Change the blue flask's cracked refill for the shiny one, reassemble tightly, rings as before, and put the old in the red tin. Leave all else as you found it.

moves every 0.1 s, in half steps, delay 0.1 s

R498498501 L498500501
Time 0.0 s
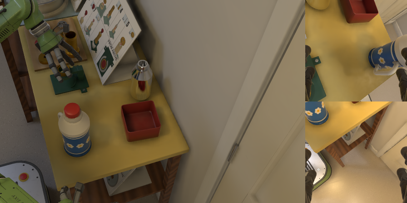C553 R478758350523576560595495470126t518426647i518574647m482574647r482426647e405724361 L450764477558570459489457410126t518574647i518426647m482426647r482574647e354743459

R498494501 L498494501
R497480499e500482500 L498478501e500482500
R497462499e500464500 L497462499e500464500
R497452499e500456500 L497454499e500456500
R498452501e500456500 L497452499e500458500
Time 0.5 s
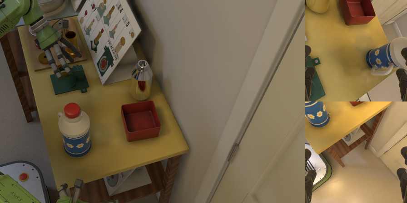C553 R478752350523576560595495470126t518426647i518574647m482574647r482426647e406720361 L450758477558570459489457410126t518574647i518426647m482426647r482574647e354739459

R498456501e500458500 L498456501e500458500
R498468501e498464501 L498470501e497460499
L498486501
hold
hold
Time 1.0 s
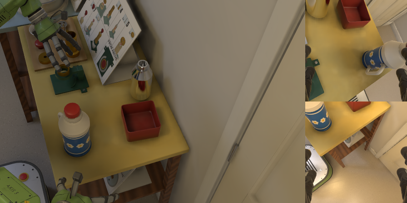C553 R478744350523576560595495470126t518426647i518574647m482574647r482426647e406710361 L450751477558570459489457410126t518574647i518426647m482426647r482574647e354729459

hold
hold
R497500506497488495500t500505500i500495500m500495500r500505500 L497494499504504498500t500494500i500506500m500506500r500494500
R497504515493474488500t500511500i500489500m500489500r500511500 L498490496509508495500t500489500i500511500m500511500r500489500
R499508523490462482500t500506502i500495502m500495502r500505502 L499486489512512493500t500488500i500512500m500512500r500488500
R499512528490454481500t500513503i500481504m500481504r500519504 L499486485516516491500t500491500i500511500m500511500r500489500
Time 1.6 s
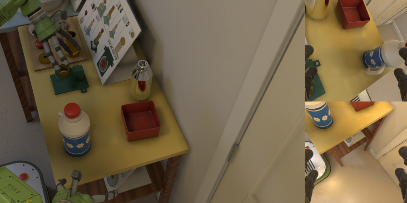C553 R478745352521577560597490479121t518431647i518568647m482568647r482432647e406710362 L450750476558571460486460409120t518568647i518432647m482432647r482568647e354729459

R497512529490450478500t500500499i500498499m500498499r500502499 L497486481518518490500t500494500i500511500m500511500r500489500
R498512530492450477500i500501498m500501498r500499498 L498486479520520491500t500495500i500511500m500511500r500489500
R498512530493448479500t500497498i500505497m500505497r500495497 L499488478520520491500t500495500i500511500m500511500r500489500
R498512530495448478500t500503500i500495500m500495500r500505500 L499490478518520490500t500493500i500511500m500511500r500489500
R498512530497448477500t500518502i500473501m500473501r500527501 L498492479518520490500t500492500i500511500m500511500r500489500
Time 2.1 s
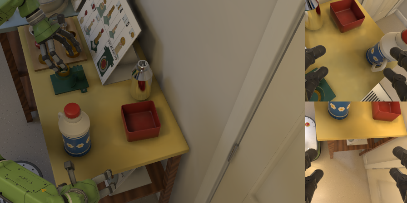C553 R477749360508579560592471527111t518436647i518563647m482563647r482437647e408707362 L450746471557573462467478408091t518556647i518449647m482449647r482551647e352729459

R498512530498448479500t500505500i500497500m500497500r500503500 L497492477519520492500t500492500i500511500m500511500r500489500
R498512530499446478500t500496499i500508499m500508499r500492499 L498492476519520492500t500492500i500505500m500505500r500495500
R498512530501446477500i500515498m500515498r500485498 L498492476519520492500t500491500i500504500m500504500r500496500
R498512530504448478500 L497492477519520492500t500491500
R498512530506448478500 L498492479518520490500t500499500i500508499m500508499r500492499
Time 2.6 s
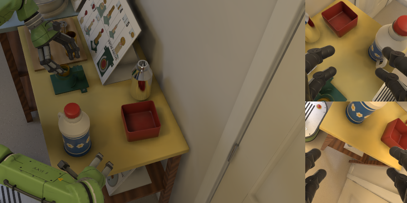C553 R477752368494580559559455567104t518439647i518559648m482559648r482441648e411704363 L450744465556575465449498414067t518544647i518461647m482461647r482539647e350729459

R498512530506448478500 L498494476518520490500t500490498i500520496m500520496r500480496
R500512530508448477500e520486503 L498492476519522492500t500497500i500503500m500503500r500497500
R498512530511448478500e520486503 L498492476519522492500t500498500i500494501m500494501r500506501
R498512530511448478500e522490502 L498494476519520492500
R497514529512450480500e522492504 L497496477519520492500
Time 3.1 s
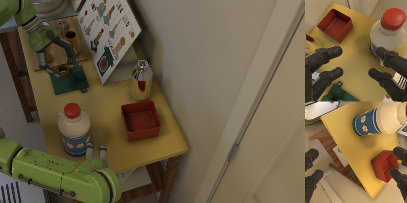C553 R477756376480579559510442581108t518438647i518562647m482562647r482438647e416701364 L450742458556577467434517427051t518536647i518469646m482469646r482531646e348728460

R497512529514450479500e522492504 L497494477519522492500
R498512530518450479500e525492505 L498494476517522493500
R498514530518450479500 L498494476518520495500
R498512530519452481500 L498494476519520494500
R498512530521452480500 L499494478519522492500
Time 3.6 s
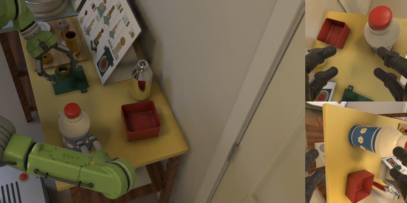C553 R477760385467575557461434564108t518438647i518562647m482562647r482438647e423699365 L450741451554579470423533446058t518537647i518463647m482463647r482537647e348729462

R497512529523452479500 L498494479517522493500
R497512529525452480500e527502508 L497494477517522493500
R498512530526454481500e527512508 L498494476518522495500e508506502
R498514530528454480500e526514511 L498494476518522495500e510500506
R498512530528456480500 L498496476518522495500e510500506
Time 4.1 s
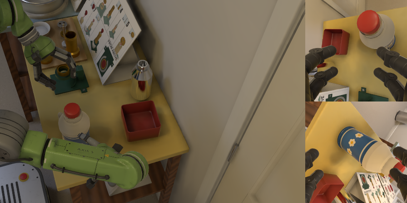C553 R476764393454570555428435523108t518438647i518562647m482562647r482438647e431700367 L450740445554580473416546470058t518537647i518463647m482463647r482537647e350730464

R497514531531456481500 L498496476518522495500e512504505
R498514530532456480500 L497496474518522495500
R498512530533458482500 L497496477518522495500
R498512530533460482500 L497496477516522496500
R498514530535460481500 L498496476516522496500
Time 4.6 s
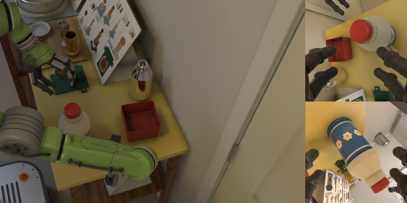C553 R476768401443563553418450471108t518438647i518562647m482562647r482438647e441699370 L450739438552582476415553496058t518537647i518463647m482463647r482537647e353730465

R497514529538460482500 L497496474518522495500
R497512529539462484500 L498496476518522495500
R499512528539464484500 L497496477516522496500
R499512528537466484500 L498498479514520497500
R497510524531474486500 L498500483512516496500
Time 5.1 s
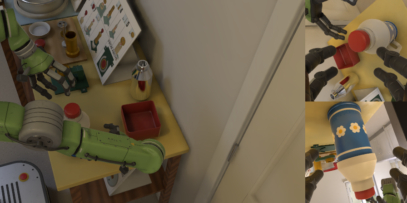C553 R476772409432554550432481429108t518438647i518562647m482562647r482438647e452698374 L449738432551583479420555523058t518537647i518463647m482463647r482537647e357730465

R497506520526482488500 L498500488508512498500
R499502510515490494500 L497498495504506500500
L497498499502502499500
R497500499499500498500
hold
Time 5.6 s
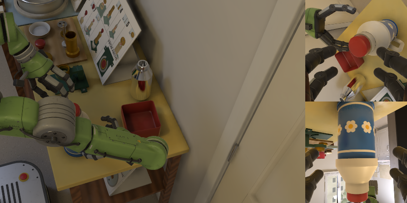C553 R476774414428549549444501417108t518438647i518562647m482562647r482438647e458698377 L450739429551584480423554534058t518537647i518463647m482463647r482537647e359730464

hold
hold
hold
R496496502 L496498500
hold
R496498500
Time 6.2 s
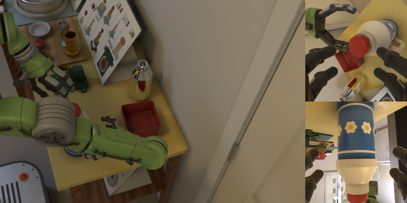C553 R476774414429550549444500417108t518438647i518562647m482562647r482438647e458698377 L449739429551584480423554534058t518537647i518463647m482463647r482537647e358730464

hold
hold
hold
R481508510e478526505 L505504497502500508500
R464520522 L513508495507500517500
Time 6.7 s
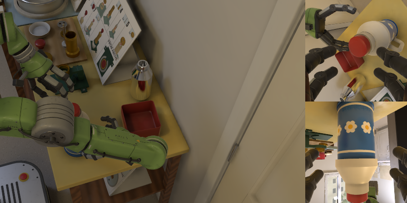C553 R476774414429550549444500417108t518438647i518562647m482562647r482438647e457698377 L449739429550584480423554534058t518537647i518463647m482463647r482537647e358730464

R449530532 L519510494510500527500
R443534538e436564512 L523514492511500533500
R447534536 L527516490515500535500
R456528528e455546506 L527520490515500535500
R469518519e468538504 L522522490512500535500
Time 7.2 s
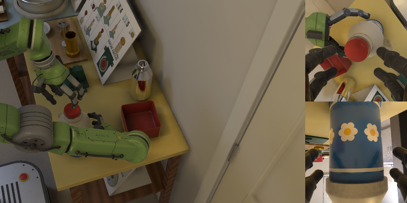C553 R463782423428550549444500417108t518438647i518562647m482562647r482438647e443712380 L455743427525596491411526538058t518537647i518463647m482463647r482537647e376724457

R475514513t500505500i500497500m500497500r500503500e473530501 L517526493512500535500
R484508509t500510500i500492500m500492500r500508500e487516500 L510540497510500527500
Rt500513500i500488500m500488500r500512500e496506500 L502552499507500517500
Ri500488500m500488500r500512500 L498552501
Rt500505500i500488500m500488500r500512500 L496542502501500502500t500497500i500503500m500503500r500497500
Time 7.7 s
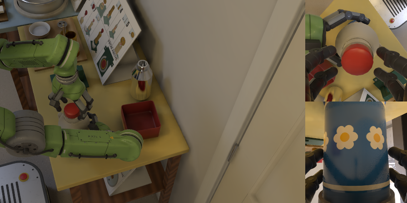C553 R459785425429550549444500417089t518448647i518553647m482553647r482447647e436718380 L459754426500600500408500539058t518537647i518463647m482463647r482537647e390717452

Rt500499501i500492501m500493501r500507501 L496526502t500491500i500509500m500509500r500491500
Rt500511501i500475499m500476499r500524499 L496510500t500488500i500512500m500512500r500488500
Rt500525499i500459494m500461494r500540494 Lt500488500i500512500m500512500r500488500
Rt500529497i500456491m500458491r500545491 Lt500494499i500509498m500509498r500491498
Rm500459492r500545491 Lt500485495i500522492m500523492r500478492
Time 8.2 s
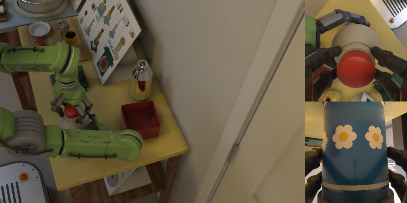C553 R459785425429550549444500417085t518448647i518549647m482548647r482450647e436718380 L458759426500600500408500539040t518528647i518472647m482471647r482528647e390720452

Lt500475489i500536483m500537483r500464483
Rt500527497 Lt500475489i500536483m500537483r500464483
L498500501500490500500t500478490i500533485m500534485r500467485
L497502499500476500500t499479491i500532486m500533486r500468486
L498502501500456500500t499478491i500534485m500534485r500467485
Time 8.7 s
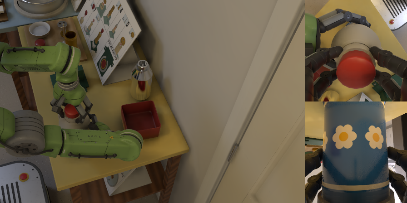C553 R459785425429550549444500417084t519449647i518549647m482548647r482450647e436718380 L458760426500600500406500535036t519526646i518474646m482473646r482526646e390720452

L498502501500438500500t499476491i500535484m500536484r500464484
L498502501500422500500t500475490m500536483
L496500502500412500500
L496500502500408500500r500464483
L497500499500406500500i500536483e498494501
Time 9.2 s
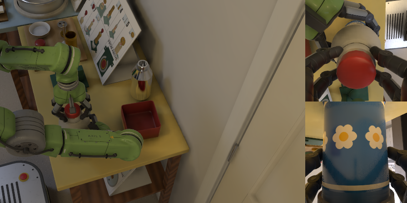C553 R459785425428550549444500417084t519449647i518549647m482548647r482450647e437718380 L458760426500600500405500469036t519526645i518474646m482474646r482527646e389718452

L497498499500408500500
L497498499500408500500
L498496501499408498500
L496496500499414498500t499481493i500528489m500528489r500472489
L497496499500446500500t500493499i500510498m500510498r500490498
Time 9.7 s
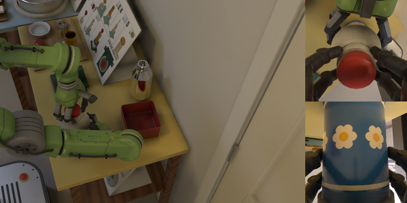C553 R459785425429550549444500417084t519449647i518549647m482548647r482450647e436718380 L458759426500600500462500407036t519526645i518474646m482474646r482527646e388714453

L497496499500478500500t500501500i500500501m500499500r500501500
L498496501500492500500t500501500i500499500r500501500
L498498501500494500500t500502500i500499500m500499500r500501500e500492500
L498498501500494500500t500502500i500499500m500499500r500502500e498492501
L496498500499500498500t500504500i500496500m500496500r500504500e498498501
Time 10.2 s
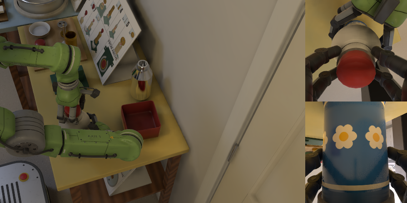C553 R459785425429550549444500417084t519449647i518549647m482548647r482450647e436718380 L459759426500600500482500402042t520529646i518471647m482471646r482529646e388712453

L496498502499540498500t499504500i500495500m500495500r500505500
L498498501500582500500i500495499
L498500501500600500500t499502501i500497500m500498500
L497500499500604500500i500499500
L498498501500604500500e506516499
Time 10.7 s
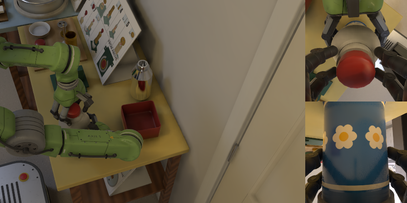C553 R459785425429550549444500417084t519449647i518549647m482548647r482450647e437718380 L458759426500600500430500429052t519533646i518466646m482466646r482534646e388713453

L496498502500604500500
L496498502500602500500
L498498501500602500500
L498500501500604500500
L497500499500604500500
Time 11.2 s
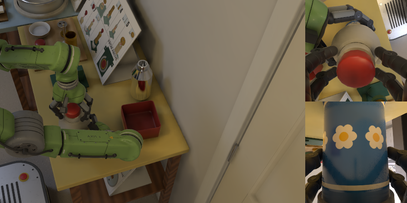C553 R459785425429550549444500417084t519449647i518549647m482548647r482450647e436719380 L458759426500600500402500519052t518534647i518465646m482466646r482534646e389717453

L497500499500602500500
L498498501500602500500
L498498501500604500500
L498500501500604500500
L498498501499602498500e500500500
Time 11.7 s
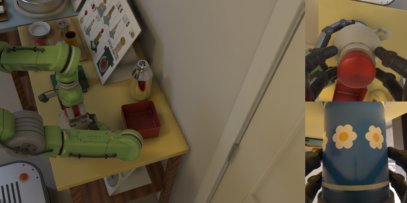C553 R459785425429550549444500417084t519449647i518549647m482548647r482450647e436719380 L458759426500600500462500593052t518534647i518466646m482466646r482534646e390719452

L496498502500594500500t500497500i500503500m500503500r500498500
L496498502500556500500t500495500i500508500m500505500r500495500
Lt500495500i500505500
L497500499500496500500t500494500i500505500m500505500r500495500
L497500499500486500500t500498500i500501500m500505500r500495500
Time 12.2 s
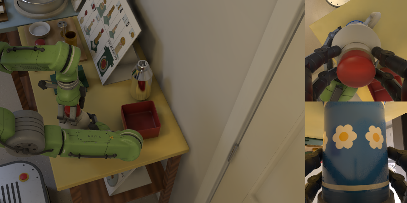C553 R459785425429550549444500417084t519449647i518549647m482548647r482450647e436718380 L458759426500600500515500599043t518529647i518471647m482470646r482530646e390720452

L497498499500454500500t500500499m500505500r500500501
L498498501500418500500t500492498i500508498m500508498r500492498
L496500502500402500500t500480494i500524492m500523492r500476492
L496498502500400500500t500471489i500537484m500536484r500462483
L498498501500402500500t500470488i500539482m500539482r500461482
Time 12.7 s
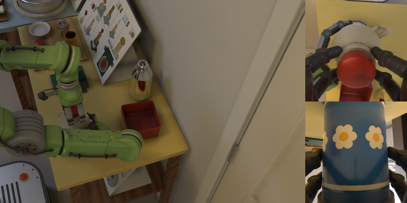C553 R459785425429550549444500417084t519449647i518549647m482548647r482450647e436718380 L458759426500600500454500589038t519527647i518473646m482473646r482527646e389717452

L497498499500402500500e498492501
L497496499500400500500t499472488r500463483
L497498499500400500500t499473489i500537483m500537483r500464484
L498498501500400500500t499474489i500536484m500536484r500465484
L496498502500402500500
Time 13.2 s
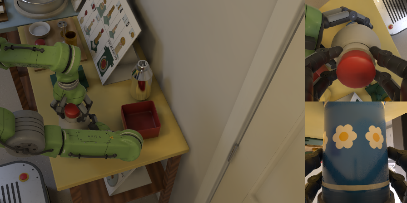C553 R459785425429550549444501417084t519449647i518549647m482548647r482450647e436718380 L458759426500600500401500515037t519526646i518473646m482473646r482526646e388714453

L496498502500400500500e498490501
L497498499500400500500
L497498499500400500500
L497498499500402500500
L498498501500402500500
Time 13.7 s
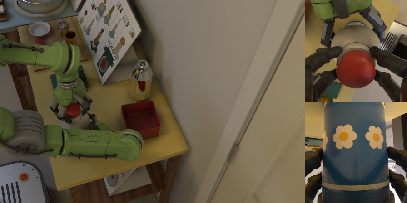C553 R459785425429550549444500417084t519449647i518549647m482548647r482450647e436718380 L458759426500600500430500428037t519526646i518473646m482473646r482526646e387710453

L498498501500406500500t499480493i500529489m500528489r500473490e500490500
L496498502500440500500t500493499i500510498m500510498r500490498
L497498499500476500500t500501500i500499500m500499500r500501500
L497498499500490500500t500501500i500499500m500499500r500501500
L498498501500494500500t500501500i500499500m500499500r500501500
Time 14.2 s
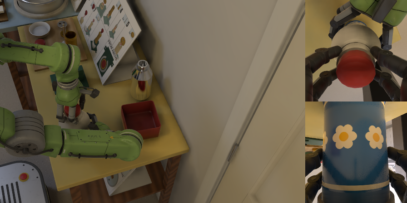C553 R459785425429550549444500417084t519449647i518549647m482548647r482450647e436718380 L458759426500600500479500402040t519528647i518471646m482471646r482528646e387707453

L498500501500494500500t500502500i500499500m500499500r500502500
L498500501500494500500t500505500i500496500m500496500r500505500
Lt499506500i500495500m500495500r500506500
Lt499504500i500495500
Li500498500m500498500r500502500
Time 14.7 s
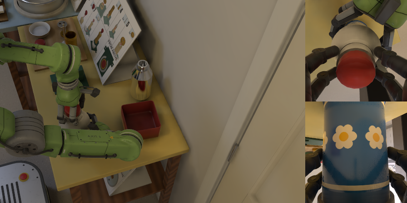C553 R459785425429550549444500417084t519449647i518549647m482548647r482450647e436718380 L458759426500600500484500401050t519533647i518467646m482467646r482533646e387707453

hold
L498498501499506498500
L498498501499544498500
L496498500500584500500
L496498500500600500500
Re503496501 L498500501500602500500e506520499
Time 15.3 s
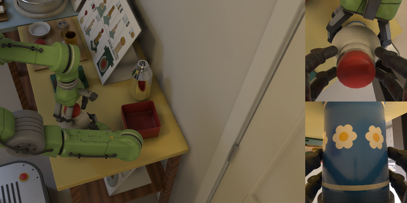C553 R459785425429550549444500417084t519449647i518549647m482548647r482450647e436718380 L458759426500600500453500412052t518534647i518466646m482466646r482534646e387708453

L498500501500602500500
L498498501500604500500
L496498502500604500500
L498498501500602500500
L497500499500604500500
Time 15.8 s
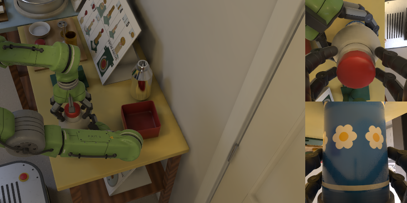C553 R459785425429550549444500417084t519449647i518549647m482548647r482450647e436718380 L458758426500600500400500490052t518534647i518466646m482466646r482534646e388712453

Re504496500 L498500501500604500500e506520499
L498498501500604500500
L496498502500602500500
L497498499500602500500
L498500501500602500500
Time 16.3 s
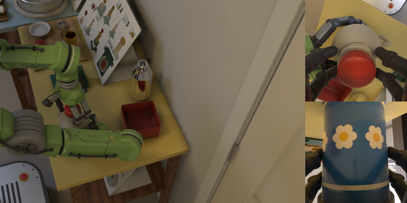C553 R459785425429550549444500417084t519449647i518549647m482548647r482450647e437718380 L458758426500600500437500578052t518534647i518466646m482466646r482534646e389716453

L498500501500604500500
L496500502500596500500t500497500i500502500m500503500r500498500
L498498501499556498500t500495500i500508500m500505500r500492500
L497498499499514498500t500495500i500510500r500495500
L496498500500496500500t500495500i500504500m500505500r500496500
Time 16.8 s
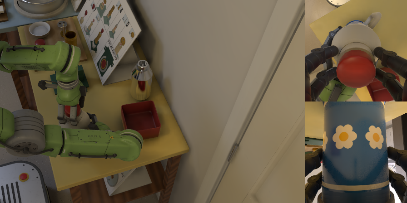C553 R459785425429550549444500417084t519449647i518549647m482548647r482450647e437718380 L459759426500600500515500599048t518532647i518468646m482468646r482532646e389719452

L496500500500486500500t500499500i500499500m500505500r500501500
L498500501500454500500m500505500
L498498501500418500500t500489497i500516496m500514496r500485496
L496498502500404500500t500477492i500531489m500528489r500469489
L496498502500400500500t500469487i500541481m500539481r500459481
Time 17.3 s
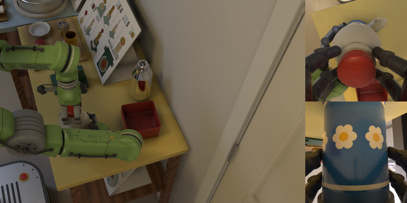C553 R459785425429550549444500417084t519449647i518549647m482548647r482450647e437718380 L459759426500600500481500598042t518529647i518471646m482473647r482529646e389717452

L498498501500400500500t500471488i500539482r500461482
L497498499500400500500m500538482r500462483
L497496499500400500500e500488500
L497496499500402500500t499473489r500463483
L498498501500402500500
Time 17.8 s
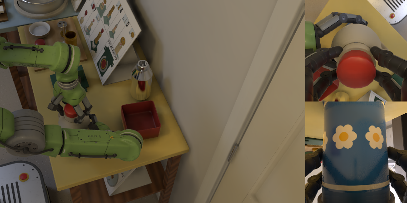C553 R459785425429550549444500417084t519449647i518549647m482548647r482451647e437717380 L458759426500600500409500542037t519527646i518473646m482474646r482526645e388713453

L496498500500400500500
L496498500500400500500e498488501
Re500504500 L497498499500400500500
L498498501500400500500
L498498501500402500500
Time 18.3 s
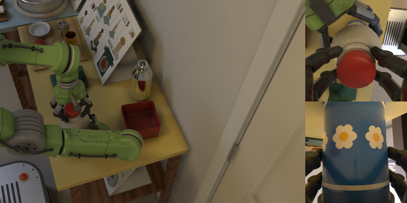C553 R459785425429550549444500417084t519449647i518549647m482548647r482450647e437718380 L458758426500600500413500451037t519527646i518473646m482474646r482526645e387709453

L497498499500402500500
L497498499499406498500t499479493i500531488m500530488r500471489e498488501
L498498501499440498500t500493498i500511497m500511497r500490497
L498498501498476501500t500501500i500500501m500500501r500501500
L498498501498490501500t500501500i500499500m500499500r500501500
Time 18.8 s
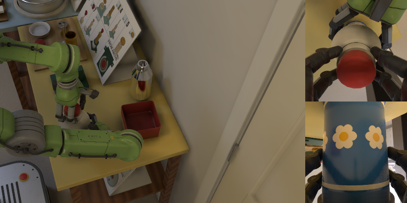C553 R459785425429550549444500417084t519449647i518549647m482548647r482450647e437718380 L458758426500600500476500403038t519527646i518473646m482473646r482527646e387706453

L497498499500494500500t500501500i500499500m500499500r500501500
L497500499500494500500t500502500i500498500m500498500r500501500
L498500501500494500500t500504500i500497500m500497500r500503500
Lt500503500i500497500m500497500r500504500
hold
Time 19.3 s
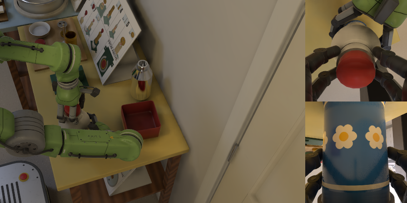C553 R459785425429550549444500417084t519449647i518549647m482548647r482450647e436718380 L458758426500600500483500401046t519531646i518469646m482470646r482530646e387705453

Li500498500m500498500
Lt500501500
L496498500499508498500t499501500
L496498500499546498500m500499500
L498500501500586500500i500499500
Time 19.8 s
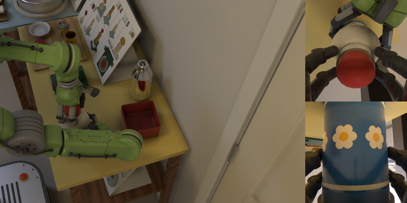C553 R459785425429550549444500417084t519449647i518549647m482548647r482450647e436718380 L458758426500600500477500403050t519533646i518467646m482467646r482533646e387705453

Re504496500 L498498501500604500500e508520498
L498498501500608500500t500501500r500501500
L498498501500610500500r500501500
L497500499500610500500r500501500
L497500499500608500500r500501500
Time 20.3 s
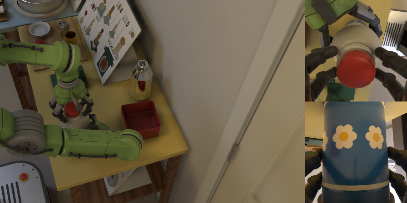C553 R459785425429550549444500417084t519449647i518549647m482548647r482450647e437718380 L458758426500600500406500467052t518534646i518466646m482467646r482534646e387709453

L498498501500608500500r500500501
L496498502499608498500
L498498501499610498500
L498500501500610500500
L498500501500608500500
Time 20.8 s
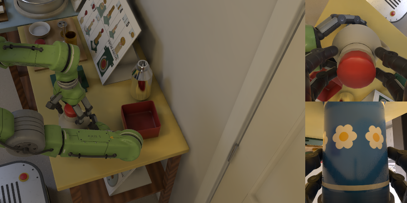C553 R459785425429550549444500417084t519449647i518549647m482548647r482450647e437718380 L459758426500600500423501564052t518534646i518466646m482467646r482534647e388713453

L497498499500608500500
L496498502502608499500
L496500502502608499500
L498498501500608500500
L497498499500608500500
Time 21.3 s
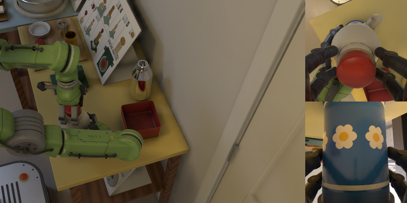C553 R459785425429550549444500417084t519449647i518549647m482548647r482450647e437718380 L458758426500600500516500599052t518534646i518466646m482467646r482534647e389716453

L498498501500610500500
L497500499500610500500
L498498501500608500500
L496498502500608500500e500498500
Re503504501 L498498501499608498500e498492501
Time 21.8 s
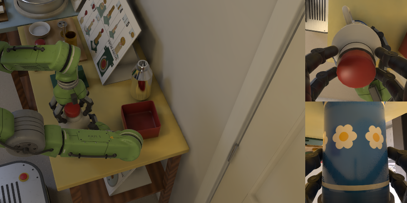C553 R459785425429550549444500417084t519449647i518549647m482548647r482450647e437718380 L458758426500600500593500536052t518534646i518466646m482467646r482534647e390719452

L497500499499608498500
L496500500500608500500
L498498501500610500500e500500500
L498498501499608498500
L496498502499608498500
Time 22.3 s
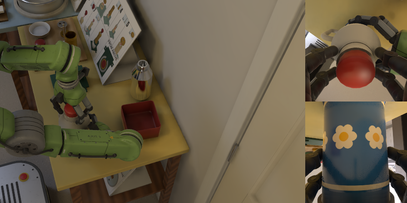C553 R459785425429550549444500417084t519449647i518549647m482548647r482450647e436718380 L458758426500600500579500438052t518534646i518466646m482467646r482534647e390719452

L496498502500600500500t500498500i500502500m500502500r500497500
L498498501500560500500t500492500i500505500m500505500r500495500
Lt500494501r500495500
L497500499500498500500i500505500m500505500r500495500
L496500502500486500500t500501500i500505500m500499500r500495500
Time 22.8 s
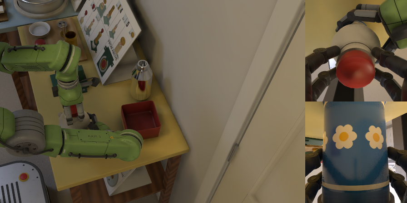C553 R459785425429550549444500417084t519449647i518549647m482548647r482450647e436718380 L459758426500600500533500406043t518529647i518470646m482470646r482530647e390720452

L496500502500452500500t500494498i500508498m500509498r500492498
L496498502500416500500t500482494i500523493m500524492r500477492
L497498499500400500500t500472489i500535485m500537485r500464484
L497498499500398500500t500471488i500538482m500538483r500461481
L498496501500398500500i500538483r500462482e500492500
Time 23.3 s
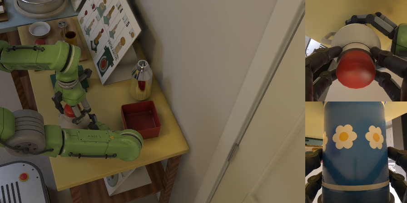C553 R459785425429550549444500417084t519449647i518549647m482548647r482450647e436718380 L458758426500600500583500444037t519526646i518473646m482473646r482526646e390718452

L498496501500398500500t499473489
L498496501500398500500
L496496500500398500500
L496496500500398500500
L497496499500398500500
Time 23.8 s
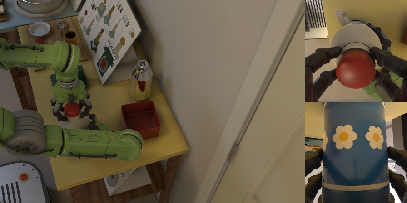C553 R459785425429550549444500417084t519449647i518549647m482548647r482451647e436718380 L458758426500600500593500537037t519526646i518473646m482473645r482526646e389715453

L497496499500398500500
L498496501500398500500
L498496501500398500500e500488500
L496496500500398500500
L497496499500398500500
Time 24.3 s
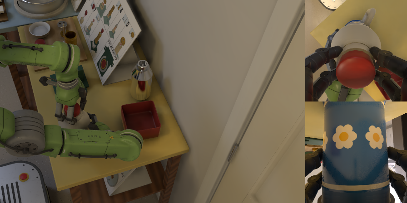C553 R459785425429550549444501417084t519449647i518549647m482548647r482451647e436718380 L458758426500600500522500598037t519526646i518473646m482473646r482526646e388711453

L497496499498398501500
L498496501498398501500
L496496502500400500500e500490500
L496496500500398500500
L497496499500398500500
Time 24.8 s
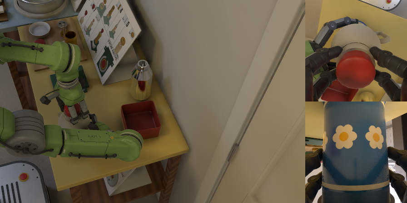C553 R459785425429550549444500417084t519449647i518549647m482548647r482451647e437718380 L458758426500600500432500573037t519526646i518473646m482473645r482526646e387707453

L498496501500398500500
L498496501499398498500
L498496501499398498500
L497496499498398501500
L496496500498398501500e500488500
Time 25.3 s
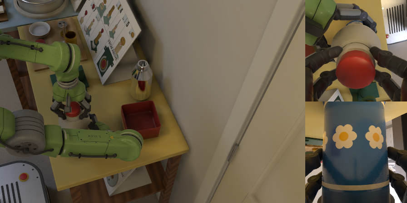C553 R459785425429550549444500417084t519449647i518549647m482548647r482451647e437718380 L458758426500600500401500485037t519526646i518473646m482473645r482526646e386702453

L498496501500398500500
L498496501500400500500
L497496499500406500500
L496498500500440500500
hold
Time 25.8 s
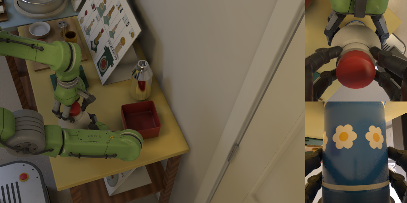C553 R459785425429550549444500417084t519449647i518549647m482548647r482450647e437718380 L458757426500600500451500413037t519526646i518473646m482473645r482526646e387698453

hold
L498498501
L498496501
Ri501456492m501460492r501544491 L498480501e502502499
L496460502e502502499
Re503500501 L498440501e505496497
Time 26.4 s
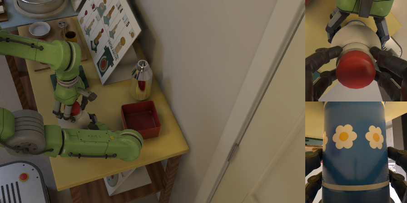C553 R459785425429550549444500417084t519449647i518549647m482548647r482450647e436718380 L458756426500600500454500411037t519526646i518473646m482473645r482526646e386697453

L499430503e510488497
L503440514500496500500e512488501
L507462530500494500500e510490506
L513486554500490500500e509496513
Re503498501 L519506576500488500500e510506519
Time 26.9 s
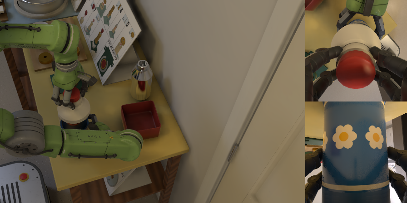C553 R459785425429550549444500417084t519449647i518549647m482548647r482450647e436718380 L459741429500600499456500410037t519526646i518473646m482473645r482526646e388696454

Ri501456492m501460492r501544491 L521528584500488500500
Ri501456492m501460492r501544491 L520546580502486499500i501538483m501537484r501463483
Ri501456492m501460492r501544491 L517562570502486499500
Ri501456491m501460491r501544491 L515572562502486499500
L514580551502486499500i501538483m501537484r501463483
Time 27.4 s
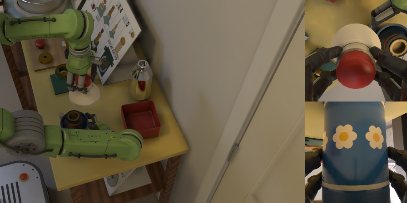C553 R459785425429550549444500417084t519449647i518549647m482548647r482450647e436718380 L466751449500600499467499405037t519526646i518473646m482473646r482526646e390700460

L508588541502486499500i501538483m501537484r501463483
L505592531501488497500i501538483m501537484r501463483
L505592522501488497500i501538483m501537484r501463483
L501590515501488497500i501538483m501537484r501463483
Ri501456492m501460492r501544491 L500582509501488497500i501538483m501537484r501463483
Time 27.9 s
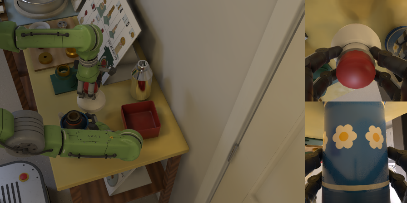C553 R459785425429550549443500418084t519449647i518549647m482548647r482450647e436718380 L469775460499600500480499402037t519526646i518473646m482473646r482526646e392709463

Ri501456492m501460492r501544491 L500566504501490497500i501538483m501537484r501463483
Ri501456492m501460492r501544491 L498548501501494497500i501538483m501537484r501463483
Ri501456491m501460491r501544491 L496534497i501538483m501537484r501463483
Ri501456491m501460491r501544491 L497520499i501538483m501537484r501463483
Ri501456492m501460492r501544491 L497512499i501538483m501537484r501463483
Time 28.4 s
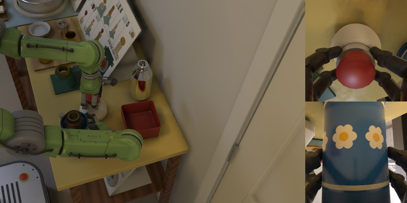C553 R459785425429550549444500417084t519449647i518549647m482548647r482450647e436718380 L469792462499600500487500401037t519526646i518473646m482473646r482526646e394714463

Ri501456492m501460492r501544491 L497510499t499480493i501530489m501529490r501471489
Ri501456492m501460492r501544491 Lt500493498i500511497m500510497r500489497
Ri501456492m501460492r501544491 Lt500501500i500499500m500499500r500501500
Ri501456492m501460492r501544491 Lt500501500i500499500r500501500
Ri501456492m501460492r501544491 Lt500501500i500499500m500499500r500501500
Ri501456492m501460492r501544491 Lt500502500i500499500m500499500r500502500
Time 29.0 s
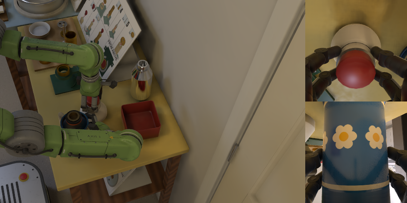C553 R459785425429550549444500417084t519449647i518549647m482548647r482450647e436718380 L469794462500600500487500401041t519528646i518471646m482471646r482528646e394714463

Ri501456492m501460492r501544491 Lt500506500i500495500m500495500r500506500
Ri501456492m501460492r501544491 Lt499509500i500492500m500491500r500510500
Ri501456492m501460492r501544491 Li500492500r500508500
Ri501456492m501460492r501544491 Lt500504501i500496501m500496501r500504501
Ri501456492m501460492r501544491
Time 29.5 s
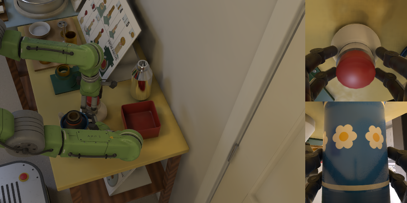C553 R459785425429550549444500417084t519449647i518549647m482548647r482450647e436718380 L469794461500600500487500401056t518536646i518464646m482464646r482536646e394714463

Ri501456492m501460492r501544491
Ri501456492m501460492r501544491 Li500501500
Ri501456492m501460492r501544491
Ri501456492m501460492r501544491
Ri501456492m501460492r501544491 L498496501
Ri501456492m501460492r501544491 L498480501
Ri501456492m501460492r501544491 L497460499
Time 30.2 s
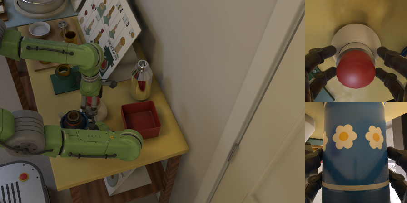C553 R459785425429550549444500417084t519449647i518549647m482548647r482450647e436718380 L469794462500600500487500401059t519538647i518463647m482463647r482537647e394714463

Ri501456492m501460492r501544491 L497444499
Ri501456492m501460492r501544491 L497432499499500498500t500497500i500502500m500502500r500498500
Ri501456492m501460492r501544491 L493424492495506491500t500494499i500508499m500508499r500492499
Ri501456492m501460492r501544491 L488420482493514483500t500498500i500502500m500502500r500498500
Ri501456492m501460492r501544491 L476420463493520479500
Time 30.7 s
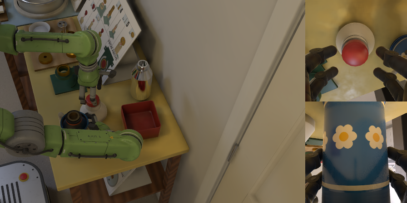C553 R459785425429550549444500417084t519449647i518549647m482548647r482450647e436718380 L469778461504600499485499401054t519535647i518465647m482465647r482535647e389711463

Ri501456492m501460492r501544491 L467422443494520476500
Ri501456492m501460492r501544491 L461432428493520474500
Ri501456492m501460492r501544491 L458446418495522473500
Ri501456492m501460492r501544491 L456458415495522473500
Ri501456492m501460492r501544491 L456466415495520473500
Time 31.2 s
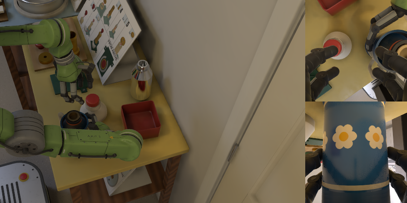C553 R459785425429550549444500417084t519449647i518549647m482548647r482450647e436718380 L461759445526596491467500406053t519535647i518466647m482466647r482534647e369710462

Ri501456492m501460492r501544491 L461478428497516477500
Ri501456492m501460492r501544491 L471488445498512483500
Ri501456492m501460492r501544491 L484494470
Ri501456492m501460492r501544491 L494498489
Ri501456492m501460492r501544491 L497500499497502499500
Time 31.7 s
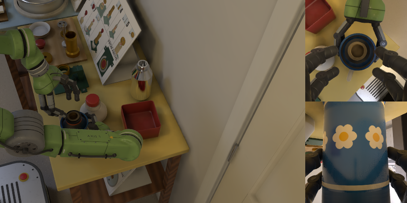C553 R459785425429550549444500417084t519449647i518549647m482548647r482450647e436718380 L453753428541590484456505411053t519535647i518466647m482465647r482535647e357711465

Ri501456492m501460492r501544491
Ri501456492m501460492r501544491 L496500500500500500500
Ri501456492m501460492r501544491 L497500499
Ri501456492m501460492r501544491
Ri501456492m501460492r501544491
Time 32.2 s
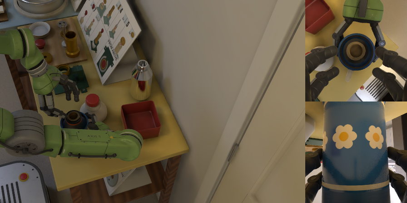C553 R459785425429550549444500417084t519449647i518549647m482548647r482450647e436718380 L453753428541590483455504411053t519535647i518466647m482465647r482535647e356711465

Ri501456492m501460492r501544491
Ri501456492m501460492r501544491 L502502499502500504500
Ri501456492m501460492r501544491 L505504497504500512500
Ri501456492m501460492r501544491e503496501 L511506494509500520500e557502478
Ri501456492m501460492r501544491 L517510493511500528500
Ri501456492m501460492r501544491 L520512491513500532500
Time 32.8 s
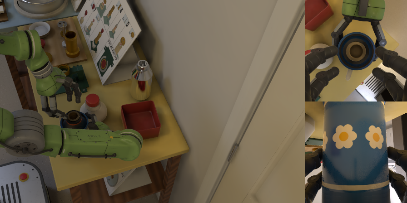C553 R459785425429550549444500417084t519449647i518549647m482548647r482450647e436718380 L454754427534593487455504411053t519535647i518466647m482465647r482535647e363711463

Ri501456492m501460492r501544491 L519514492514500534500
Ri502456492m502460492r501544491 L512518493513500532500
Ri502456492m502460492r502544491 L507520496511500528500
Ri502456492m502460492r502544491 L504526498507500521500
Ri502456492m502460492r502544491 L500534500503500510500
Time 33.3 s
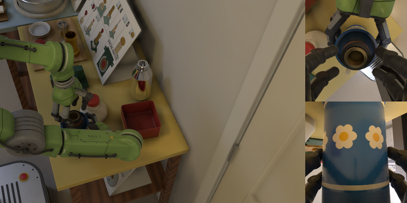C553 R459785425429550549444500417084t519449647i518549647m482548647r482450647e436718380 L458760426504600499454501411053t519535647i518466647m482465647r482535647e384705454

Ri502456492m502460492r502544491 L498530501t500494500i500506500m500506500r500494500
Ri502456492m502460492r502544491 L496516500t500488500i500511500m500511500r500488500
Ri502456492m502460492r502544491 L497504499t500487500i500512500m500512500r500487500
Ri502456492m502460492r502544491 Lt500495500i500505500m500505500r500495500
Ri502456492m502460492r502544491 Lt500496498i500507498m500508498r500493497
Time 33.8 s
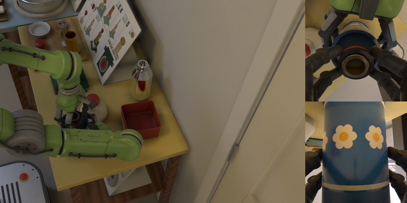C553 R459785425429550549444500417084t519449647i518549647m482548647r482450647e436718380 L458766426500600500454500411037t519525647i518473647m482473647r482526647e386706453

Ri502456492m502460492r502544491 Lt500490496i500516494m500517494r500484494
Ri502456492m502460492r502544491 Lt500484494i500524491m500524491r500476491
Ri502456492m502460492r502544491 L496494502i500522492
Ri502456492m502460492r502544491 L496482502t499486495m500522492
Ri502456492m502460492r502544491 L498470501m500521493
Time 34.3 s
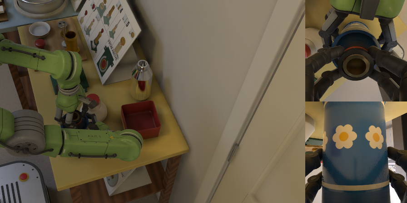C553 R459785425429550549444500417084t519449647i518549647m482548647r482450647e436718380 L458765426500600500454500411032t520523646i518476646m482475646r482525646e386706453

Ri502456492m502460492r502544491 L497462499
Ri502456492m502460492r502544491 L499464507500498500500
Ri502456492m502460492r502544491 L505472522500494500500
Ri502456492m502460492r502544491 L510488544500490500500
Ri502456492m502460492r502544491 L516504564500486500500
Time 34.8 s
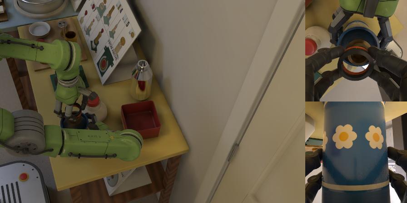C553 R459785425429550549444500417084t519449647i518549647m482548647r482450647e436718380 L459757428500600500456500410032t519523646i518476646m482475646r482525646e387702454

Ri502456492m502460492r502544491 L521516577500484500500
Ri502456492m502460492r502544491 L522528583500482500500
Ri502456492m502460492r502544491 L521540582500480500500
Ri502456492m502460492r502544491 L520548575502480499500
Ri502456492m502460492r502544491 L517556566502482499500
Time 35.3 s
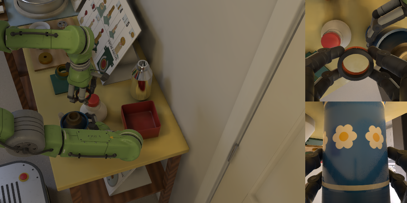C553 R459785425429550549444500417084t519449647i518549647m482548647r482450647e436718380 L465763448499600499471499404032t519523646i518476646m482475646r482525646e389704459

Ri502456492m502460492r502544491 L514566556502482499500
Ri502456492m502460492r502544491 L508564541501484497500
Ri502456492m502460492r502544491 L502556521501488497500
Rt499527497i502456491m502460491r502544491 L499536507501492497500
Ri502456491m502460491r502544491 L498516501
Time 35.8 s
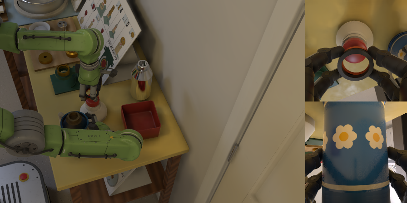C553 R459785425429550549443500418084t519449647i518549647m482548647r482450647e436718380 L469779461499600499486499401032t519523646i518476646m482475646r482525646e393709463

Ri502456492m502460492r502544491
Ri502456492m502460492r502544491
Ri502456492m502460492r502544491
Ri502456492m502460492r502544491
Ri502456492m502460492r502544491
Ri502456492m502460492r502544491 L499506503
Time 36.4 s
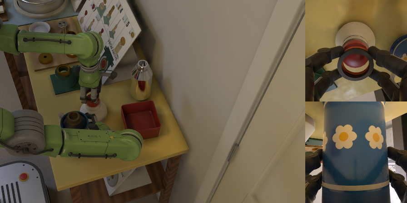C553 R459785425429550549444500417085t518449647i518549647m482548647r482450647e436718380 L469782461500600500487500401032t519523646i518476646m482475646r482525646e392710463

Ri502456492m502460492r502544491 L499514503
Ri502456492m502460492r502544491 L499516503
Ri502456492m502460492r502544491 L498514501t499490497i500516495m500516495r500482494
Ri502456492m502460492r502544491 L497506499t500497499i500506499m500506499r500494499
Ri502456492m502460492r501544491 Lt500501500i500499500m500499500r500501500
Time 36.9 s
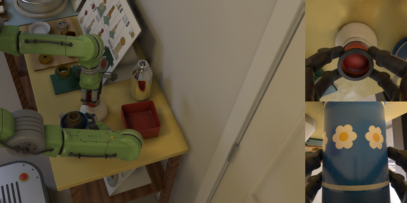C553 R459785425429550549444500417085t518449647i518549647m482548647r482450647e436718380 L470785462500600500487500401032t519524646i518476646m482475646r482525646e393711463

Ri501456492m501460492r501544491 Lt500501500i500499500m500499500r500501500
Ri501456492m501460492r501544491 Lt500501500i500498500m500498500r500501500
Ri501456492m501460492r501544491 L498500501t500502500i500498500m500498500r500502500
Ri501456492m501460492r501544491 Lt500506500i500495500m500495500r500505500
Ri501456492m501460492r501544491 Lt499509500i500492500m500492500r500508500
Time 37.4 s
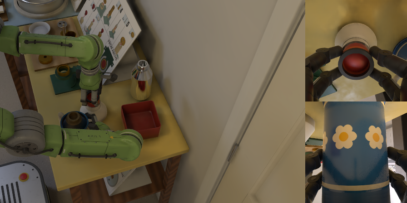C553 R459785425429550549444500417085t518449647i518549647m482548647r482450647e436718380 L470785462500600500487500401038t519526646i518473646m482472646r482528647e393711463

Ri501456492m501460492r501544491 Lt499507500i500494500m500494500
Ri501456492m501460492r501544491 Li500496500r500504500
Ri501456492m501460492r501544491
Ri501456492m501460492r501544491
Ri501456492m501460492r501544491
Ri501456492m501460492r501544491
Ri501456492m501460492r501544491
Ri501456492m501460492r501544491 L497496499
Ri501456492m501460492r501544491 L497488499
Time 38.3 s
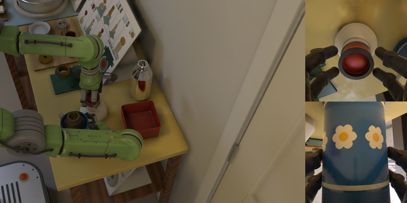C553 R459785425429550549444500417085t518449647i518549647m482548647r482450647e436718380 L470785462500600500487500401053t519535646i518466646m482466646r482535647e393711463

L498476501
L498466501
L497460499499500498500t500498500i500502500m500503500r500497500
Re504496500 L493444490496500488500t500496500i500505500m500505500r500495500e472502499
L484428479493502479500t500495500r500495500e444506498
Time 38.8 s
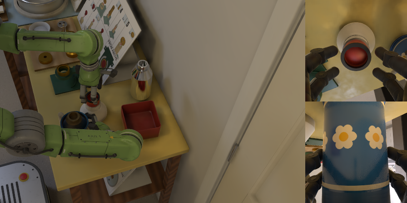C553 R459785425429550549444500417085t518449647i518549647m482548647r482450647e436718380 L470778462501600499487499401053t519534646i518466646m482466646r482535647e392709463

L472426461489504472500t500496500i500505500m500505500r500495500e424506498
L462432443488504470500t500498500r500496499
L457444428487502468500t500493499i500511498m500511498r500489498
L454454418487502468500t500499500i500502500m500502500r500497500
L453464417487504468500t500493499i500510498m500510498r500490498
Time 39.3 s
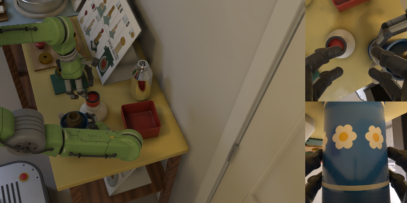C553 R459785425429550549444500417085t518449647i518549647m482548647r482450647e437717380 L463760449527596490484494401040t519528646i518473646m482473646r482527646e370711463

L454472420487504468500t500502501i500496501m500495501r500505501
L461484432490502473500
L470494448492502481500
R498498501 L482498471494502489500
L493500490m500499500r500501500
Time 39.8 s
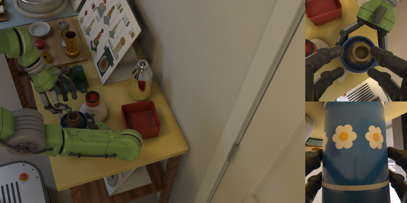C553 R459785425429550549444500417085t518449647i518549647m482548647r482450647e437717380 L453754430549585481480490403038t519527647i518473646m482473646r482527646e350712467

hold
hold
Re497508499 L503500496505504504500e500498500
L506502494508508511500
Re502500499 L512504493513510520500e557502478
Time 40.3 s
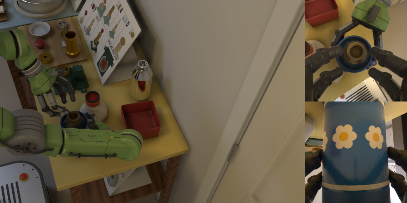C553 R459785425429550549444500417084t518449647i518549647m482548647r482450647e437718380 L452754428550585480478490403039t519528647i518473646m482472646r482528647e350712468

L515506494517514523500
L516508491518516524500
L516508491516516525500
L514510492516518525500
L513510495514518526500
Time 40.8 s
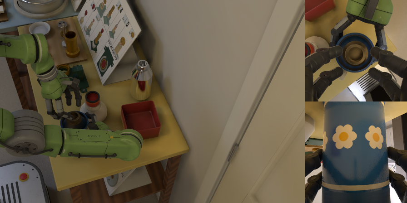C553 R459785425429550549443500417084t518449647i518549647m482548647r482450647e436718380 L456756426529595489467499406039t519528647i518473646m482472646r482528647e367710461

L509512495512516526500
L505512497510514522500
L502520499508510514500
L500526500t500497500i500502500m500503500r500497500
L496520502t500491500i500508500m500508500r500492500
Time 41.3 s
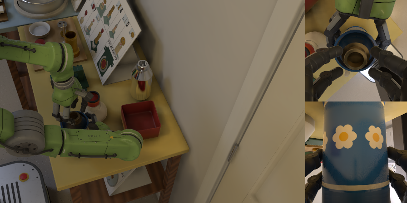C553 R459785425429550549444500417084t518449647i518549647m482548647r482450647e436718380 L458761426507600497454500411039t519528647i518473646m482472646r482528647e382706455

L496508502t500488500i500511500m500512500r500488500
L497502499500500500500t500488500i500512500m500512500r500488500
Lt500494500i500506500m500507500r500495500
Lt500497498i500504498m500505498r500496498
Lt500491495i500514494m500515494r500486494
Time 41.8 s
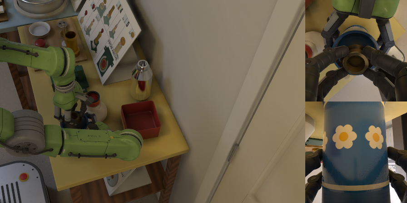C553 R459785425429550549444500417084t518449647i518549647m482548647r482450647e436718380 L458764426506600497454501411019t519516648i518482647m482481648r482518647e382707455

L496498502t500484492i500523490m500524489r500476489
L496484502t500482492i500525489m500526488r500474488
L498466501i500523489r500474488
L498446501
L498428501
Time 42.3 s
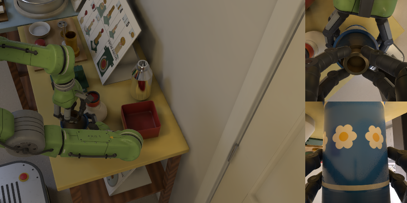C553 R459785425429550549444500417084t518449647i518549647m482548647r482450647e436718380 L458761426507600497454501411013t520513645i518485646m482484646r482517646e382706455

L497414499t498486494
Re503498501 L497408499e515468494
L498404501e519468494
L498406501e521466493
Re500502500 L498418501e521470493
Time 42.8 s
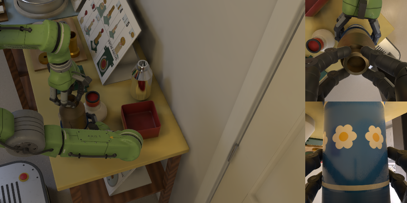C553 R459785425429550549444500417084t518449647i518549647m482548647r482450647e437718380 L458738426507600497454501411013t519513646i518485645m482484646r482517646e384698454

L501430502e521468493
L515446508500496500500
L535460515500494500500
L562474526501492502500
L585482536500490500500
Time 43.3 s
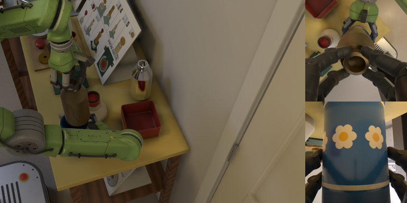C553 R459785425429550549444500417084t518449647i518549647m482548647r482450647e437718380 L462722427507600497456501410013t519513646i518485645m482484646r482517646e391689453

L594494540499488498500e576476502
Re500502500 L595502542499488498500e574472506
L594510540501488497500e575476507
Re503500501 L594518540500488496500e577490508
L591528537500490496500
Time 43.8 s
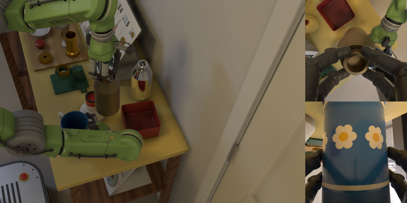C553 R459785425429550549443500418084t518449647i518549647m482548647r482450647e436718380 L488722437505600498466500406013t519513646i518485645m482484646r482517646e412681453

L586538538500490496500
L577554533502488495500
L563566528502488495500i501522490m501524488r501475488
L539564518500492496500
L518552508499494494500
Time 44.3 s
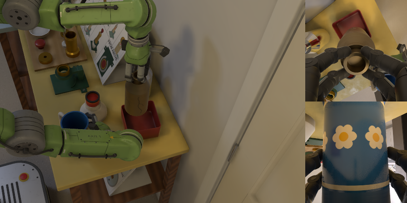C553 R459785425429550549443500417084t518449647i518549647m482548647r482450647e436718380 L511735446505600499476500403012t519513646i518485645m482484646r482517646e430679455

L505530504i501521490m501524489r501475488
Li501521490m501524489r501475488
L496498500i501522490m501524489r501475488
Li501522490m501524489r501475488
Li501521490m501524489r501475488
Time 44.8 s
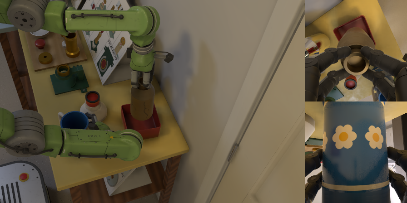C553 R459785425429550549444500417084t518449647i518549647m482548647r482450647e436718380 L513742447507600499478500402013t519513646i518485645m482484646r482517646e432681456

L498498501i501521490m501524489r501475488
L500506504499500503500i502521490m501524488r501475488
L500512509498500505500i502521490m502524488r502475488
L499518507i502521490m502524488r502475488
L497520504i502521490m502524489r502475488
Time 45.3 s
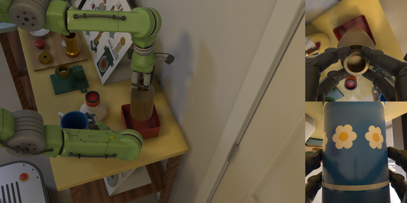C553 R459785425429550549444500417084t518449647i518549647m482548647r482450647e436718380 L514744448505600498478499402013t519513646i518485645m482484646r482517646e434680456

L495526503i502521490m502524489r502475488
L496530502i502521490m502524489r502475488
L496544500i502521490m502524488r502475488
L496554500i502521490m502524488r502475487
L496552500t498486494i502521490m502524488r502474487
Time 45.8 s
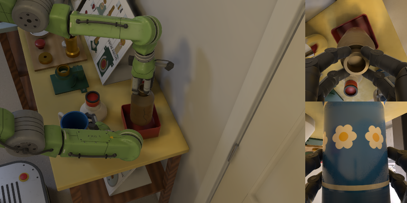C553 R459785425429550549444500417084t518449647i518549647m482548647r482450647e436718380 L514754448504600498478499402013t519513646i518485645m482484646r482517646e435682457

L496538502i502521490m502524488r502475487
L496526502i502521490m502524488r502475488
L496518502t499489496i502516493m502519492r502480492
L496508500t500496499i501506498m501507498r501493498
Lt500501500i500499500m500499500r500501500
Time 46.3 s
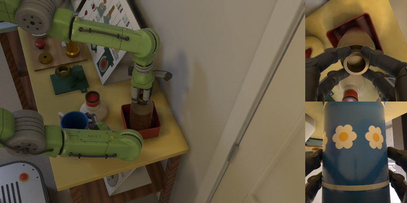C553 R459785425429550549444500417084t518449647i518549647m482548647r482450647e436718380 L514765448504600498478499402013t519514646i518485645m482484646r482517646e436683456

Li500499500m500499500
Rt501527498i499456492m499460492r499544491 Lt500502500i500499500m500499500r500501500
Ri499456492m499460492r499544491 Lt500502500i500498500m500499500r500501500
Ri499456492m499460492r499544491 Lt499507500i500494500m500495500r500505500
Ri499456492m499460492r499544491 Lt499513500i500488500m500489500r500510500
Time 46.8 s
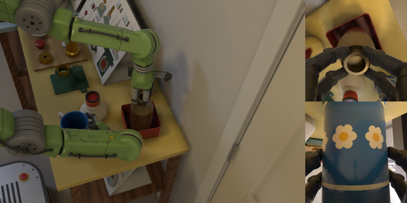C553 R459785425429550549444500417085t519449647i518549647m482547647r482450647e436718380 L514765448505600498478499402018t520516646i518482646m482481646r482520647e436684456

Ri499456492m499460492r499544491 Lt499512500m500488499r500510499
Ri499456492m499460492r499544491 Lt499506501i500494501m500491500r500505500
Ri499456492m499460492r499544491 Lt500501500m500499500r500501500
Lt500499500
Li500501500
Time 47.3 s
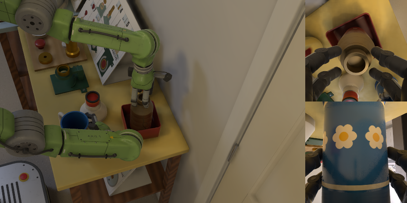C553 R459785425429550549444500417085t519449647i518549647m482547647r482450647e436718380 L514765448505600498478499402041t519528647i518471647m482470646r482529646e436684456

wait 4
L494496501
hold
hold
L494498501
hold
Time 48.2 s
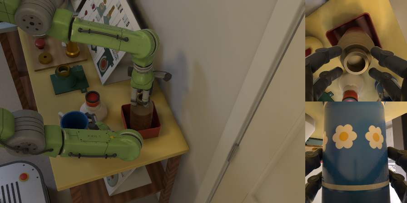C553 R459785425429550549444500417085t519449647i518549647m482547647r482450647e436718380 L514765448505600498478499402040t519528646i518472647m482471646r482528646e436684456

L494496501
L496486500
L496478500
L496470500
L495466503
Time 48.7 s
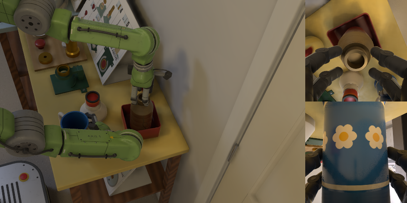C553 R459785425429550549444500417085t519449647i518549647m482547647r482450647e436718380 L514762448505600498478499402040t519528646i518472647m482471646r482528646e435684456

L492466515502508492500
L487470530505518484500e452554512
L483480544508524477500
L484486554509526475500
L483494557510526476500
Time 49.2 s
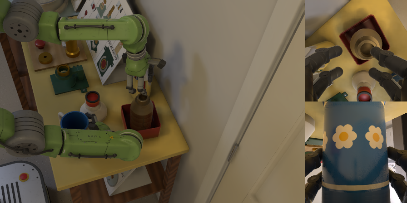C553 R459785425429550549444500417085t519449647i518549647m482547647r482450647e436718380 L512755455518598501466507406040t519528646i518472647m482472646r482528646e425694459

L483498557513524477500
L483500557514524476500
L485502556514526476500
L486504558516524475500
L485506556516522475500
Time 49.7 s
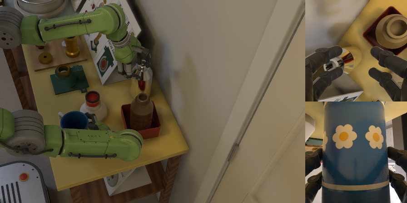C553 R459785425429550549444500417085t519449647i518549647m482547647r482450647e436718380 L510754471541591505448527419040t519528646i518472647m482472646r482528646e409708465

L485506556517522477500
L486506553520522478500
L487508543517518482500
L489508531512512484500
L493504517507506492500
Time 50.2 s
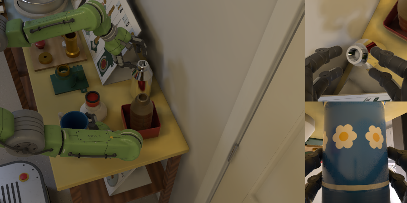C553 R459785425429550549444500417085t519449647i518549647m482547647r482450647e436718380 L507756485559580509442550436040t519528646i518472647m482472646r482528646e395718468

hold
hold
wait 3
L499500498
hold
L500498500
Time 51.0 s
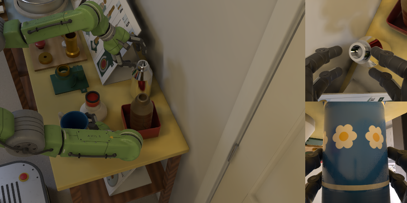C553 R459785425429550549444500417085t519449647i518549647m482547647r482450647e436718380 L507756486561579509442552438040t519528646i518472647m482472646r482528646e393719469

hold
hold
L501500502499500507500
L507502501497500515500
L513504502494500523500
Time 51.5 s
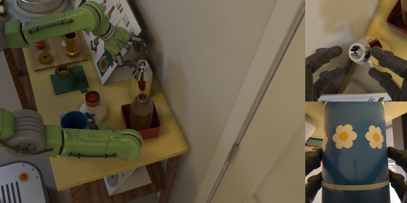C553 R459785425429550549444500417085t519449647i518549647m482547647r482450647e436718380 L507756486559580509441551438040t519528646i518472647m482472646r482528646e395718469

L515506503495500532500
L518504504494500535500
L518504504494500535500
L516508505494500535500
L514508504496500534500
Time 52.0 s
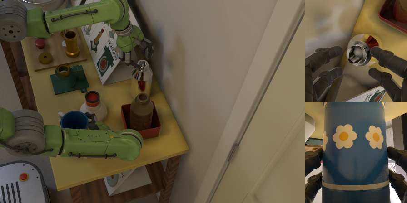C553 R459785425429550549444500417085t519449647i518549647m482548647r482450647e436718380 L511759487534594505429529436040t519528646i518472647m482472646r482528646e414706472

L510508501495500532500
L507510501495500528500
L501516502498500517500
L497522499t500498500i500503500m500502500r500498500
L496518500500500500500t500492500i500508500m500508500r500492500
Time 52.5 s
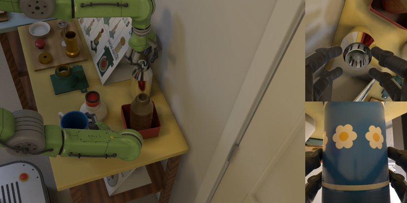C553 R459785425429550549444500417085t519449647i518549647m482548647r482450647e436718380 L514763488507600501424506435040t519528646i518472647m482472646r482528646e434686475

Lt500488500i500512500m500511500r500488500
L496498500t500488500i500512500m500511500r500488500
Lt500496500i500504500m500505500r500499500
Lt500499499i500507497m500505498r500493497
Lt500497497i500510495m500507496r500489495
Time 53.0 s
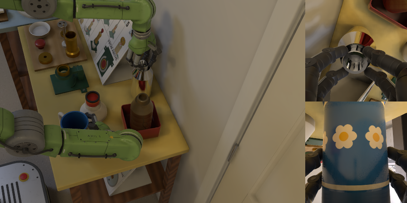C553 R459785425429550549444500417085t519449647i518549647m482547647r482450647e436718380 L514766488507600501424506435021t519517647i518480648m482481647r482521648e435685475

Lt500490497i500515495m500512496r500483495
Lt500490497i500516495r500482495
Lt500490497i500517494m500513496r500480493
L496496500i500519493m500515495r500479493
Lt499490496i500520492m500516494r500478492
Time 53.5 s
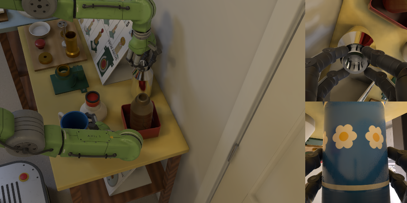C553 R459785425429550549444500417085t519449647i518549647m482547647r482450647e436718380 L514766487507600501424506435018t519515646i518481647m482483646r482521647e435685475

Lt499488495i500520492m500515494r500486495
Lt499487494i500521491m500517493r500485494
L495496498t499486494i500522490m500518492r500484493
L495488498t499485494i500523490m500519492r500482493
L495474498t499484493i500524489m500520491r500481492
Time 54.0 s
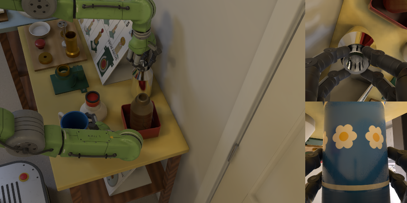C553 R459785425429550549444500417085t519449647i518549647m482548647r482450647e436718380 L514766488507600501424506435016t519515646i518483646m482485646r482515645e434686475

L495454498500504500500i500525489m500521491r500480491
L490432494500508500500t499483492i500526488m500522490r500479490
L482414484500512500500e483498493
L472410474500514500500e477504487
Re505502502 L461414462499514503500
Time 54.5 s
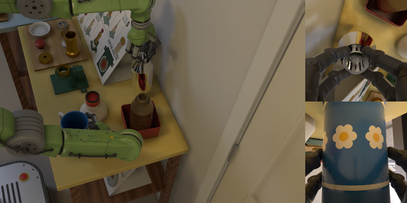C553 R459785425429550549444500417085t519449647i518549647m482548647r482450647e436718380 L512752486508600501421506439016t519515646i518484646m482485645r482515645e430686474

L453422451499514503500
L446432443499516503500
L442440438499516503500
L439448433499514503500
L437456430499514503500
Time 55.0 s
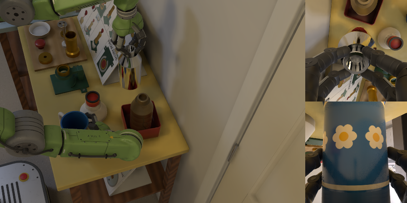C553 R459785425429550549444500417085t519449647i518549647m482547647r482450647e436718380 L500732473508600500413507451016t519515646i518484646m482485645r482515645e419687468

L433462427499516503500
L433470427499516503500
L432476425499516503500
L430480424499516503500
L430484424499514503500e455498476
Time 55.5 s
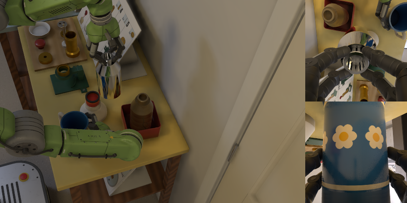C553 R459785425429550549444500417085t519449647i518549647m482547647r482450647e436718380 L482723453508600499407507464016t519515646i518484646m482485645r482515645e404687460

L430488424499514503500e459506479
L431496423499516503500e462514480
Re503500501 L432502425499516503500e463516482
Re504496500 L441510437499512503500e469520485
L457520455499510503500
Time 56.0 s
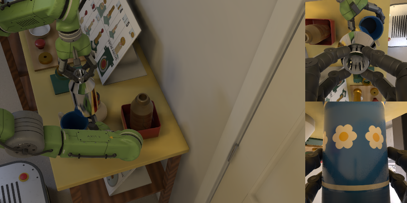C553 R459785425429550549444500417085t519449647i518549647m482547647r482450647e436719380 L464721433508600498403507477016t519515646i518484646m482485645r482515645e391690454

L474520473
L487510489
hold
hold
L496498502500502500500
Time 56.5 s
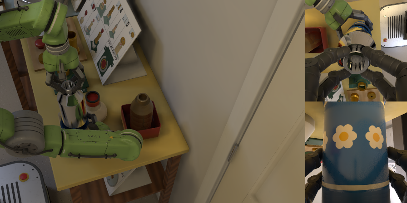C553 R459785425429550549444500417085t519449647i518549647m482548647r482450647e436718380 L458724426507600497402506481016t519515646i518484646m482485645r482515645e388693453

hold
L500508500499500503500
L502518499501500506500
L500522500
L497526499
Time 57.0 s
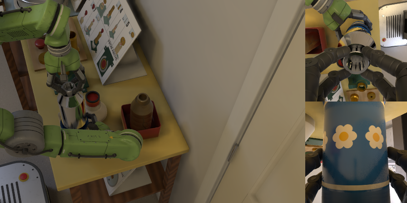C553 R459785425429550549444500417085t519449647i518549647m482547647r482450647e436718380 L458727426504600498402504482016t519515646i518484646m482485645r482515645e389693453

L496532500
L496544500
L496566502e489532506
L498586501
L498594501
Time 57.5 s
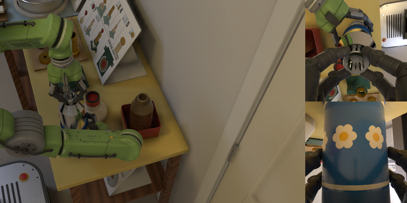C553 R459785425429550549444500417085t519449647i518549647m482547647r482450647e436719380 L458739426503600498402503482016t519515646i518484646m482485645r482515645e387700453

L497590499499500498500
L496570502
L496548502
L498532501
L497522499t499486494i501519492m501516493r501484493
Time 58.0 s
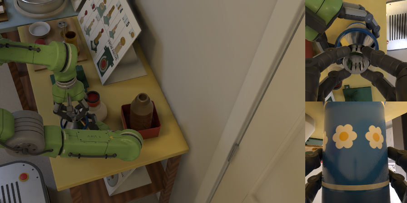C553 R459785425429550549444500417085t519449647i518549647m482547647r482450647e436719380 L458760426503600498402503482016t519515646i518484646m482485645r482515645e385710454

L497510499t500495498i500507498m500506498r500494498
Lt500501500i500499500m500499500r500501500
Lt500501500i500499500m500499500r500501500
Lt500502500i500499500m500499500r500502500
Rt499527497i501456491m501460491r501544491 Lt500502500i500499500m500498500r500502500
Ri501456491m501460491r501544491 Lt500506500i500495500m500494500r500506500
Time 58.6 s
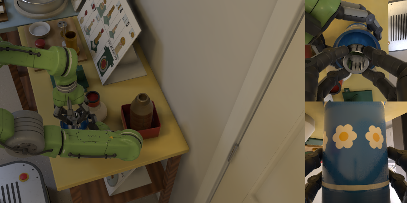C553 R459785425429550549444500417085t519449647i518549647m482547647r482450647e436719380 L458764426504600498402503482021t519518646i518481647m482483646r482517646e384712454

Ri501456492m501460492r501544491 Lt499511500i500490499m500488500r500511500
Ri501456492m501460492r501544491 Lt499509500r500511500
Ri501456492m501460492r501544491 Lt499505500i500495500m500494500r500506500
Ri501456492m501460492r501544491
Ri501456492m501460492r501544491
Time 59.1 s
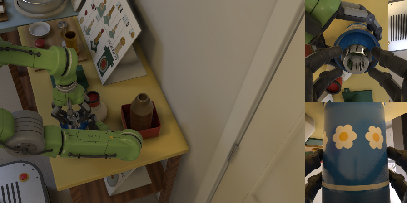C553 R459785425429550549444500417085t518449647i518549647m482548647r482450647e436719380 L458764426504600498402503482041t518528646i518472646m482472646r482528646e384712454

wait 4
L498500501
hold
L498500501
hold
hold
L498488501
L498478501
L496470502
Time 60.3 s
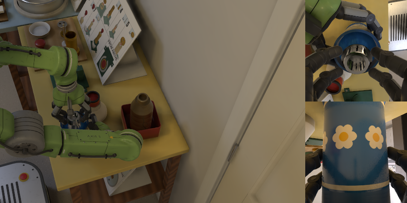C553 R459785425429550549444500417085t518449647i518549647m482548647r482450647e436719380 L459763426504600498402503482040t518528646i518472647m482472646r482528646e384711454

L497466504t500503500i500496500m500497500r500503500
L498466517501498493500t500507500i500493500m500493500r500507500
L499472537500498484500
L503488564500498475500t500504500
L505506588500496470500
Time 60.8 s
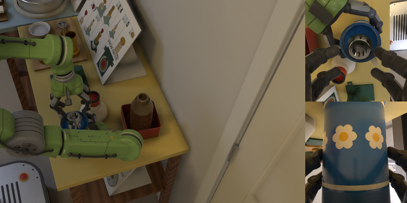C553 R459785425429550549444500417085t518449647i518549647m482548647r482450647e436719380 L459755430510599498402509481051t518534646i518467647m482467646r482533646e381710456

L506526599500496466500
L507540596501496463500
L505554588502496462500
L502566576502496465500
L500564550502496470500
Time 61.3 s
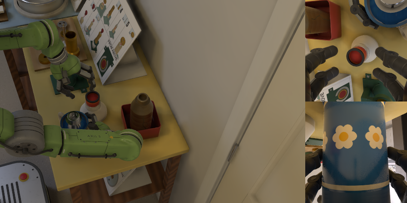C553 R459785425429550549444500417085t518449647i518549647m482548647r482450647e436719380 L462763455540592498410538478054t518535646i518465647m482465646r482535646e362720463

L498556526503498476500
L499532510501500486500
hold
hold
hold
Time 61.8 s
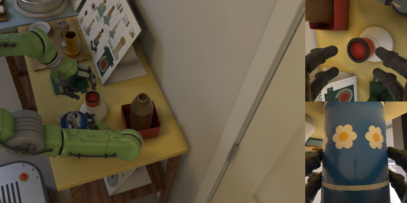C553 R459785425429550549444500417085t518449647i518549647m482548647r482450647e436719380 L463774462555584498418553477054t518535646i518465647m482465646r482535646e351724464

L497500499
hold
L499502498
hold
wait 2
L502500499499500507500
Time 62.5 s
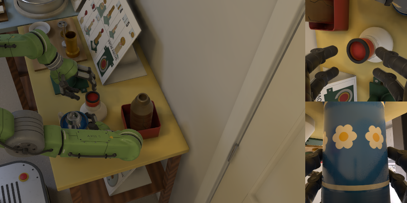C553 R459785425429550549444500417085t518449647i518549647m482548647r482450647e436719380 L463774462555584499419553477054t518535646i518465647m482465646r482535646e351724464

L506502499500500516500
L513504500500500525500
L517506498501500531500
L518506499500500534500
L517508498501500536500
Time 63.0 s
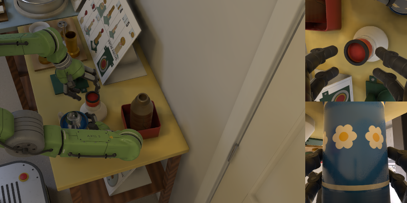C553 R459785425429550549444500417085t518449647i518549647m482548647r482450647e436719380 L465776462540592499411538477054t518535646i518465647m482465646r482535646e363723463

L515508499501500536500
L513508500501500536500
L512510501500500534500
L507514501499500528500
L503522501500500516500
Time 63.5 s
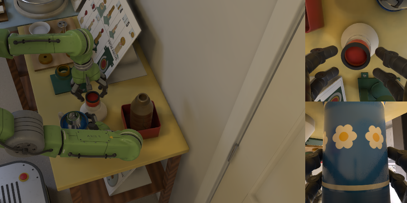C553 R459785425429550549443500417084t518449647i518549647m482548647r482450647e436719380 L469779461508600500403507477054t518535646i518465647m482465646r482535646e387717463

L498530501t500497500i500503500m500502501r500498501
L496522500t500492500i500508500m500508501r500492501
L497508499t500488500i500512500m500512500r500488500
Lt500488500i500512500m500512500r500488500
Lt500498499i500503499m500503499r500497499
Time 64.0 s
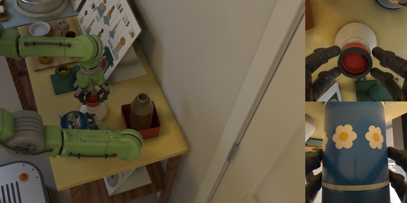C553 R459785425429550549444500417084t518449647i518549647m482548647r482450647e436719380 L469785461500600500403500477041t518528647i518472647m482471647r482529647e392717463

Lt500494498i500510497m500511497r500490497
Lt500488495i500519493m500520493r500481493
Lt500484495i500523492m500523492r500477492
Li500521492
hold
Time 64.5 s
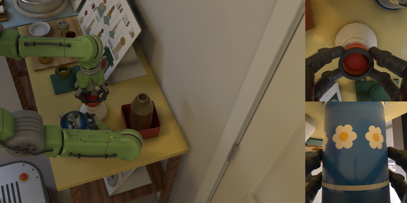C553 R459785425429550549444500417084t518449647i518549647m482548647r482450647e436719380 L469785461500600500403500477033t519524646i518476646m482475646r482525646e392717463

hold
hold
L498482501
L497464499
L493444490500506500500e501492497
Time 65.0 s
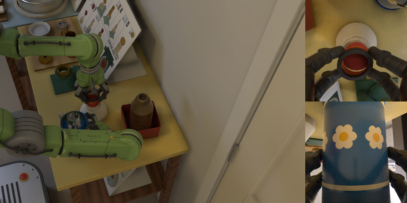C553 R459785425429550549444500417084t518449647i518549647m482548647r482450647e436719380 L469782461501600500403501477032t519524646i518476646m482476646r482525646e392716463

L489426476500514500500e499486494
L484422454501520502500e498480488
L480426434501522502500
L474436419499522503500
L470448411498522501500
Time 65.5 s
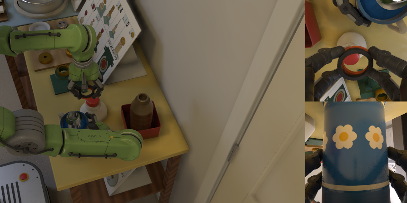C553 R459785425429550549444500417084t518449647i518549647m482548647r482450647e437718380 L466763450501600500400501492032t519524646i518476646m482476646r482525646e389712460

L470460407498522501500
L472474411499520503500
L477492428501516502500
L482506450500512500500
L489508476498506501500
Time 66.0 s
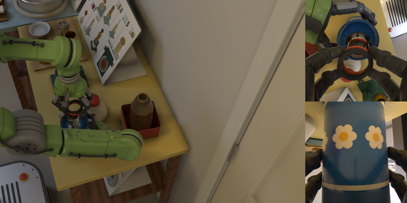C553 R459785425429550549444500417084t518449647i518549647m482548647r482450647e437718380 L459756428501600501400501510032t519524646i518476646m482476646r482525646e387708454

L494504494
hold
hold
L498508501
L498520501
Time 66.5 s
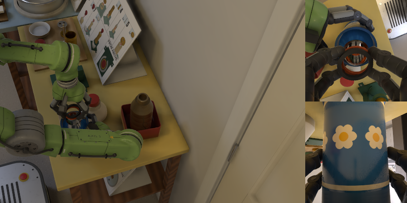C553 R459785425429550549444500417084t518449647i518549647m482548647r482450647e437718380 L458758426500600500401500511032t519524646i518476646m482476646r482525646e387709453

L498524501
L498524501
L498520501
L498516501t499489497i501516495m501516495r501483495
L497510499t500496499i500505499m500505499r500494499
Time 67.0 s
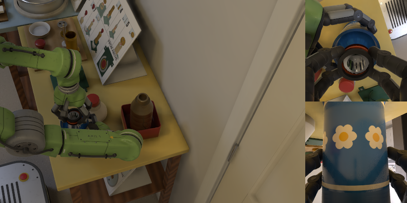C553 R459785425429550549444500417084t518449647i518549647m482548647r482450647e436718380 L458764426500600500401500511032t519524646i518476646m482476646r482525646e387711453

Lt500501500i500499500m500499500r500501500
Lt500501500i500499500m500499500r500501500
Lt500502500i500499500m500499500r500502500
L498498501t500502500i500498500m500498500r500502500
Lt500506500i500494500m500494500r500505500
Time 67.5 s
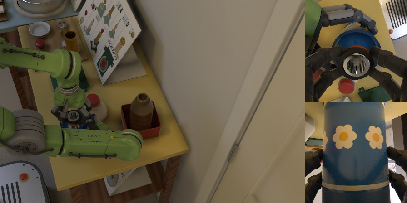C553 R459785425429550549444500417084t518449647i518549647m482548647r482450647e437718380 L458765426500600500401500511038t519527646i518473646m482473646r482528646e387712453

Lt500509500i500491500m500491500r500508500
Lt500506500i500493500m500494500r500506500
hold
hold
hold
L496486502
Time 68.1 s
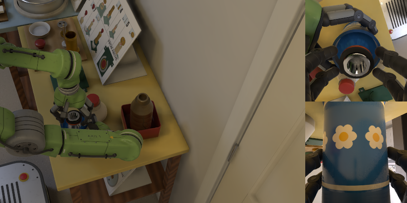C553 R459785425429550549444500417085t518449647i518549647m482548647r482450647e437718380 L458765426500600500401500511053t519534646i518465646m482466646r482535646e387712453

L496474502
L498464501
L498458501t499503500i500498500m500497500r500502500e506490499
L498462513499490494500
L500470525501480488500
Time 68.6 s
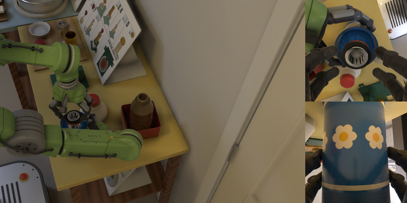C553 R459785425429550549444500417085t518449647i518549647m482548647r482450647e436718380 L458758426500600500401500511054t519535646i518465646m482465646r482535646e387709453

L500482538499474485500
L500494550498470483500
L502504554497470481500
L502510554497470481500
L503514551495470482500
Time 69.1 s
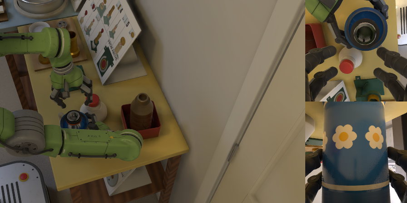C553 R459785425429550549444500417085t518449647i518549647m482548647r482450647e436718380 L460754437515599499402515487058t518537646i518463646m482463646r482536646e379712458

L502518549492472481500
L501522547492472481500
L501524547492472481500
L501528545491472480500
L500532543490472481500
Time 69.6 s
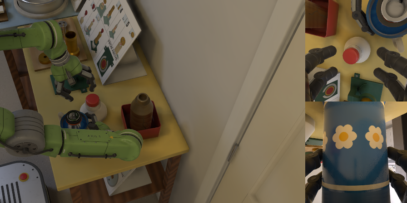C553 R459785425429550549444500417085t518449647i518549647m482548647r482450647e436718380 L461760450531595498413528460058t518537646i518463646m482463646r482536646e367718462

L500536538490472481500
L499540532490472481500
L498544526488474482500
L497546520486476483500
L498540513489480483500
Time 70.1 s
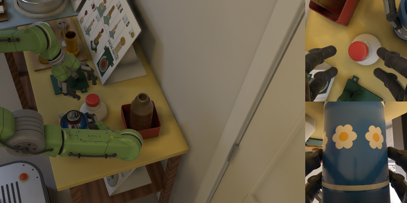C553 R459785425429550549444500417084t518449647i518549647m482548647r482450647e436718380 L463770460547588499432535435058t518537646i518463646m482463646r482537646e356722464

L496530505491484487500
L497516499
hold
hold
hold
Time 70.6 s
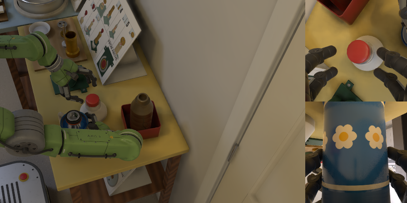C553 R459785425429550549444500417084t518449647i518549647m482548647r482450647e436718380 L463777462555584498443536426058t518537646i518463646m482463646r482536646e351723464

hold
L503500501500500509500
L509502500501500518500
L515506499499500528500
L520510498500500534500
L521508500502500538500
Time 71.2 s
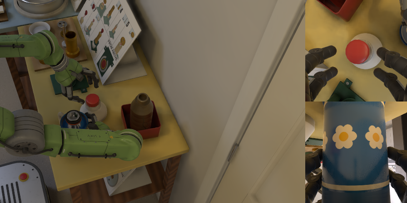C553 R459785425429550549444500417084t518449647i518549647m482548647r482450647e437718380 L464778462544590498439529426058t518537646i518463646m482463646r482537646e360723464

L520510498501500540500
L517512498500500538500
L513516500499500537500
L509530500500500530500
L504544500500500521500
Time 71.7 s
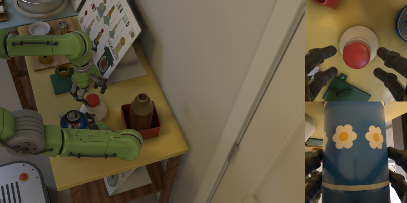C553 R459785425429550549443500417084t518449647i518549647m482548647r482450647e436718380 L469782462510600500433506426058t518537646i518463646m482463646r482537646e385718463

L500548500
L498540501501500502500t500498500i500503500m500503500r500497500
L496524500t500492500i500508500m500508500r500492500
L497508499t500488500i500512500m500512500r500488500
Lt500488500i500512500m500512500r500488500
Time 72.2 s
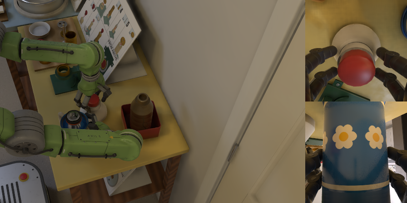C553 R459785425429550549444500417084t518449647i518549647m482548647r482450647e436718380 L470793462500600500433500426053t518535646i518466646m482465646r482534646e393717463

Rt501527498i499456492m499460492r499544491 L498500501t500498499i500504499m500504499r500496499
Ri499456492m499460492r499544491 Lt500490496i500518494m500518494r500482494
Ri499456492m499460491r499544491 Lt500479492i500532487m500532487r500467487
L497498499t500473490i500538483m500538483r500461482
L497486499t500475490i500536484
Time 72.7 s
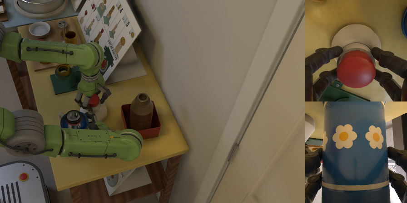C553 R459785425429550549444500417085t519449647i518549647m482547647r482450647e436718380 L469794462500600500433500426038t518527645i518473646m482473646r482528646e393717463

L497472499
L499446498500504500500e498494501
L498422496500510500500r500463483e497490499
L495404491500514500500
L493398483498514501500
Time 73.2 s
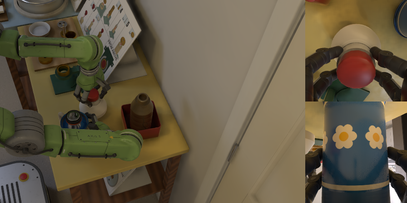C553 R459785425429550549444500417085t519449647i518549647m482547647r482450647e436718380 L469783461501600500430501428037t519526645i518474645m482473646r482527646e391716463

L490396473499514503500
L488398465501516502500
L484404454501516502500
L480410442499514503500
L477420428499514503500
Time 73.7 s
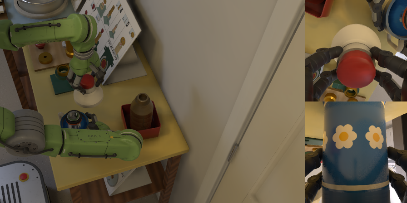C553 R459785425429550549444500417085t519449647i518549647m482547647r482450647e436718380 L467755453501600500421501439037t519526645i518474645m482473646r482527646e390707460

L474434419501516502500
L471456413499516503500
L471478413498514501500
L477504433498510501500e498504480
Re502502499 L485526460498506501500e501522488
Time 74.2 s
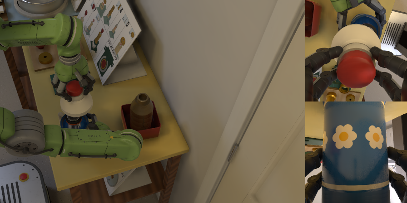C553 R459785425429550549444500417085t519449647i518549647m482547647r482450647e436718380 L460741431501600500413501451037t519526645i518474645m482473646r482527646e389699454

L493546483498504501500
L495556496
L496552500
L496540502
L498526501
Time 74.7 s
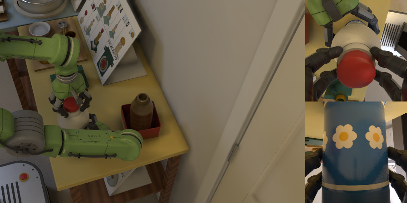C553 R459785425429550549444500417085t519449647i518549647m482547647r482450647e436718380 L458753426500600500411500454037t519526645i518474645m482473646r482527646e388706453

L497516499
L497508499
hold
hold
L496498502500528500500
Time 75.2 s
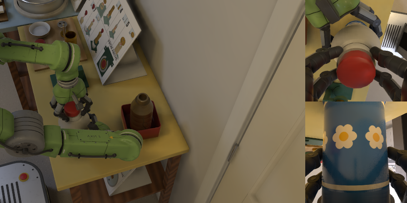C553 R459785425429550549444500417085t519449647i518549647m482547647r482450647e436718380 L458757426500600500411500454037t519526645i518474645m482473646r482527646e387708453

L496498502500558500500
L498500501500580500500
L496500502500596500500
L496498502500602500500
L498498501500602500500
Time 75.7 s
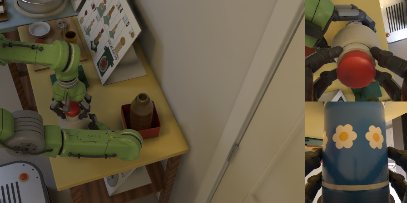C553 R459785425429550549443500418085t519449647i518549647m482547647r482450647e436718380 L458757426500600500400500509037t519526645i518474645m482473646r482527646e387710453

L498498501500604500500
L496498500499604498500t499476491i501536484m501536484r501463483
L496498502499602498500i501536484m501536484r501463483
L498498501500602500500i501536484m501537484r501463483
L498498501502604499500i501536484m501537484r501463483
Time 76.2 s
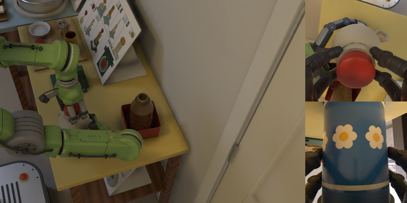C553 R459785425429550549443500418085t519449647i518549647m482547647r482450647e436718380 L458758426500600499452501588037t519526645i518474645m482473646r482527646e388713453

L497498499502604499500i501536484m501537484r501463483
L497498499500604500500i501536484m501537484r501463483
L498498501500602500500i501536484m501536484r501463483
L496498502500602500500i501536484m501536484r501463483
L496498500500602500500i501536484m501536484r501463483
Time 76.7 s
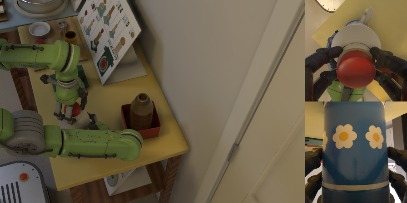C553 R459785425429550549443501418085t519449647i518549647m482547647r482450647e436718380 L458758426500600500547500588037t519526645i518474645m482473646r482527646e389716453

L497498499499604498500i502536484m502536484r502463483
L497498499499604498500i502536484m502536484r502463483
L497498499500602500500i502536484m502536484r502463483e502498499
Re505496502 L497498499500602500500i502536484m502536484r502463483
L496498502500604500500i502536484m502536484r502463483e500498500
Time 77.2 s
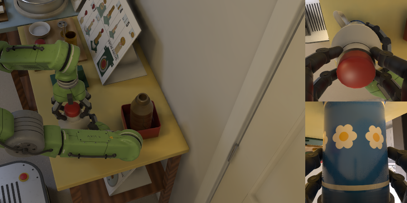C553 R459785425429550549443501418085t519449647i518549647m482547647r482450647e436718380 L458758426500600500599500511037t519526645i518474645m482473646r482527646e390719452

Re503504501 L496498502499604498500i502536484m502536484r502463483e500494500
L497498499499602498500i502536484m502536484r502463483
L496498500500596500500t499482494i501528489m501528489r501471489
L496498500500564500500t500494499i501510498m501510498r501490498
L498498501500526500500t500501500i500499500m500499500r500501500
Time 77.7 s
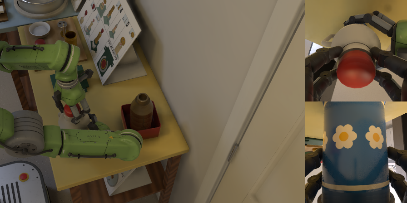C553 R459785425429550549443501418085t519449647i518549647m482547647r482450647e436719380 L458758426500600500565500424037t519526645i518474645m482473646r482527646e390719452

L498498501500508500500t500501500i500499500m500499500r500501500
L496500500500506500500t500501500i500499500m500499500r500501500
L496500500500506500500t500502500i500499500m500498500r500501500
L496500502500498500500t500503500i500497500m500497500r500503500
L498500501500462500500m500497500
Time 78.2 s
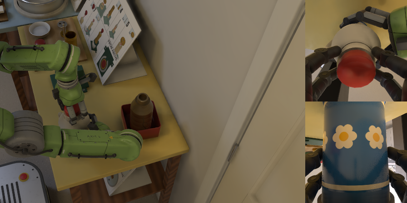C553 R459785425429550549443500418085t519449647i518549647m482547647r482450647e436719380 L458758426500600500553500415043t519529646i518471646m482471646r482530646e390720452

L498498501500422500500r500502500
L498498501500402500500t500501500i500498500m500498500
L496498502500398500500t500501500r500501500
L497498499499400498500t500502500i500498500
L497500499500400500500
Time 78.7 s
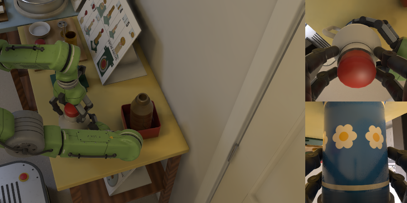C553 R459785425429550549444500417085t519449647i518549647m482547647r482450647e436718380 L458758426500600500595500468049t519532646i518468646m482467646r482532646e389717452

L498500501500400500500t499501501i500499501m500499501r500501501
L498498501500400500500
L496498502500400500500r500501500
L496498502500400500500e498490501
L498500501500400500500
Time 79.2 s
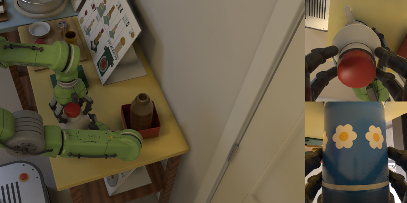C553 R459785425429550549444500417085t519449647i518549647m482547647r482450647e436718380 L458758426500600500581500559052t518534647i518466647m482466647r482534647e388712453

L498500501500400500500
L497498499500400500500
L497498499500400500500
L498498501500400500500
L496498502500406500500t500497500i500503500m500503500r500497500
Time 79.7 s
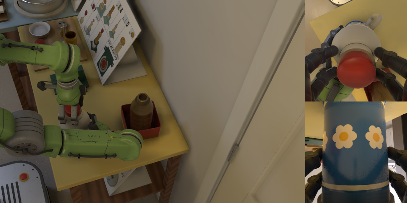C553 R459785425429550549444500417085t519449647i518549647m482547647r482450647e436718380 L458758426500600500498500600052t518534647i518466647m482466647r482534646e387708453

L496498502499444498500t500491500i500509500m500509500r500492500e498498501
L498498501499486498500t500494500i500505500m500505500r500495500
L497500499500504500500t500492498i500512497m500512497r500488498
L498500501500514500500t500483494i500526491m500527491r500475492
Rt499527497i501456491m501460491r501544491 L498500501500546500500t500473488i500539482m500539482r500462483
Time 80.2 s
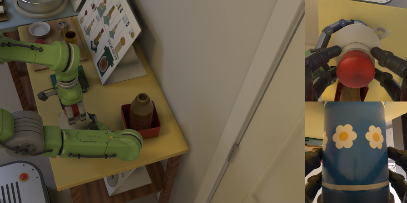C553 R459785425429550549444500417085t519449647i518549647m482547647r482450647e436719380 L458758426500600500457500590041t518528647i518471647m482471647r482529646e387707453

Ri501456492m501460492r501544491 L498498501500578500500t500473489i500539482m500539482r500462483
Ri501456492m501460492r501544491 L498498501500594500500
Ri501456492m501460492r501544491 L497498499500598500500
Ri501456492m501460492r501544491 L496498500500598500500
Ri501456492m501460492r501544491 L496498502499596498500r500463483
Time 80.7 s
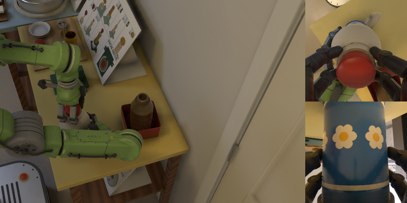C553 R459785425429550549443500418085t518449647i518549647m482547647r482450647e436719380 L458758426500600500524500597036t519526646i518474646m482473646r482527646e387710453

Ri501456491m501460491r501544491 L498498501499596498500
Ri501456492m501460492r501544491 L497498499500596500500
Ri501456492m501460492r501544491 L497498499500598500500
Ri501456492m501460492r501544491 L498498501500596500500
Ri501456491m501460491r501544491 L496498502500596500500
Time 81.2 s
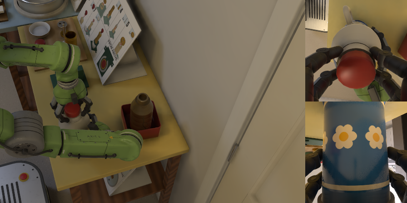C553 R459785425429550549443500418084t518449647i518549647m482548647r482450647e436719380 L458758426500600500592500539036t519526646i518474646m482473646r482527646e388713453

Ri501456492m501460492r501544491 L496496500499598498500
Ri501456492m501460492r501544491 L497496499499598498500
Ri501456492m501460492r501544491 L497498499500596500500
Ri501456491m501460491r501544491 L497498499500596500500
Ri501456491m501460491r501544491 L496496502499592498500t499480493i500529489m500529489r500471489
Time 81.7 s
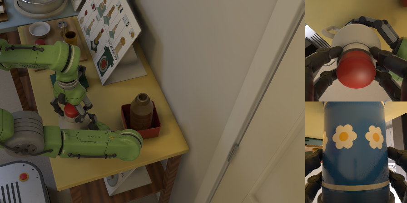C553 R459785425429550549443500418084t518449647i518549647m482548647r482450647e436719380 L458759426500600500587500451036t519526646i518474646m482473646r482527646e389716453

Ri501456492m501460492r501544491 L496496502499560498500t500493498i500511497m500511497r500490497
Ri501456492m501460492r501544491 L498496501500524500500t500501500i500499500m500499500r500501500
Ri501456492m501460492r501544491 L497498499500508500500t500501500i500499500m500499500
Ri501456492m501460492r501544491 L496498500500506500500t500501500i500499500m500498500r500501500
Ri501456492m501460492r501544491 L496498502500506500500t500502500i500499500m500498500r500501500
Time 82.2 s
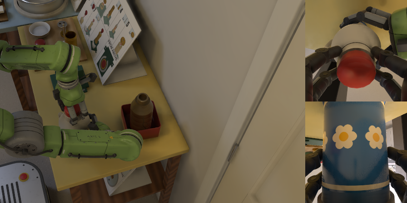C553 R459785425429550549443500418084t518449647i518549647m482548647r482450647e436719380 L458759426500600500555500417041t519528646i518472646m482471646r482529646e389718452

Ri501456491m501460491r501544491 L496498502500506500500t500504500i500495500m500496500r500504500
Lt499505500i500494500m500495500r500505500
Lt499505500r500504500
Lt499502500i500498500m500498500r500502500
hold
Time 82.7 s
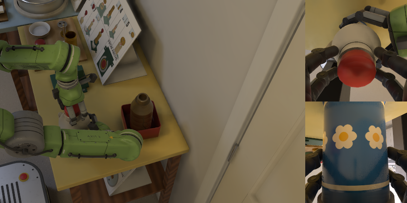C553 R459785425429550549444500417084t518449647i518549647m482547647r482450647e436719380 L458758426500600500552500414051t519533646i518466646m482467646r482534646e389718452

L498500501500492500500
L498500501500454500500
Re504496500 L498498501500414500500e500500500
L497498499500396500500
L496498500500392500500
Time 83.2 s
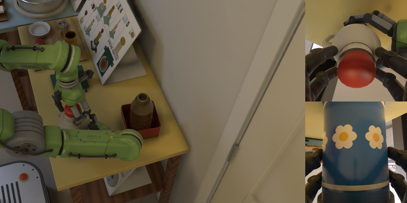C553 R459785425429550549444500417084t518449647i518549647m482547647r482450647e436719380 L458758426500600500578500437053t518534646i518466646m482466646r482534646e389718452

L496498500500390500500
L498498501500390500500
L498500501500390500500
L498500501500392500500e498488501
L498498501500392500500
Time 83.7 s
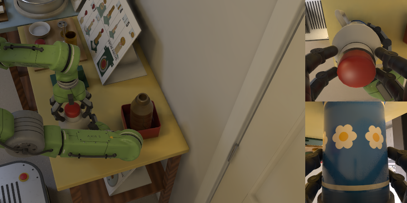C553 R459785425429550549444500417084t518449647i518549647m482547647r482450647e436719380 L458759426500600500594500535053t518534646i518466646m482466646r482534646e388714453

L496498502500392500500
L496498500500392500500
L497498499500392500500e500488500
L498498501500392500500
L498498501500392500500
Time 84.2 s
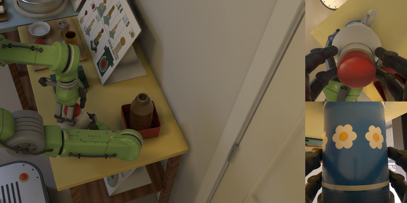C553 R459785425429550549444500417084t518449647i518549647m482547647r482450647e436718380 L458758426500600500518500598053t518534646i518466646m482466646r482534646e387710453

L498500501500392500500
L498500501500392500500
L496498502500392500500
L496498502499390498500e498488501
L497498499499390498500
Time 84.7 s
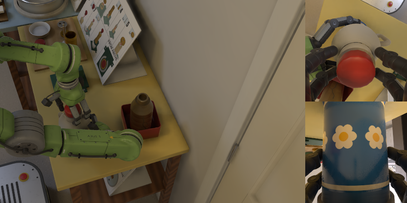C553 R459785425429550549444500417084t518449647i518549647m482547647r482450647e436718380 L458758426500600500425500566053t518534646i518466646m482466646r482534646e387705453

L497498499498392501500
L496500502500392500500
L498500501500392500500
L497498499500392500500e500488500
L498498501500392500500
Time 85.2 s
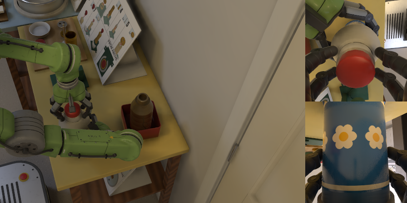C553 R459785425429550549444500417084t518449647i518549647m482547647r482450647e436718380 L458759426500600500405500469053t518534646i518466646m482466646r482534646e386700454

L498498501500392500500
Re504496500 L496498502500392500500e500498500
L496498500499390498500
L497500499500398500500t500498500i500502500m500502500r500498500
L498498501500440500500t500492500i500508500m500508500r500492500
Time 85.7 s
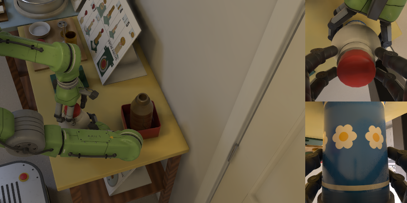C553 R459785425429550549444500417084t518449647i518549647m482547647r482450647e436718380 L458758426500600499479500402053t518534646i518466646m482466646r482534646e386698454

L498498501500484500500t500489500i500512500m500512500r500489500
L497498499500504500500t500498500i500504500m500504500r500496500
L497498499500508500500t500490497i500515496m500515496r500485496
L498500501t500479492i500530488m500530488r500471488
Lt500473489i500539482m500538482r500462483
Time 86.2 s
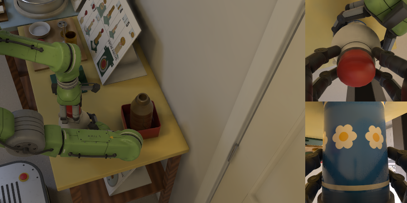C553 R459785425429550549444500417084t518449647i518549647m482547647r482450647e436718380 L458758426500600500502500400042t518529646i518471647m482472647r482528646e386696454

Lm500536483r500464484
hold
L496498502502508499500m500535484
Re503496501 L496498502502542499500e500514500
L498498501500580500500
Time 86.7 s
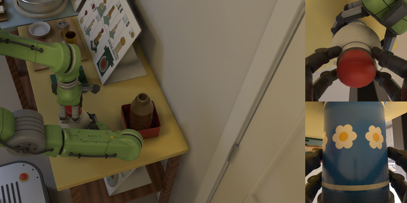C553 R459785425429550549443500418085t518449647i518549647m482547647r482450647e437718380 L458759426500600500495500400039t519527645i518472646m482474645r482526645e386697454

L498498501500598500500
L498498501499600498500
L496498500500600500500
L496498500500600500500
L497498499500600500500
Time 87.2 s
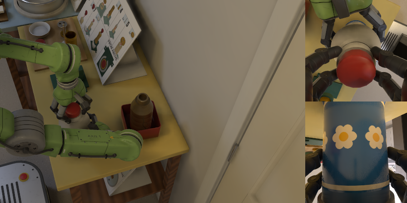C553 R459785425429550549443500418084t518449647i518549647m482548647r482451647e437717380 L458759426500600500418500443039t519527645i518472646m482474645r482526645e386701454

Re505496502 L498498501500600500500e504520500
L498500501499600498500
L497500499499600498500
L497500499500600500500
L497500499500602500500
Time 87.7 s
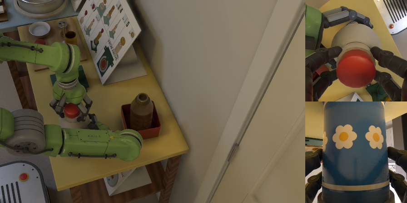C553 R459785425429550549443500418084t518449647i518549647m482548647r482451647e437717380 L458759426500600500406500534039t519527645i518472646m482474645r482526645e386706454

L497500499500600500500
L496500500500600500500
L496500500500600500500
L496500500499600498500
L496500500499600498500
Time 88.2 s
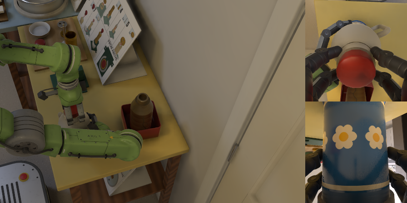C553 R459785425429550549443500418084t518449647i518549647m482548647r482451647e436717380 L458759426500600500474500596039t519527645i518472646m482474645r482526645e387709453

L496500500500602500500
L497500499500602500500
L498500501500600500500
L496500502500600500500
L496500502500600500500
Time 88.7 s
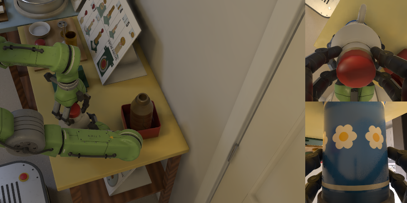C553 R459785425429550549443500418084t518449647i518549647m482547647r482450647e437717380 L459759426500600500564500577039t519527645i518472646m482474645r482526645e388713453

L496500500500600500500
L496500502500598500500
L496500502500576500500i501537483m501535484r501466485
L496500502500554500500
L496500502500540500500
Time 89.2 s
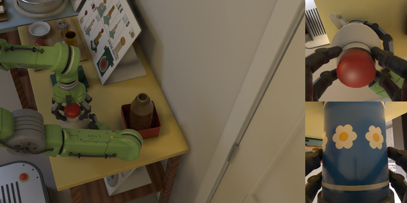C553 R459785425429550549443500418084t518449647i518549647m482547647r482450647e437717380 L458759426500600500600500505039t519527645i518473646m482474645r482526645e388716453

L496500502500534500500i501537483m501535484r501465485
L496500502500532500500i501537484m501535485r501465485
L496500502500532500500i501537484m501535485r501465485
L498500501500534500500i501537484m501535485r501465485
L498500501500532500500i501537484m501535485r501465485
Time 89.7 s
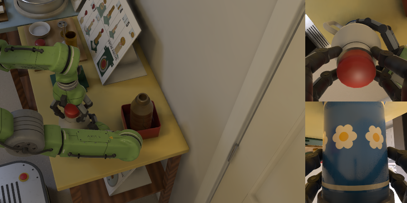C553 R459785425429550549443500418084t518449647i518549647m482547647r482450647e436717380 L458760426500600500596500473038t519527645i518473646m482474645r482526645e388717453

L496500502500524500500i502537484m502535485r502466485
L498500501500516500500i502537484m502534485r502466485
R498498501500500500500 L498498501500500500500i502537484m502534485r502465485
Li502537483m502534485r502465485
Li502537484m502534485r502465485
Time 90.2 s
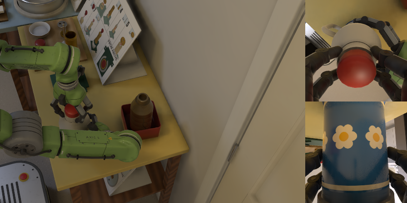C553 R459785426430550551441500419084t518449647i518549647m482547647r482450647e435718380 L458760426500600500593500463038t520527645i518473646m482475645r482526645e389717453

Li502537484m502534485r502465485
Li502537484m502534485r502465485
Rt500526498i500458493m500462492r500542492 Lt498476491i502535485m502532486r502467486
Rt500512500i500479499m500481499r500521499 Lt499489497i501518495m501516495r501483495
Rt500499500i500500501m500500501r500500501 Lt500501500i500500501m500500501r500500501
Ri500501500m500501500r500499500 Li500499500m500499500r500501500
Rt500499500i500501500m500501500r500499500 L497498499500500500500t500501500i500499500m500499500r500501500
Rt500499500i500501500m500501500r500499500 Lt500501499i500499499m500499499r500501499
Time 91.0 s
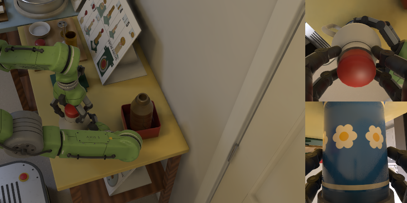C553 R459785426430550550442500419088t518447647i518551647m482549647r482448647e436718380 L458759426500600500593500463042t520528645i518471646m482473646r482528646e389717453

Rt500497500i500502500m500502500r500498500 Lt500503500i500498500m500498500r500502500
Rt500492500i500509500m500510500r500492500 Lt499508500i500493500m500491500r500508500
Rt500494500 L496498502500498500500t498508501i500492500m500489500r500510500
Rt500497499i500505499m500506499r500496499 Lt498505501i500494500m500493500r500507500
Lm500497501r500503501
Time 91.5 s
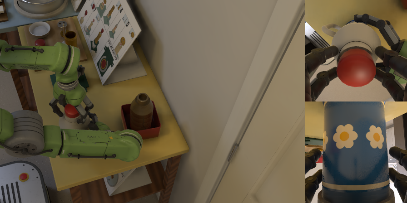C553 R459785426429550550442500418102t518440647i518558647m482557647r482442647e436718380 L458759426500600500593500464055t520536646i518465646m482466646r482534646e389717453

Rt500501500 L498498501i500500501
hold
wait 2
R497498499r500499500 L497496499
R504494495t500494500i500506500m500506500r500494500 L497480499
R512488489t500491500i500509500m500509500r500491500 L498460501
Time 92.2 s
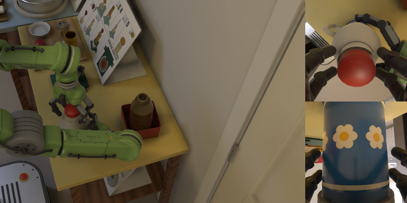C553 R459785425429550550442500418103t518441647i518559646m482559647r482441646e436718380 L458759426500600500593500464058t518537646i518463647m482463647r482537647e389717452

R519482485r500492500e511496499 L496444502e504460500
R521478484e508504498 L496438502499500498500t500503501i500497500m500497500r500503500e498450501
R523470483e507504496 L490446503496500488500t500509501i500491500m500492500r500508500e480470509
R524464482 L483458507493500479500t500513500i500487500m500487500r500513500e457498517
R526458481 L475462509489500472500
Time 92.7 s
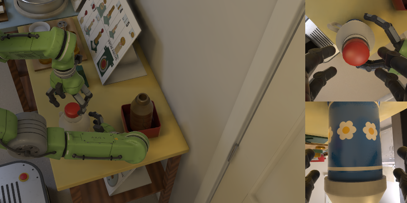C553 R464780421429550550442500418121t518432647i518568646m482568646r482432646e438718378 L458746426504600499593496464064t518540647i518460647m482460647r482540647e387708453

R528452480 L468462513487500468500
R530452479 L463468516487500468500
R530452479 L463470516487500468500
R526456481e538438495 L463472516487500468500e458520516
R523462483 L465474515488500470500e428530527
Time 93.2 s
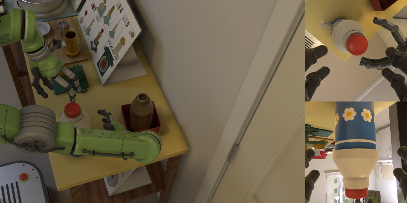C553 R473768416430550550442500418121t518432647i518568646m482568646r482432646e446706377 L451736429533594487587465466085t518550646i518450647m482450647r482550647e368716461

R517470486 L468478513490500473500e432520525
R510478490 L475482509492500481500
R504488495 L487490505
L496496500499500498500
hold
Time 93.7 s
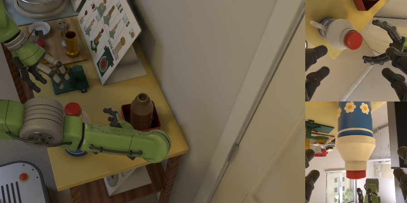C553 R477761412430550550442500418121t518432647i518568646m482568646r482432646e452697375 L444730431551584480578446470085t518551646i518450647m482450647r482550647e353721466

hold
R497498499
hold
L496500500
L496502500
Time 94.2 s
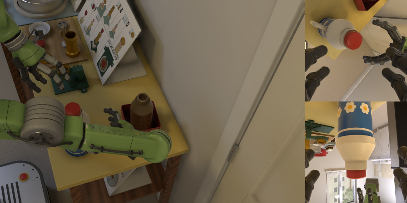C553 R477761412429550550442500418121t518432647i518568646m482568646r482432646e452697375 L445730431550584480578446470085t518551646i518450647m482450647r482550647e353721466

hold
hold
hold
hold
hold
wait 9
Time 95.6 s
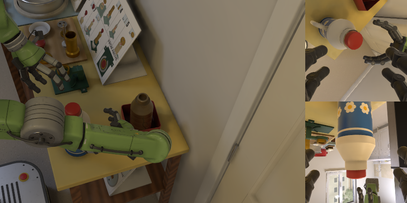C553 R477761412429550550442500418121t518432647i518568646m482568646r482432646e452697375 L444730431550584480578446470085t518551646i518450647m482450647r482550647e353721466

hold
hold
hold
hold
hold
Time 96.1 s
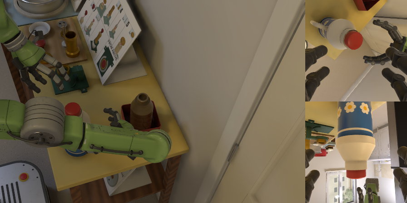C553 R477761412429550550442500418121t518432647i518568646m482568646r482432646e452697375 L444730431550584480578446470085t518551646i518450647m482450647r482550647e353721466

done
